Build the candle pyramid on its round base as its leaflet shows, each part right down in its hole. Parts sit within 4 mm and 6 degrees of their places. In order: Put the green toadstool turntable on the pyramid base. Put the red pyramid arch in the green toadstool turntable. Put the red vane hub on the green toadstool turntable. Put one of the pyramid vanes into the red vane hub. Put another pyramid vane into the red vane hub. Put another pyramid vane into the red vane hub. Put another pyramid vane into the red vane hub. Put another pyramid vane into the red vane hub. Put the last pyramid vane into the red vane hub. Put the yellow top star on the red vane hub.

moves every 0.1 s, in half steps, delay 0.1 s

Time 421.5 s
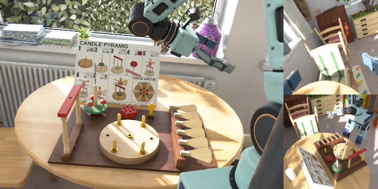C529 R569561426592536516512514402138e561481374

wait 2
R498504501498500501500
R497510502496498505500
R496518505493496510500
R494522505490494513500
R490528507488490517500
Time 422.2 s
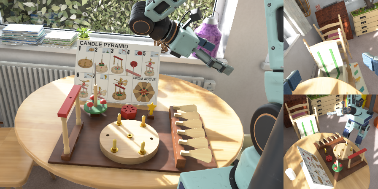C529 R568565427589543516513510401138e562481373

R486534508486488518500
R482538509484486522500
R474540512483484528500
R468542514483482531500
R461542518484478532500
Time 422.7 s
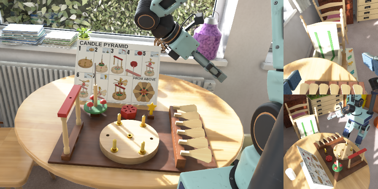C529 R563575430575564520526500403138e566479371

R450540520485474534500
R443536521487470535500
R435530524489466538500
R426524529493462540500
R417512533498458540500e522490473
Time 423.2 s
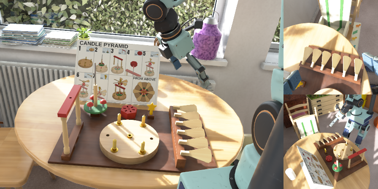C529 R548584435546584528550501413138e569477366

R408502535505456539500e522490473
R397496533507460542500e515490473
R371504518506470554500e512496489
R334520493498492570500
R311524470486512584500
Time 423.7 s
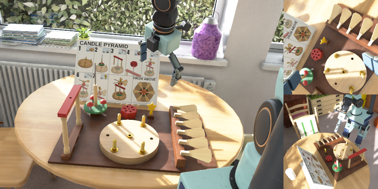C529 R513586442490592538565535433138e574476363

R305506465476526591500
R314482473470536593500
R339460490468544590500
R362446507467550588500
R392438527466556584500e514536565
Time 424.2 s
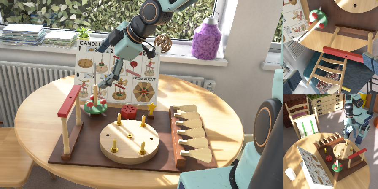C529 R467580438434567533500544410138e576482378

R426440549464562578500e517542568
R463452566462566572500
R494468575463570566500e515548566
R525488579462574559500e513550563
R554508577457580556500e512552559
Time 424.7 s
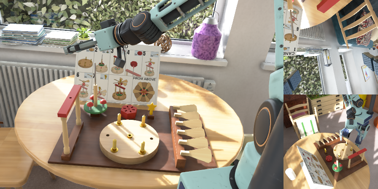C529 R458568453429538559436497424138e578490390

R567522567444582558500e511544547
R561524554431580565500e511532532
R546518538432572569500e509520518
R535514523438564567500e508512511
R531514514438564567500e509508508
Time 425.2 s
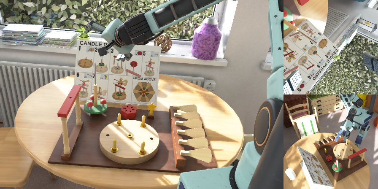C529 R474573468458548577434426510138e582501402

R528514507440562563500e510508507
R523514500444562558500e509508506
R520514493447560556500e508510507
R513514487450556550500e508510507
R512512486454554545500e508508507
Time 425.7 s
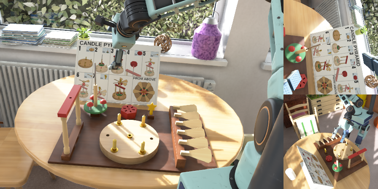C529 R480577468468566568503429571138e584503403

R508510481457552543500e506508505
R504506479459548539500e508506504
R503506480461544535500
R500504480463540531500
R499502478468536527500
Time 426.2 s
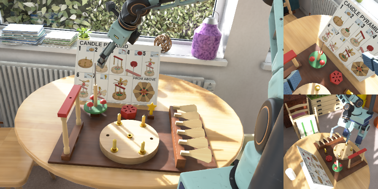C529 R481579462469579553556470577138e587506405

R497498480473532523500
R499500483476528518500
R499500486480522513500
R499500488484518509500
R498500491489512508500
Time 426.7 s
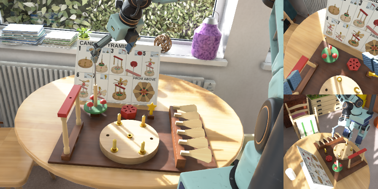C529 R481579458468584544577496564138e588506406

R498498494492508506500
hold
hold
hold
hold
R493518508500500500489
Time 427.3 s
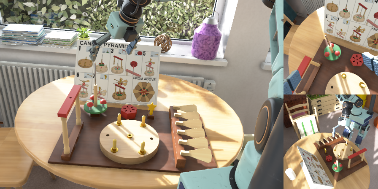C529 R481579457467585542579500561138e588507406

R486538518500500500467
R476560528
R471574535500500500460
R468582537500500500465
R469586539500500500460
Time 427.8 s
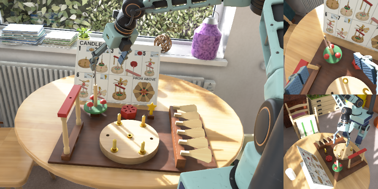C529 R475593464468585542579500561095e580516413

R468584537501500502473
R471576535501500502479e468556527
R479556526e476546521
R488536517
R493516508
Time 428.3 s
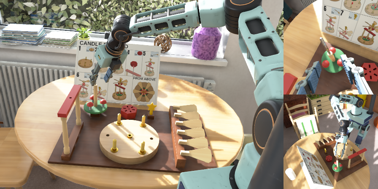C529 R468612473468585541579500561052e571528419

hold
hold
hold
R494516509500500500491
R488532517500500500484
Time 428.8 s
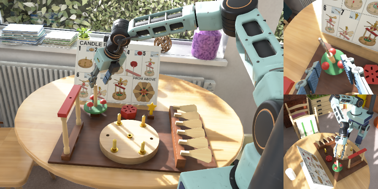C529 R467614474467585542579500561050e570530419

R483546523
R481548525
R483542521
R488528514
R496512508
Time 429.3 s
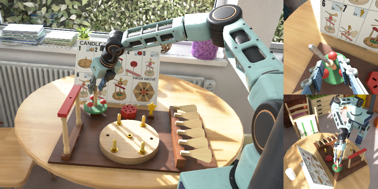C529 R463625480467585542579500561036e564538422

hold
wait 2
R500500500
R500500500500500500464
hold
hold
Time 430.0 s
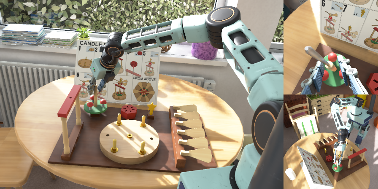C529 R463626480467585542579500561028e564539422

hold
hold
hold
hold
hold
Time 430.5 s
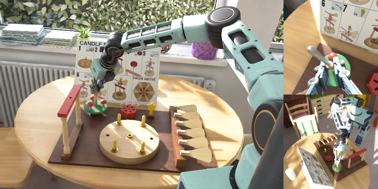C529 R463626480467585542579500561015e564539422

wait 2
R500478500
R500450500
R502418496
R509404488e523456487
R535410463
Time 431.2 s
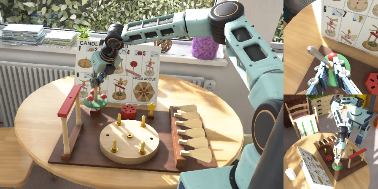C529 R463616480467585542579501561015e565533420

R560434437
R575464417
R584488406499500498500
R586500405e577444459
R588502405e574452456
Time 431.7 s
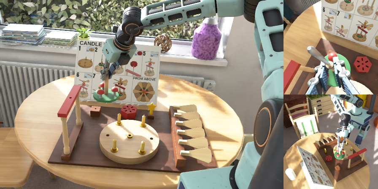C529 R481601460467584543579500561015e587512410

R588504405e571454451
R582510407e562458450
R563532427e539482472
R544556449e520506497
R523558475e502522516
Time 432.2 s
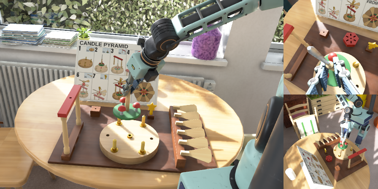C529 R501606437467584543579500561015e601505401

R509546488e496524521
R500524497
hold
hold
hold
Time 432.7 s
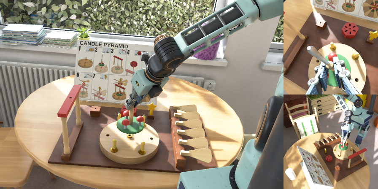C529 R503614435468585542579500561015e601509404

R500500500
R501504502
R501508502
R500510503
R500512500
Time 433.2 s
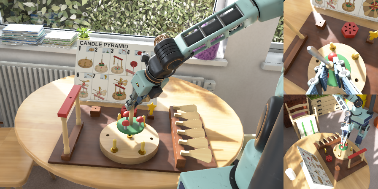C529 R503615435468585542579500561015e600510405

R500512500
R500510500
R500510500
R500510500
R500510500
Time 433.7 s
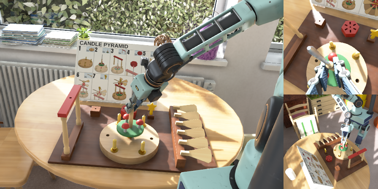C529 R503619435468585542579500561015e600512406

R500510500
R500510500
R500510500
R500512500
R500512500
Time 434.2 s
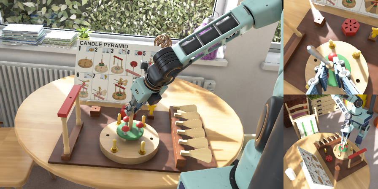C529 R503622435468585542579500561015e599514408

R500510500
R500510500
R502510499
R502510499
hold
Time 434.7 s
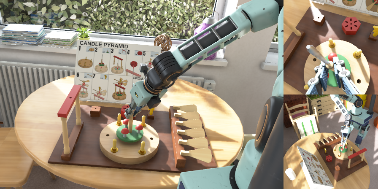C529 R503624435467585542579500561015e599516410

R500500500
hold
hold
hold
hold
hold
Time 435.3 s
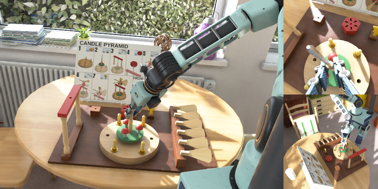C529 R503624435468585542579500561015e599516409

R501500502500500500525
hold
hold
hold
hold
hold
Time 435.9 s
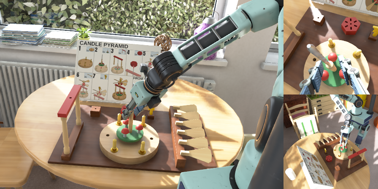C529 R503624435468585542579500561040e599516409

hold
hold
R509478488
R519454475
R528424461500502500500e530430437
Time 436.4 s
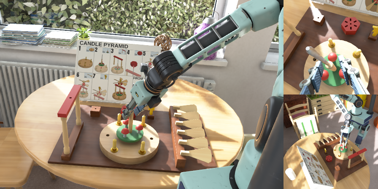C529 R504622435468585542579500561040e599514408

R535404453500504500503e539416412
R538390448499508498500e542414393
R528392448499514498505e531428399
R482406463499522498500
R432430484499528498500
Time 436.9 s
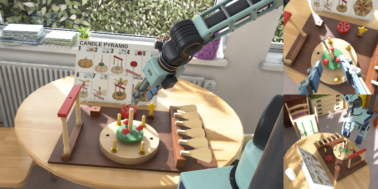C529 R512596422471585544583500556046e609493384

R402464504496526498500e373452486
R399488516497522500500
R400498524500518500505e388512538
R392502527501520502500e390540564
R383504528500524503500e382552563
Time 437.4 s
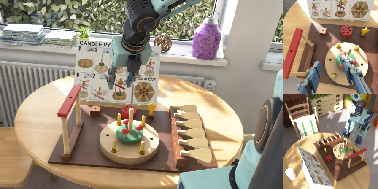C529 R487587424483586548594499534051e574489389

R373506529498528501500e368560551
R376512529498530501504e365568535
R387530526501530502500e369574522
R407546520501528502500
R440548510501522502500
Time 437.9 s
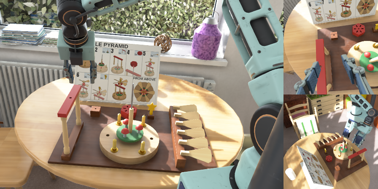C529 R455592431497587549600499507055e539508398

R471542505501514502500
R491524502501506502500
R500506503501502502500
R501500502
hold
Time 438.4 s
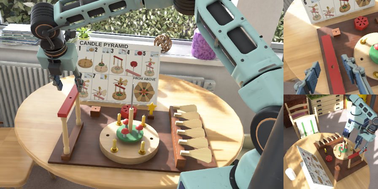C529 R449599432501587549600500498055e532513398

R500504500501500502494
R500518500
R500532500500500500492
R500546500
R499550498
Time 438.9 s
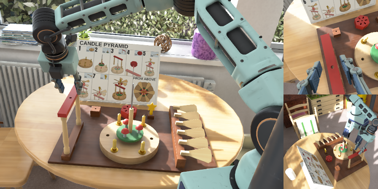C529 R449602432501587550600500498044e532514398

R500540500
R499528498
R500514500
hold
hold
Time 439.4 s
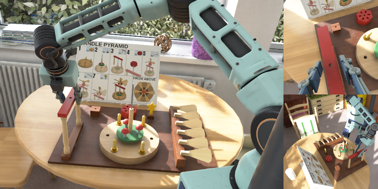C529 R449612432501587550600500498044e530518400

R500498500500500500460
R500498500500500500460
R500500500500500500460
R500500500500500500468
hold
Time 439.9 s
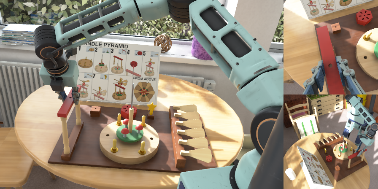C529 R449611432501587550600500498028e530518400

hold
hold
hold
R501478502
R503450500500498500500
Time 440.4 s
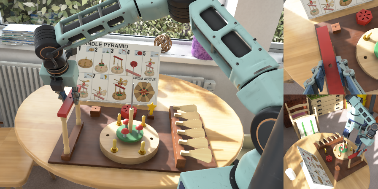C529 R449611432501587550600500498027e530518399

R511422494500484500500e543456497
R525410486500468500500e573438497
R550412477500452500500e608422493
R570422467499438498500e639418487
R585450460499436498500e651432483
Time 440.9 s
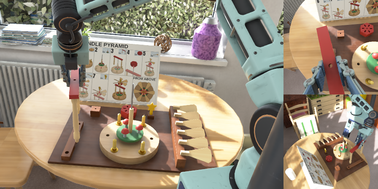C529 R459588427483586547594501533027e554499397

R590478457499438498500e645446472
R592494455499436498500
R593500454499434498500
R594502456496432498500
R594502456496428498500
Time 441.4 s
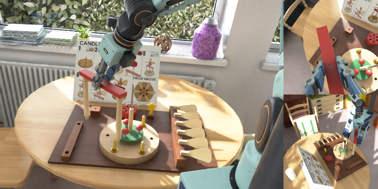C529 R483585415460587530559500581027e594494392

R588500458497426500500
R581498461498428501500
R561498468498442501500
R543500477498458501500
R523502487499476498500
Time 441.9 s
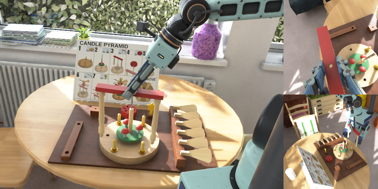C529 R503585406449586503506500600027e626520397

R509500496499490498500
hold
hold
R498502524
R497502552
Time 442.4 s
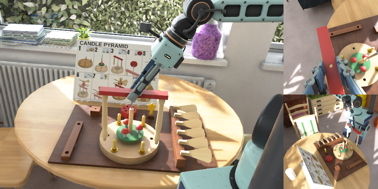C529 R504585407450586501502500600027e627522398

R496500581
R497500595
R498502602
R498504592
R497514565
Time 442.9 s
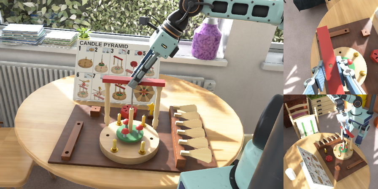C529 R503586432450586499501501600027e622529405

R497522530
R499516508
hold
R502500499500502500500
hold
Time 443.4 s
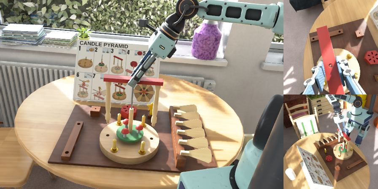C529 R503589436450586501502501600027e622531406

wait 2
R500502500
R498506501
R498510501
R500510500
R502510499
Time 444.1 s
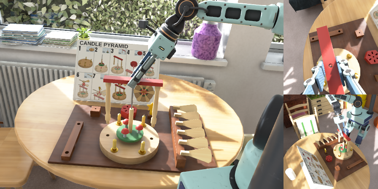C529 R503591436450586501502501600027e622531407

R502510499e502512503
R500508500
hold
hold
R500520500
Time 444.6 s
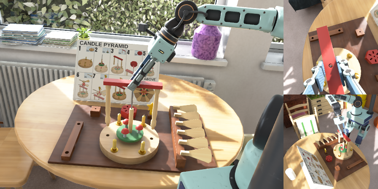C529 R503593436450586501502501600027e622533407

R500540500
R500544500
R502538499
R502522499
R500506500
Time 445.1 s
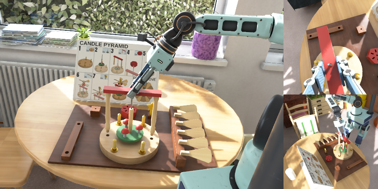C529 R503602435450586500502501600027e622537408

hold
hold
R502502499
R503506500
R503508500
R501510502
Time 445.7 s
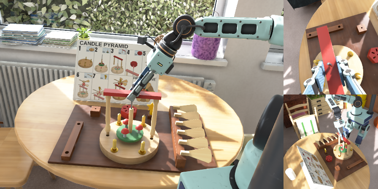C529 R503603436450586501502501600027e622537408

R500510500
R500510500
R500510500
R500512500
R501510502
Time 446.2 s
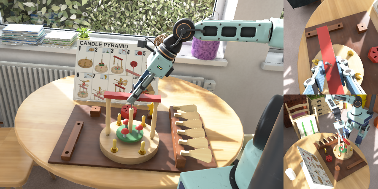C529 R503606436449586501502501600027e622538409

R501510502
R501510502
R500512500
R500510500
R500500500
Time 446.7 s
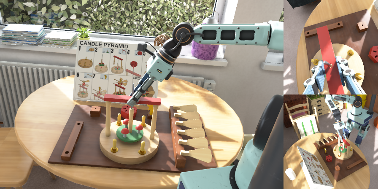C529 R503609436449586501502501600027e622539409

hold
hold
hold
hold
hold
R500500500500500500519
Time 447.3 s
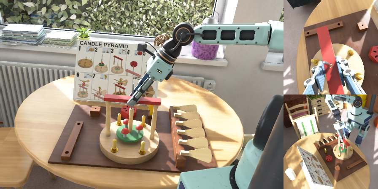C529 R503609436449586501502501600027e622539409

hold
hold
hold
hold
hold
R507478500
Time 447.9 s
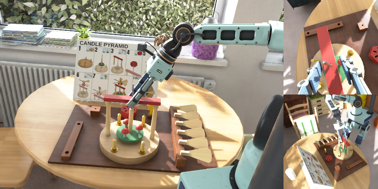C529 R503609436449586501502501600046e622539409

R516452501
R524422502502502499503
R525402503500504500510
R525392516499510498500
R519398538499518498511e497458482
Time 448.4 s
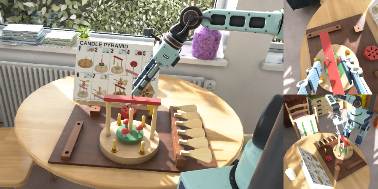C529 R509590437450586502505500600057e626529402

R497436572499522498500
R478476607499524498508
R467504621500526500500
R467520621502530499510
R470540613502532499500
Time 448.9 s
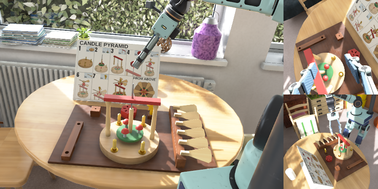C529 R506579458452587511524501597070e617525407

R472562605503534500512
R479588581503534500500e455526530
R485606559503532500509e467532525
R492620536504528499500e477532520
R498626517502522499504
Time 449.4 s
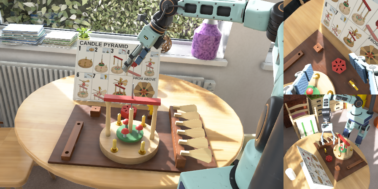C529 R500601483458588525553501585095e601533417

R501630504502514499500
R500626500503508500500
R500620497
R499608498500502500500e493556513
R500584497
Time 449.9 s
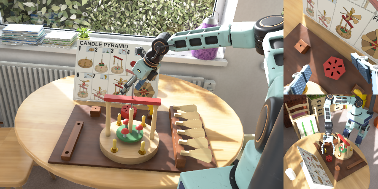C529 R500634484462588529561500579098e598546421

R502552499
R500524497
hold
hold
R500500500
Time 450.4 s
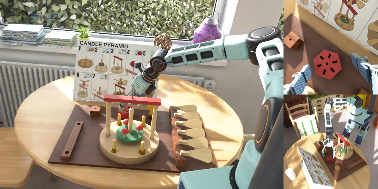C529 R500644484462588529562501579098e597549422

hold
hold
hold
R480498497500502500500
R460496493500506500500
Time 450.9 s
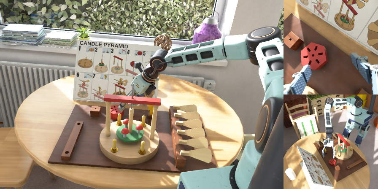C529 R500644484462588529562500579098e597549422

R439496489502508499500
R432500489503510500493
R451520492
R476542495500502500490
R494546499
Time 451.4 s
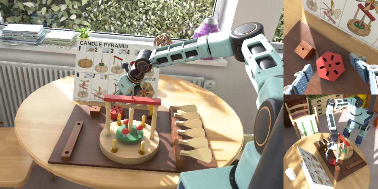C529 R485646482464588532567500575089e583550424

R497536500
R500520500
hold
hold
hold
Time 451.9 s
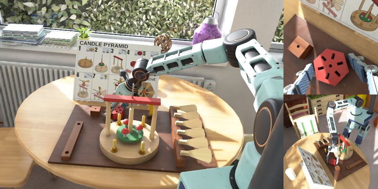C529 R485653482464588532567500575086e582553425

R500500500500500500460
R500500500500500500460
R500500500500500500460
R500500500500500500460
R500500500500500500460
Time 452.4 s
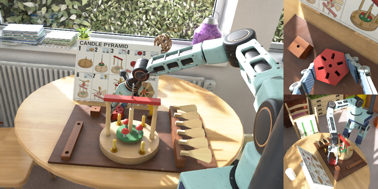C529 R485653482464588532567500575068e582553425

R500500500500500500490
R500500500500500500490
R500500500500500500490
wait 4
R500476500e509492498
R500448500
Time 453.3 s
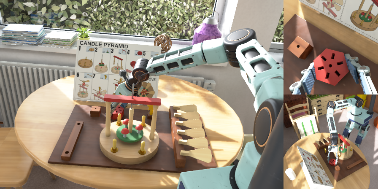C529 R485651482464588532567500575067e582552425

R500414500
R500390500500496500500
R500376500e520444487
R500372500498494501500
R498370501500494500500
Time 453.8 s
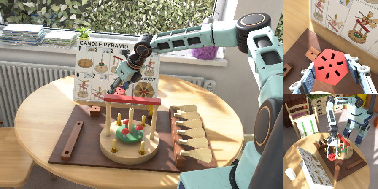C529 R485622481463587531565500576067e587538422

R500368500500494500500
R501370492500492500500
R507372482500490500500e517454479
R518388458500490500500
R528402431498490501500
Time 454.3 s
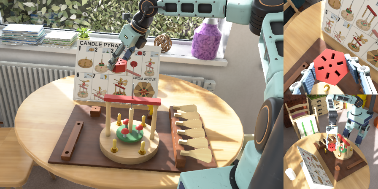C529 R487588477460587529558500581067e593523415

R537434407498492501500
R544460389499492498500
R547484381499492498500e572464450
R546500382497494500500
R541512396497494500500
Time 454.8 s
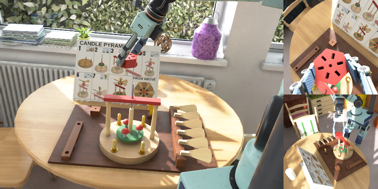C529 R497578451459587527553499585067e607512404

R535520413
R520530447
R509536478
R501526494
R499508498
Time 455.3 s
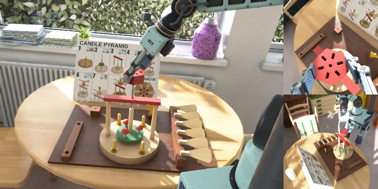C529 R503585435458587525552500586067e616509396

hold
hold
hold
R500504500
R498508501
R498510501
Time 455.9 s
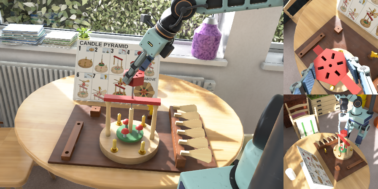C529 R503586435458587525552500586067e616509397

R500510500
R500510500
R500510500
R500512500
R502512499
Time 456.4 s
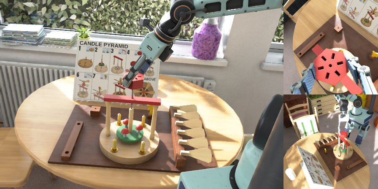C529 R503588435458587525552500586067e616509397

R499510498
R500510500
R500510500
R502510499
R500500500
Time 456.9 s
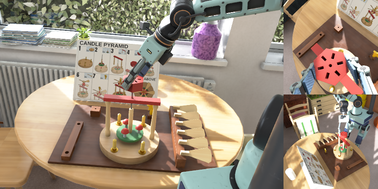C529 R503591435458587525551500586067e615510398

hold
hold
hold
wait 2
R501500502500500500517
hold
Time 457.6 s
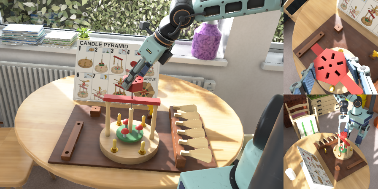C529 R503591435458587525552500586068e615510398

hold
hold
hold
hold
R500476500
R503448498500498500494
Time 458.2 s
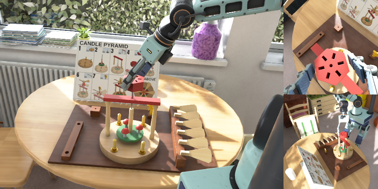C529 R503590435458587525552500586084e616509397

R522428489500496500500
R545424480500492500487
R580444467500488500500e588528453
R608470453498484501494
R618484447500482503500
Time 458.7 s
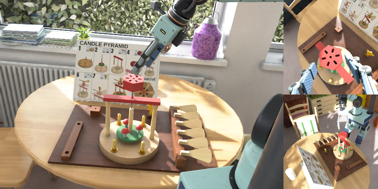C529 R513574431457587523547500588071e627510389

R623488447500480503491
R620502446498476501500
R614524448497472500488
R591564458497470500500
R564598472500472500490
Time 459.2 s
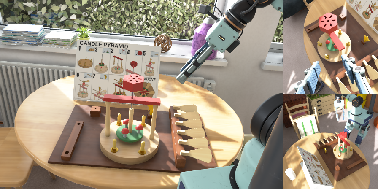C529 R547575416450586514526500597047e658539364

R533622485500476500500e524602482
R511628492499480498493e510590503
R502636496499482498500
R502630499500486500497
R500630497500490500500e498566497
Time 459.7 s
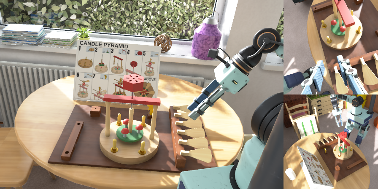C529 R553605413448585503507500600035e662561362

R500624500e495562496
R500608500e495554494
R502582499502500499491e494542492
R502562499e495526496
R500544500e496518498
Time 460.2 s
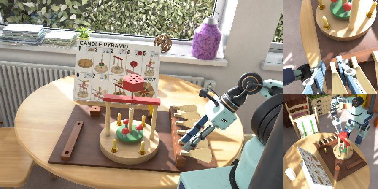C529 R553638412447585500502501600023e661578359

R500522500
hold
hold
R500500500
hold
R501500502
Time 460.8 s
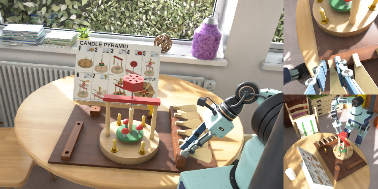C529 R553642413447585501502500600023e661580359

R501500502500500500477
hold
hold
hold
hold
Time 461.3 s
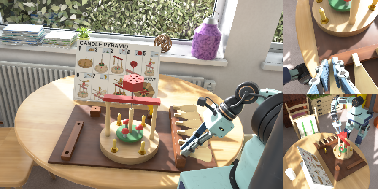C529 R553642413447585501502500600011e661580359

hold
hold
hold
R503482500
R503460500
R503440500e504472505
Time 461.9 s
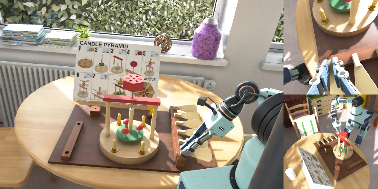C529 R553640413447585501502500600011e661577359

R502424499499500498500e503464510
R500400500e504448512
R500380500500500500500e503438510
R500374500500500500500e498434514
R500370500
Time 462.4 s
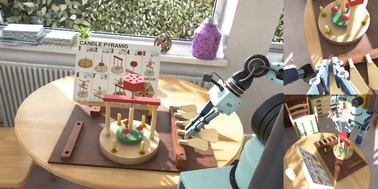C529 R554614413449586502503500600011e662562362

R500368500500498500500e491436517
R498368501
R488370507
R469380516497500500500
R439400532499500498500
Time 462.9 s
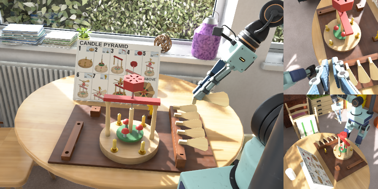C529 R553579414449586502502499600011e657542368

R410428546
R392462557500500500500
R385486560
R382502560503500500500e409468589
R390510556
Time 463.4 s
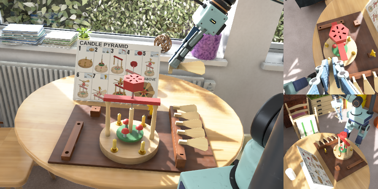C529 R527566427451587500502501600011e636526393

R416526544
R445542530
R474546515
R492542506
R498528501
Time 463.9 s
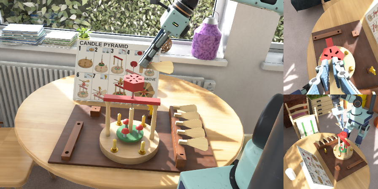C529 R511574435451587501502499600011e626527402

hold
hold
hold
R501500502
R502504503
R502508503
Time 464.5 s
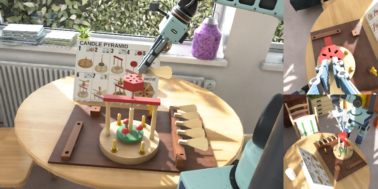C529 R511577435451587502502499600011e626528402

R501510502
R500510500
R500512500
R501512502
R501512502
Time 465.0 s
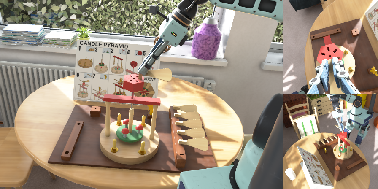C529 R511580436451587502502499600011e627529402

R500512500
R499512498
R500510500
R500510500
R500510500
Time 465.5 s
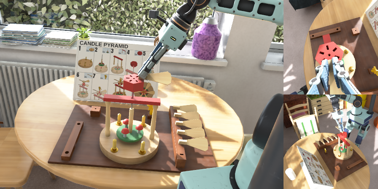C529 R511583436451587502502499600011e627530403

R502508499
R500500500
hold
hold
hold
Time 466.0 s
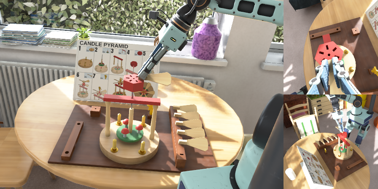C529 R511583436451587502502499600011e627530403

hold
hold
R503500500500500500510
R503500500500500500506
R500500500
hold
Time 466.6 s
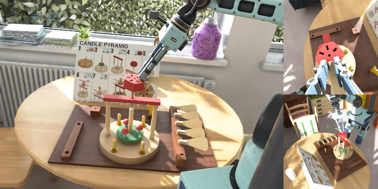C529 R511583436451587502502499600017e627530402

hold
hold
R503476500
R509450498
R531430494500500500503
R560426490500500500505
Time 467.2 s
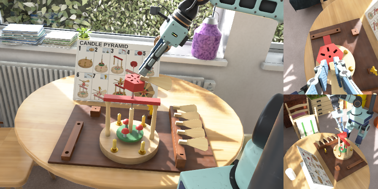C529 R513576436451587502502499600017e629527400

R595452483
R620486476498500501500
R629516475e592554422
R623540474498500501505e583568424
R594576481e564570436
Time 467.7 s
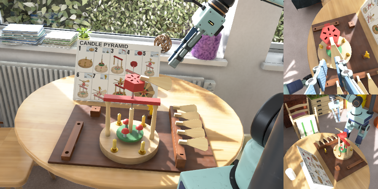C529 R541569430449586503503499600024e649536381

R569608488497498500500e548576451
R538628494497498500500
R515634496498500501504
R503636498
R502634499e506570495
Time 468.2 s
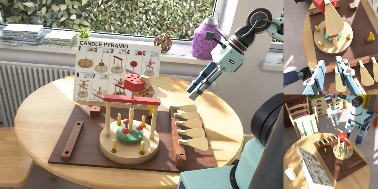C529 R553600428448585501502500600031e658556372

R500632500
R500630500
R502608499e500554493
R502588499500500500492
R502566499
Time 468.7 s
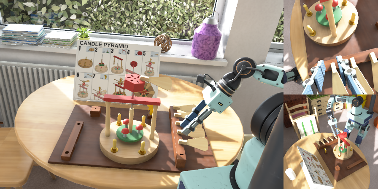C529 R554634428448585501502500600031e658573371

R501546502
R501522502
R500508500
hold
hold
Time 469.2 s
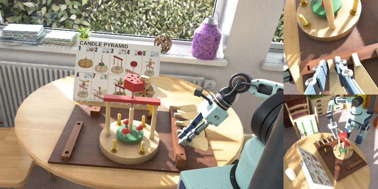C529 R554642428448585501502500600023e657575371

R500498500502500499477
hold
R500500500
hold
hold
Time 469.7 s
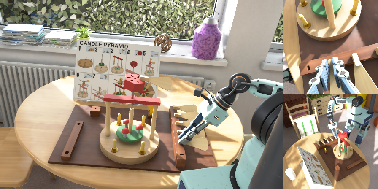C529 R554642428448586501502500600011e657575371

hold
hold
hold
R500482500
R500462500500502500500e501484502
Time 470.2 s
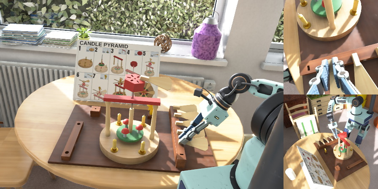C529 R554641428448586501502500600011e658574371

R500444500500508500500e506474495
R501432502497516500500e506464495
R501410502497526500500e510446487
R501390502497538500500
R503384500497546500500e505414481
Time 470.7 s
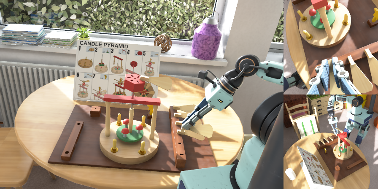C529 R554619428450586511522501597011e660560368

R501384502497552500500e500410480
R501384502497558500500e493398478
R501384502494560499500e484390479
R500392503496560501500e474390479
R495392504496564501500
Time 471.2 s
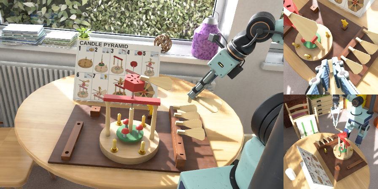C529 R555588428463587532569503572011e657532362

R484402502494568502500
R470414503494570502500
R447430503497572502500
R428448502497570502500
R410468501495568504500
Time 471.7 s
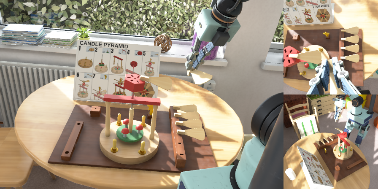C529 R544566428488589544599506515011e632495361

R403486501496562505500
R408496502500552503500
R417500500500540503500
R424504500500534503500
R437504503501526504500
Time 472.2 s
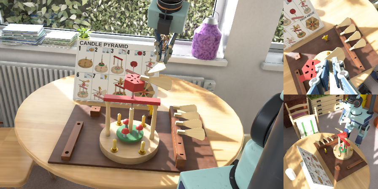C529 R520565428507590543595507469011e588475359

R444500502501520504500
R451502502500518503500e463510541
R451504502500516503500e477520568
R453516501500514503500e475526572
R454534500501512502500
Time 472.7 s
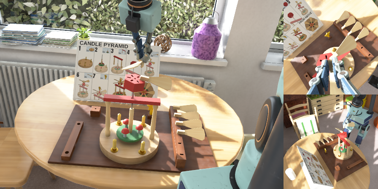C529 R506566429512590541588510453011e576477369

R464546499500508500500
R482546499
R496534501
hold
hold
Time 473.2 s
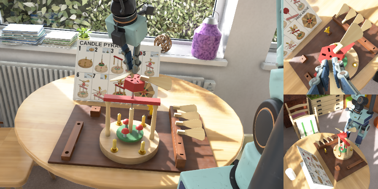C529 R501576429514590541586510450011e570482378

R502500499
hold
hold
R500502500
R500506500
R497510500
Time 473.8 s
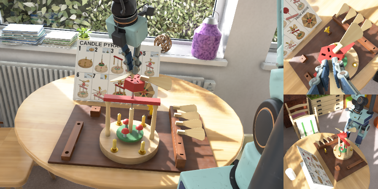C529 R501576429514590541586510450011e571482378

R497512500
R499512498
R499510498
R499510498
R497512500
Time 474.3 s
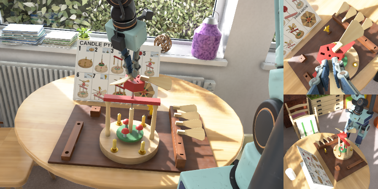C529 R501579429514590541586510450011e570483379

R498512501
R500512500
R500512500
R497510500
R499508498
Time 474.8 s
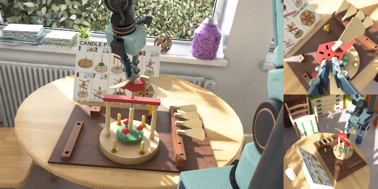C529 R500582429514590541586510450011e568483381

R500500500
hold
hold
hold
hold
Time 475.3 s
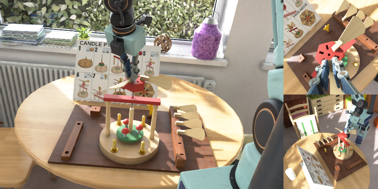C529 R500582429514590541586510450011e569483381

hold
R500500500500500500510
R500500500500500500506
hold
hold
hold
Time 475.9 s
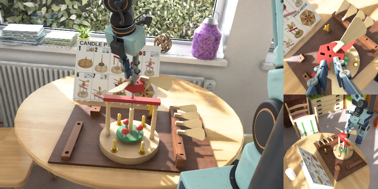C529 R500582429514590541586510450017e569483380

hold
hold
R502478499
R507456500500494500500
R521436504498480501500
R534430509497466500503
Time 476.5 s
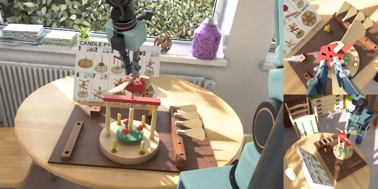C529 R501576429512590541588510453017e573480374

R550450512496462498500
R558480516496464498500
R562498518496466498500e580504489
R574500521496460498500e615528523
R592498528496450498500e648552533
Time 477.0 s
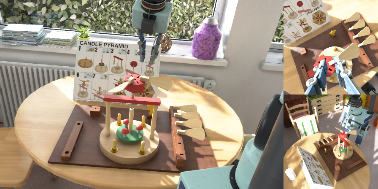C529 R515567432498591540599508486020e595478366

R603500530498440497503
R602504528496436495500
R591516527496434495500
R581530524496430495500
R567548519497426492504
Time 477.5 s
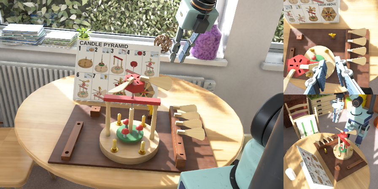C529 R542569440479593531590506542023e634503372

R552564513498428491500
R536580511500430493500
R521592504501432494500
R511606502502436493503
R503612500502442493500e509580541
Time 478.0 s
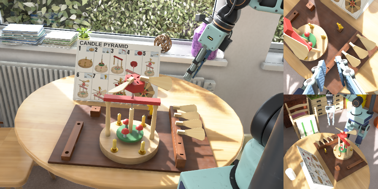C529 R553586442469594515550503586027e645524380

R499618498501446494500e503584543
R499620498502450496500e499578536
R502618499503464498500e498564524
R502618499503482498500e499562518
R502608499502492499500
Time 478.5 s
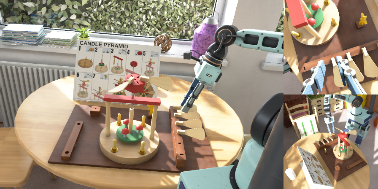C529 R553622442470595501504500600030e646549391

R499586498
R500564500502502499493
R501548502
R500530500e500520500
R500512500500500500500
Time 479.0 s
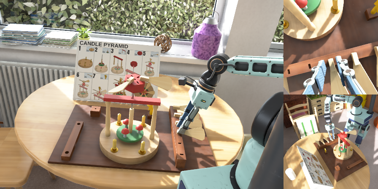C529 R553642442470595501503500600023e645557393

R502500499
hold
hold
hold
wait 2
R500500503500500500477
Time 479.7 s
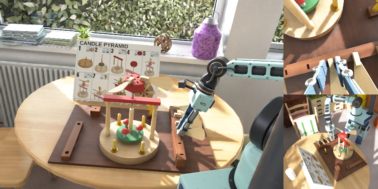C529 R553642442470595501503500600023e645558393

hold
hold
hold
hold
hold
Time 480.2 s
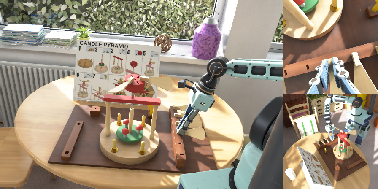C529 R553642443470595501503500600011e645558393

hold
hold
R500482500
R502462499500498500500
R502444499500492500500
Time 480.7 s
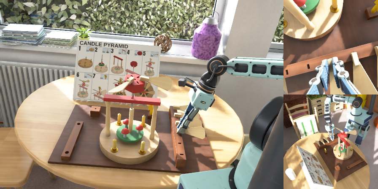C529 R553638443470595501502500600011e645556392

R503432500500484500500e498470497
R501410502500472497500e492468503
R502392499500460497500e486462508
R502384499502452496500e478458514
R502384499502446496500
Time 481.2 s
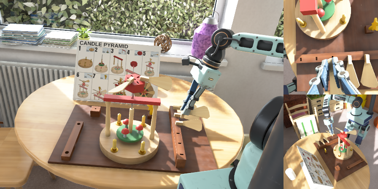C529 R554613442473596494473498596011e643546393

R502384499502440496500
R502386499502438496500
R500392500503436498500e459466526
R496392501503432498500e453464528
R484404499503432498500e443438521
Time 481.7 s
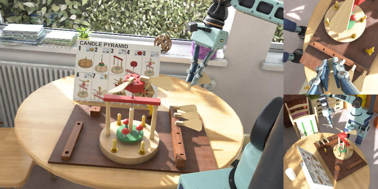C529 R554586442480597485429496570011e636537397

R470414497503428498500e433420514
R450430498506426498500e425430517
R434448500506428501500e418436515
R416468499506432501500e411452522
R399482496505436504500e406476532
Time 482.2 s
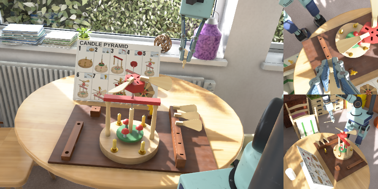C529 R539565441494598480400495504011e612517404

R391494495505440504500e402482530
R386502496505444504500e396492529
R384506496505450504500
R392512497504460505500
R418528497502472503500
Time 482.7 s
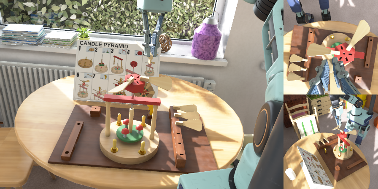C529 R509566440501598482411493456011e584517412

R449542499502486503500
R477546500
R493542500
R500524500500500500500
R500508500
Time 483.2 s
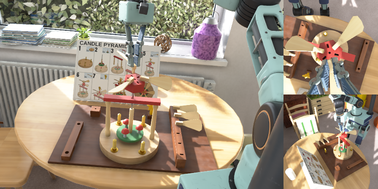C529 R502576440501599483414493450011e579522415

hold
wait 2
R500502500
R498506501
R498510501
R498510501
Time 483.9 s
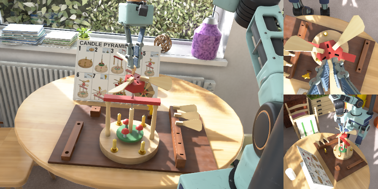C529 R502577440502599483414493450011e579522415

R498510501
R498512501
R499512498
R499512498
R498510501
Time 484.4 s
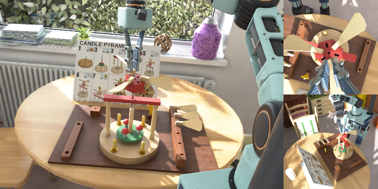C529 R501580440502599483414493450011e579523416

R498512501
R498512501
R500512500
R500508500
R500500500
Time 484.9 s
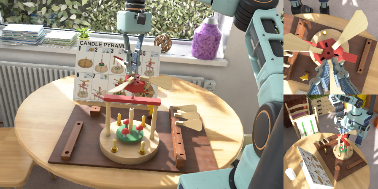C529 R501582440502599483414493450011e579524417

hold
hold
hold
hold
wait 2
R501500502500500500510
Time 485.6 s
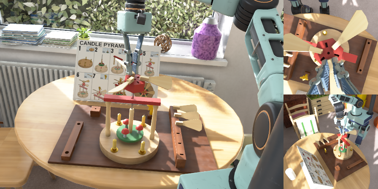C529 R501582440502599483414493450011e579524416

R501500502500500500505
R500500500
hold
hold
hold
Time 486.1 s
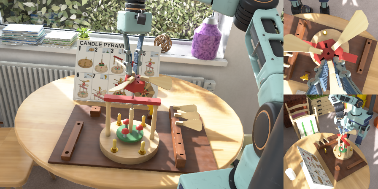C529 R501582441502599483414493450016e579524416

R502478499500502500500
R507454500498506501500
R522432506496522498503
R542428513494538495504
R571450521492550496500
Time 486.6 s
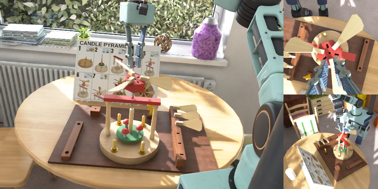C529 R504572441500598481409493460020e581519414

R597478529492556496500
R609496535489560496500
R605500533488562497503
R600504532486564498500
R596508530487564500500
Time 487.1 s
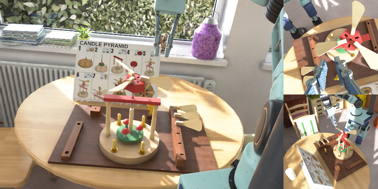C529 R530567449491596474401494515023e602517408

R586520527488568501500
R578534523487572503504
R560550520488570504500
R546566518489570506500
R528582511490568507500
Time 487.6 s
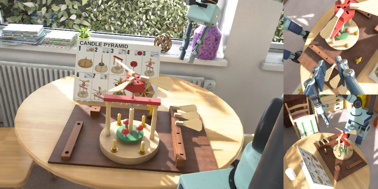C529 R551576456471592475431497572027e622520399

R518598507492568509503
R505606504494562509500
R501614502497558510500
R500618500497552510500
R498620501499544508500
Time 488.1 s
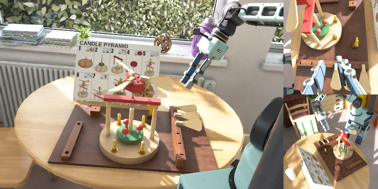C529 R554604457453588492484500599030e637527391

R498622501501528504500
R500620500501514502500
R500600500
R500582500502500499493e497536520
R500560500502500499500e497522512
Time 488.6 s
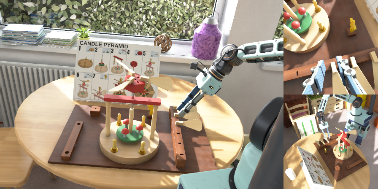C529 R554634458449586501502501600030e639540394

R500542500
R500522500
R500508500
hold
hold
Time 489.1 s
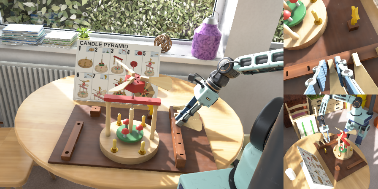C529 R554642458449586501502500600023e639542396

hold
hold
R500498500
R501498502500500500477
hold
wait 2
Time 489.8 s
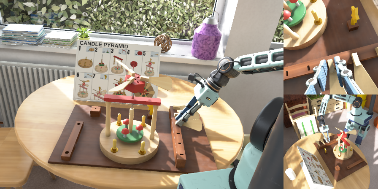C529 R554642458449586501502500600012e639542396

hold
hold
hold
hold
R500482500
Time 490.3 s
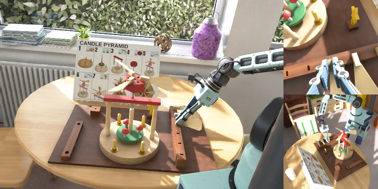C529 R554642458449586501502500600011e639542396

R502462499
R502444499500504500500
R500432500498508501500
R503408500498514501500
R503388500498518501500
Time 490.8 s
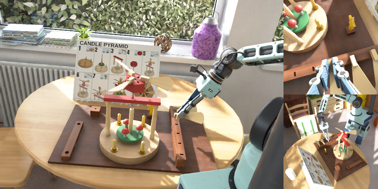C529 R554628458449586503507500600011e640532390

R503376500498524501500
R501376502497528502500
R501376502497530502500e496438448
R498376501497532502500e501454449
R496378498498536504500e497454447
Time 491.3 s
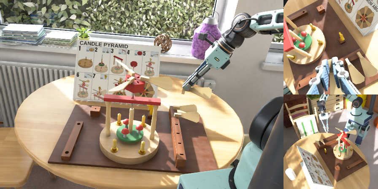C529 R555595458451586515532502595011e638513376

R487382493496540505500e490452447
R462394476496544505500e477442447
R440416460498544504500e462434446
R417446447500542503500e444428450
R404476437498538504500e433432458
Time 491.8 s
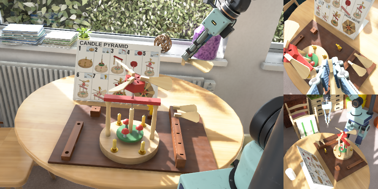C529 R545567451457585532566505575011e629495361

R396492433498534504500e417430457
R398500432500528503500e412440464
R401506432500524503500e414450470
R410512438498520504500e415458471
R435526454498514504500
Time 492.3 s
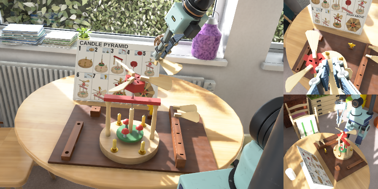C529 R518566433466584542584506554011e605479351

R457540470500508503500
R480544487
R495538496
R500522500
R502508499
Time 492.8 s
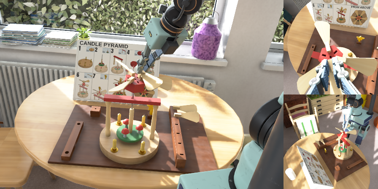C529 R509576428467584544587508550011e593476349

hold
hold
hold
R498502501
R497506500
R497510500
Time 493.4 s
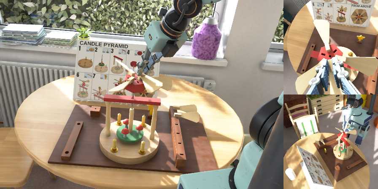C529 R509577428467584544586508550011e592475349

R500510500
R500510500
R498510501
R498512501e496500508
R500512500
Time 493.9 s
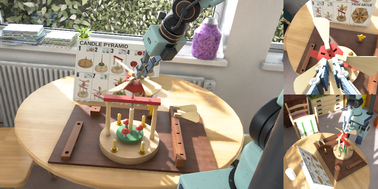C529 R509580428467584544586508550011e589475350

R500512500
R499512498
R497512500
R498512501
R498510501
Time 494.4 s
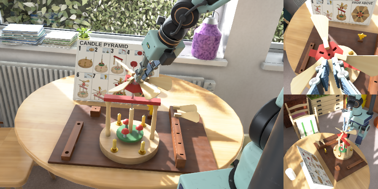C529 R508583428467584544586508550011e586475350

R500500500
hold
hold
hold
R502500499
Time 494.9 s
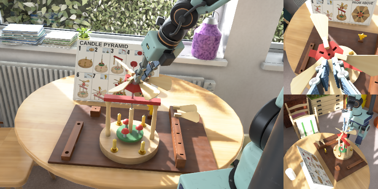C529 R508583428467584544586508550011e586475350

hold
hold
R500500500500500500510
R500500500500500500506
hold
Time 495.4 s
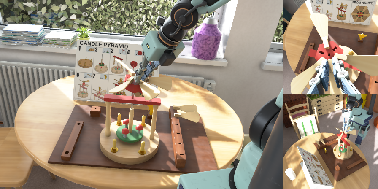C529 R508583428467584544586508550015e587475350

hold
hold
hold
hold
hold
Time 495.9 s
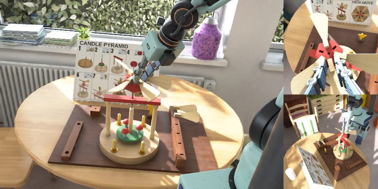C529 R508583428467584544586508550019e587475350

hold
hold
hold
R502478499500498500500
R506454501500496500500
R522432516499490498500
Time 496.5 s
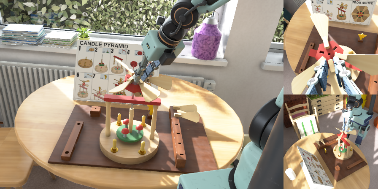C529 R508580428467584544586508551017e593476351

R536426538498480497503e610542545
R561450564498474497500
R580484582498472497505
R588500592499468496500
R589502593499466496500
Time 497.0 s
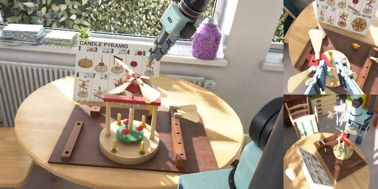C529 R524567442461585535574507567022e622493367

R586504590501466494500
R588510592501464494504
R581528584501460494500
R574552574502456493500
R555584556502454493500
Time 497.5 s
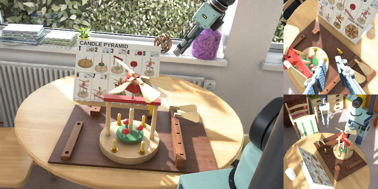C529 R548572466455587519545504589026e635519387

R532608536504458495504
R515622516504464495500
R505624504504470495500
R499628498504474495500
R500628500503478498500
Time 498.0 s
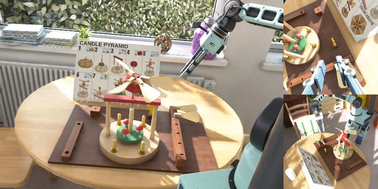C529 R554599473454589505514502599030e636537397

R500624500503486498500
R502620499502494499500
R500604497
R500582500502500499493
R500560500
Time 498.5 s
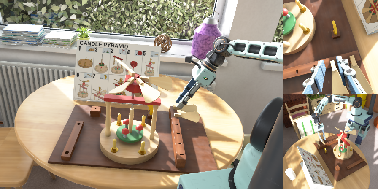C529 R554634473455589500502501600030e636556402

R500542500
R502522499
R500506500
hold
hold
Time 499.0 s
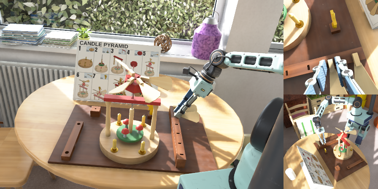C529 R554642473455589501502500600023e636559402

R501498502
R503498500500500500477
hold
hold
hold
hold
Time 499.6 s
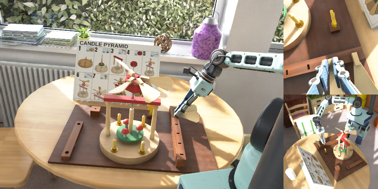C529 R554642473455590501502500600011e636558402

hold
hold
hold
R500480500
R500460500
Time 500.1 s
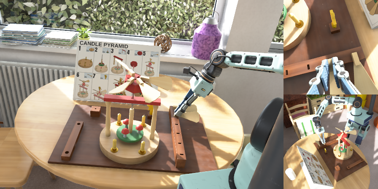C529 R554641473455589501502500600011e636558402

R500442500500496500500
R500430500500492500500
R503410500500486500500
R503388500502478499500
R501378502503472498500
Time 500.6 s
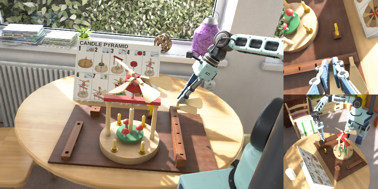C529 R555618473456590498492498600011e635547401

R500376500503470498500
R502378499503468500500
R502374499503464500500
R496378495503462500500
R484382489504458499500
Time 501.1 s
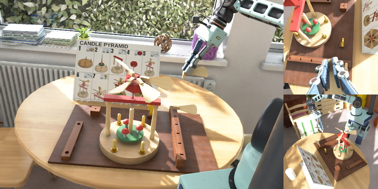C529 R555587472458590489465495593011e629537403

R462396473506454501500
R438416459506452501500
R418448445504454502500
R405474434504458502500
R397492430502464503500
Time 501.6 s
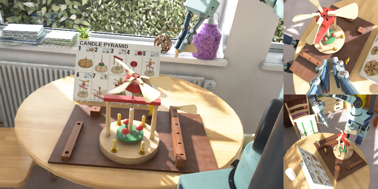C529 R538565460465591477427490568011e613527409

R395500429502468503500
R398506432502474503500
R408510439502480503500e462508519
R430526451500486503500e473516518
R456542468500492503500
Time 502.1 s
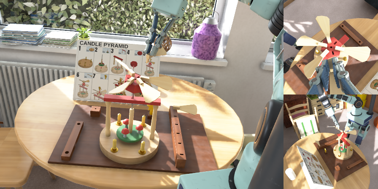C529 R512568443470591471414487549011e602527413

R480546487
R495540496
R500524500
hold
hold
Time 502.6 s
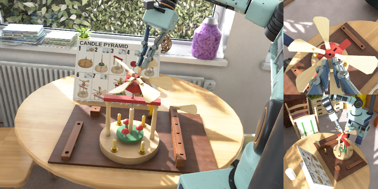C529 R510576441469591471414486548011e603531415

R501500502
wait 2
R500502500
R499504498
R497508500
R498510501
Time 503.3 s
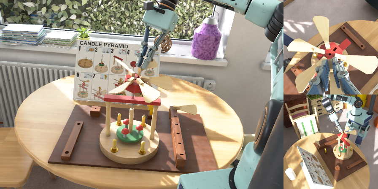C529 R509577441469591471414486548011e603531415

R498510501
R500510500
R500512500
R498512501
R498512501
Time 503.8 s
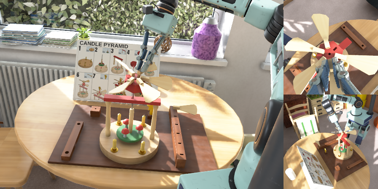C529 R509580441469591471414486548011e604532415

R498512501
R498512501
R498512501
R500510500
R500500500
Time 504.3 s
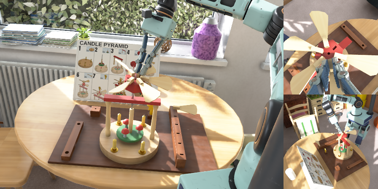C529 R509582442469590470414486548011e604534416

hold
hold
hold
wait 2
R500500500500500500510
R502500499500500500506
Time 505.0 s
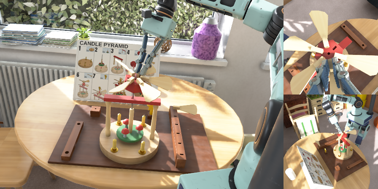C529 R509582442469591471414486548011e604534416

hold
hold
hold
hold
R503476500
R507452502499502498500
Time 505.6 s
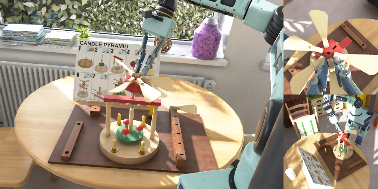C529 R509582441469591471414487548017e604533415

R521432517499512498500
R536426538499522498503
R561450564496528498500
R580482582496530498505
R590500595496532498500
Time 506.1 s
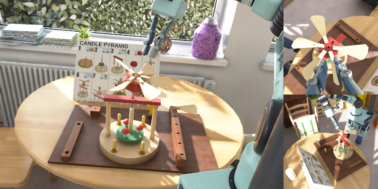C529 R517567449467591474421488560020e605527412

R592502594496534498500
R589504593496536498500
R586510590496540495504
R580532585496544495500
R571556577496548498500
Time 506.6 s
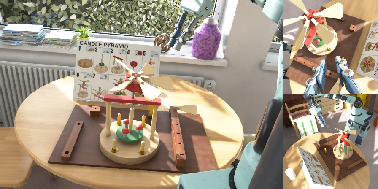C529 R544568476460590483448493585026e609530412

R555588559494548499500
R535608536496544498504
R515622516497538500500
R504628505497534500500
R500632500497530500500
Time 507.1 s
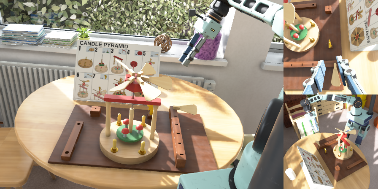C529 R555595488456590495486499599030e621541410

R499630498498524501500
R499628498500514500500
R500626500500508500500
R497606500
R499582498500502500493
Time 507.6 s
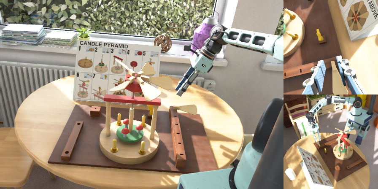C529 R554629488455590500502501600030e625556410

R502560499
R500544500
R500526500
hold
hold
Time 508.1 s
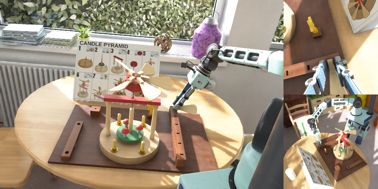C529 R554642488456590501503501600023e625561411

hold
hold
R502498499
R502496499500500500477
R502498499
hold
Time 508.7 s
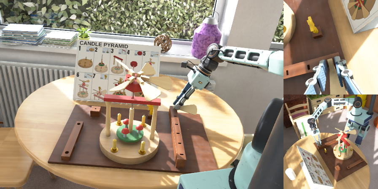C529 R555641488456590501503500600017e625561410

hold
hold
hold
hold
hold
R501482502
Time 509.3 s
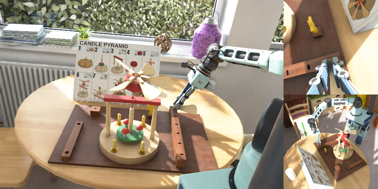C529 R555641488456590501503501600011e625561410

R501462502
R503442500500508500500
R503432500500518500500
R501410502500532500500e522438476
R501392502499546498500e520420470
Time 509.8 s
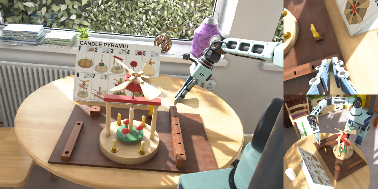C529 R555628488456590505512500599011e629550407

R503384500498554497500
R501384502498558497500
R501392502498562497500
R501392502496566498500
R503394500496568498500
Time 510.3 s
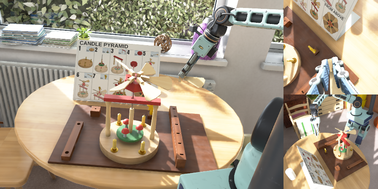C529 R555600488465591523557501582011e628527399

R501400502496568498500
R494408495496572498500
R487420487496574498500
R479430479497576500500
R468442471496576501500
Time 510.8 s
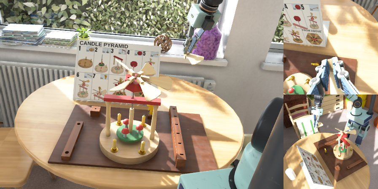C529 R554572486489593536597502523011e609497387

R458456462496576501500
R448468452496576501500
R441484442496574501500
R433492438496574501500
R427498435497570502500
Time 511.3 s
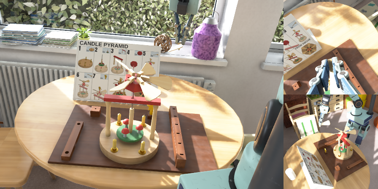C529 R542564475511594533592503460011e590489384

R425502431497568502500
R423504428498568504500e439512519
R420504428498566504500
R420504428498564504500
R416504423498560504500
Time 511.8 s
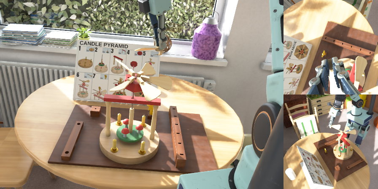C529 R519564454526595517544504410011e568491388

R415506421498554504500
R420510428500548503500
R439526446500534503500
R462542466500518503500
R482546483
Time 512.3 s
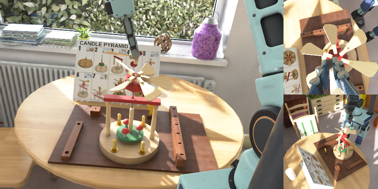C529 R499568436529596505504504400011e555494389

R495540494
R499524498
R500508500
hold
hold
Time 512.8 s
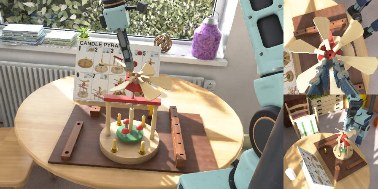C529 R498575435528596504502504400011e555495390

R498502501500502500500
R497504502
R496508501
R497510500
R499510498
R500510500
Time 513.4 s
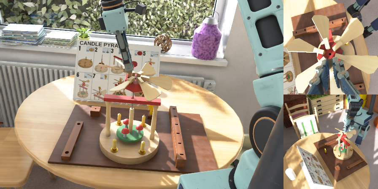C529 R497577435528596504501504400011e554496391

R498512501
R498512501
R498512501
R499512498
R499512498
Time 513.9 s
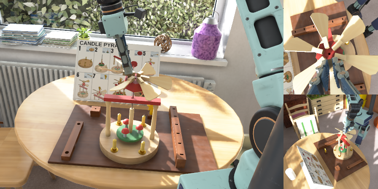C529 R497580435528596504501504400011e554497392

R498510501
R498510501
R498510501
R500500500
hold
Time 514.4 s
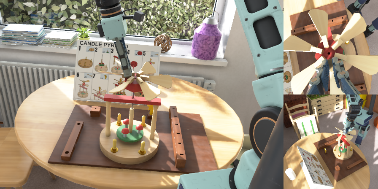C529 R496582435528596504501504400011e553497392

R503498500
hold
hold
hold
R497502502498502494500
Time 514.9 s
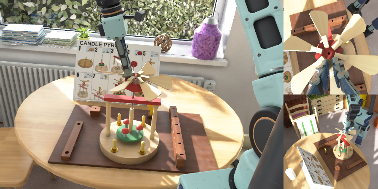C529 R497581435528596504501504400011e554497392

R494504502495504486500
R492504503495504484500
R494504502496502485500
R496502501498502491500
hold
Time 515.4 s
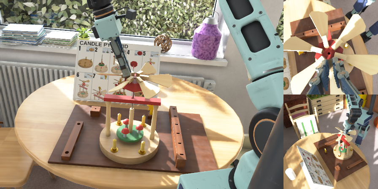C529 R495582436539592499499500400011e545504396

hold
hold
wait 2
R497502500500502497500
hold
hold
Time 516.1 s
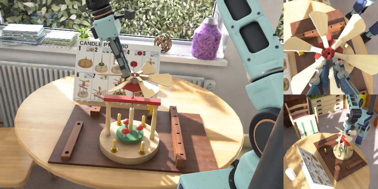C529 R495582436539592499498500400011e544504396

hold
hold
hold
R500500500500500500510
R500500500500500500506
hold
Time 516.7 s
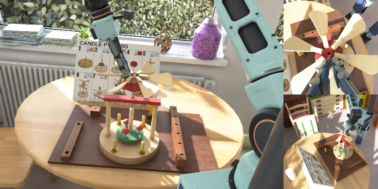C529 R495582436540592499497500400016e544504396

hold
hold
hold
hold
R500476500500496500500
R502452503500490500500
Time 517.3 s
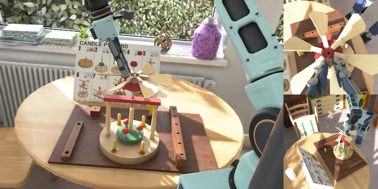C529 R495582436540592499498500400017e544504395

R510434513500470500500
R519434528500448497504
R532452549500434497500
R544478564500430497504
R551492574500424497500
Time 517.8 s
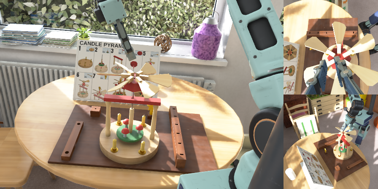C529 R500567444537591516539500408022e553496391

R549498574500422497500e576470487
R545500569503424498500e579474485
R544502567504422499503e581474481
R540506560503422500500
R537514555502420499500
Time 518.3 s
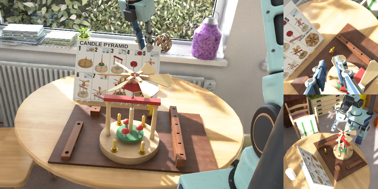C529 R512567461521590538587500450025e569490387

R532522549503420500500
R528530544503420500503
R525536536503420500500e595532523
R520544533501422502500
R518554527502422503500
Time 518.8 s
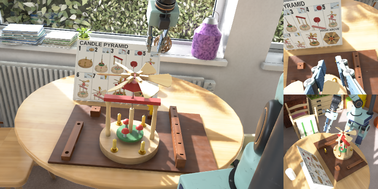C529 R521575475486589544595500530028e598495389

R514564522502420503503
R509574516502422503500
R507584512502422503500
R507590510502424503500
R508596507501426502503
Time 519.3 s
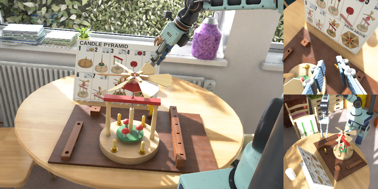C529 R524591479460588527557500582031e616518402

R506604508501432502500
R506614508501438502500
R505622506501462502500
R501622502500484500497
R500602500
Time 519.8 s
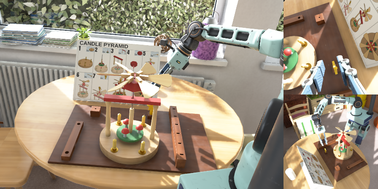C529 R526624482450586501503501600034e617554415

R502584499502502499488
R503560500
R500544500
R500522500
hold
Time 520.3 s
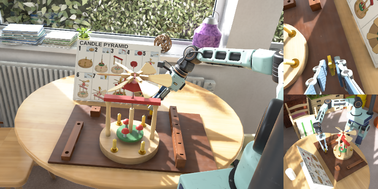C529 R526643482450587501503500600022e616562416

hold
hold
R500500503
R500500503500500500479
hold
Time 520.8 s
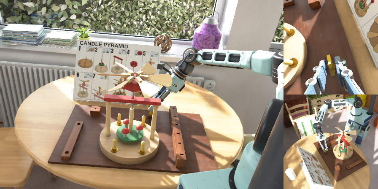C529 R526643482450587501503500600022e616562416

hold
hold
hold
hold
hold
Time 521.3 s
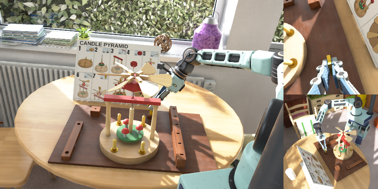C529 R526643482450587501503500600007e616562416

hold
R500482500
R500462500
R500440497
R498426494500498500500
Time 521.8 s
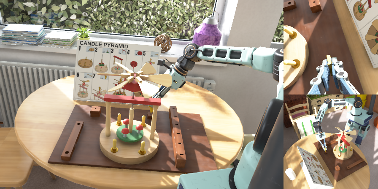C529 R526635482450587502503500600007e617558415

R497402492
R494382492
R496374491
R496374491498500501500
R496372491
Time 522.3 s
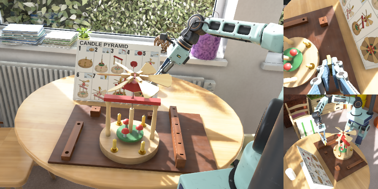C529 R525604479450587502503500600007e618541412

R496372491
R492372486
R487380477
R476394453
R466410425500500503500e507454472
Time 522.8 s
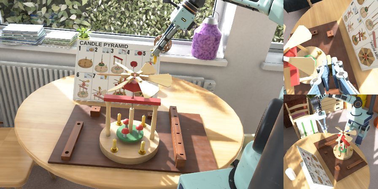C529 R521570473450586501502500600007e615525407

R457444404
R451472389
R447494387498498501500
R449506390
R462524413
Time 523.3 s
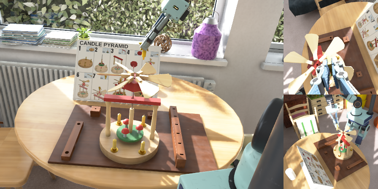C529 R508563444449586502503499600007e619514397

R475540441
R485546471
R494542489
R499524498
R500508500
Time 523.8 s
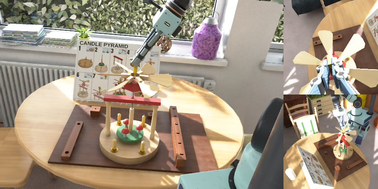C529 R504573436449586501502500600007e620515397

hold
R500500500
hold
R500502500
R498506501
R498510501
R500512500
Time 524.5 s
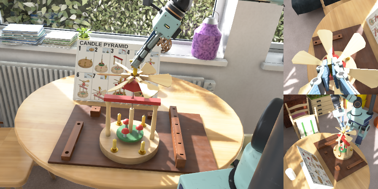C529 R504574436449586501502500600007e620515398

R500512500
R501510502
R500510500
R500512500
R500512500
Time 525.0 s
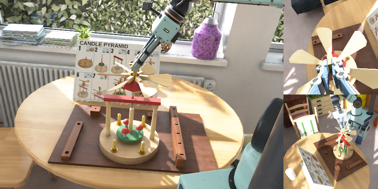C529 R504577436449586501502500600007e620516398

R500510500
R500500500
hold
R500500500
hold
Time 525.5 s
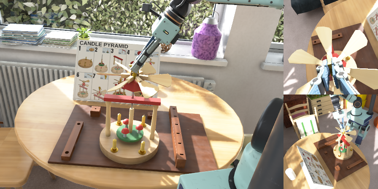C529 R504578436449586501502500600007e620517398

hold
hold
R496500495500500497500
R491500492502500496500
R492500493
R498500497502500499500
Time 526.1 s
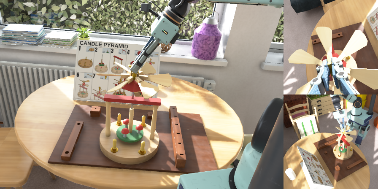C529 R503578435450587502502499600007e618515398

hold
hold
R498500501500500500512
hold
R500500500
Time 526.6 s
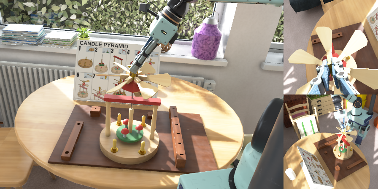C529 R503578435450587502502499600009e618514398

hold
hold
hold
R504476499
R510452500500500500515
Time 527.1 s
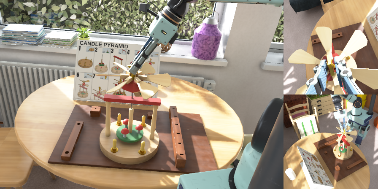C529 R503576435450587502502499600019e619514397

R517432499
R526426501500500500536
R532420499
R536416501500500500533
R537420499
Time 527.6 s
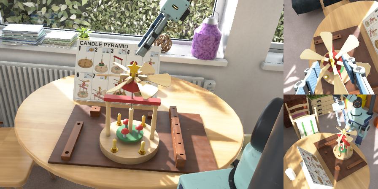C529 R511555435450587503502498600068e622510391

R534428499499500498515
R524448499
R514466499
R506484501
R501494502
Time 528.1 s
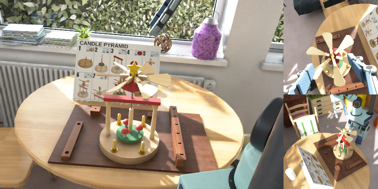C529 R517542434451587502502499600083e623507388

hold
hold
hold
hold
hold
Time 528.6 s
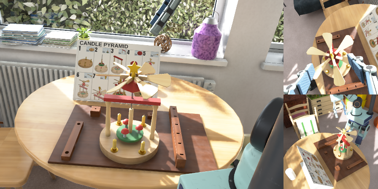C529 R517542435451587502502499600083e622507388

hold
hold
hold
hold
hold
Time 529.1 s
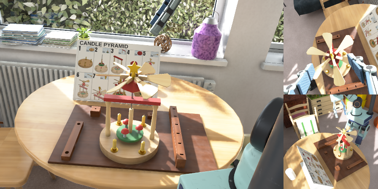C529 R517542435451587502502499600083e622507388

done
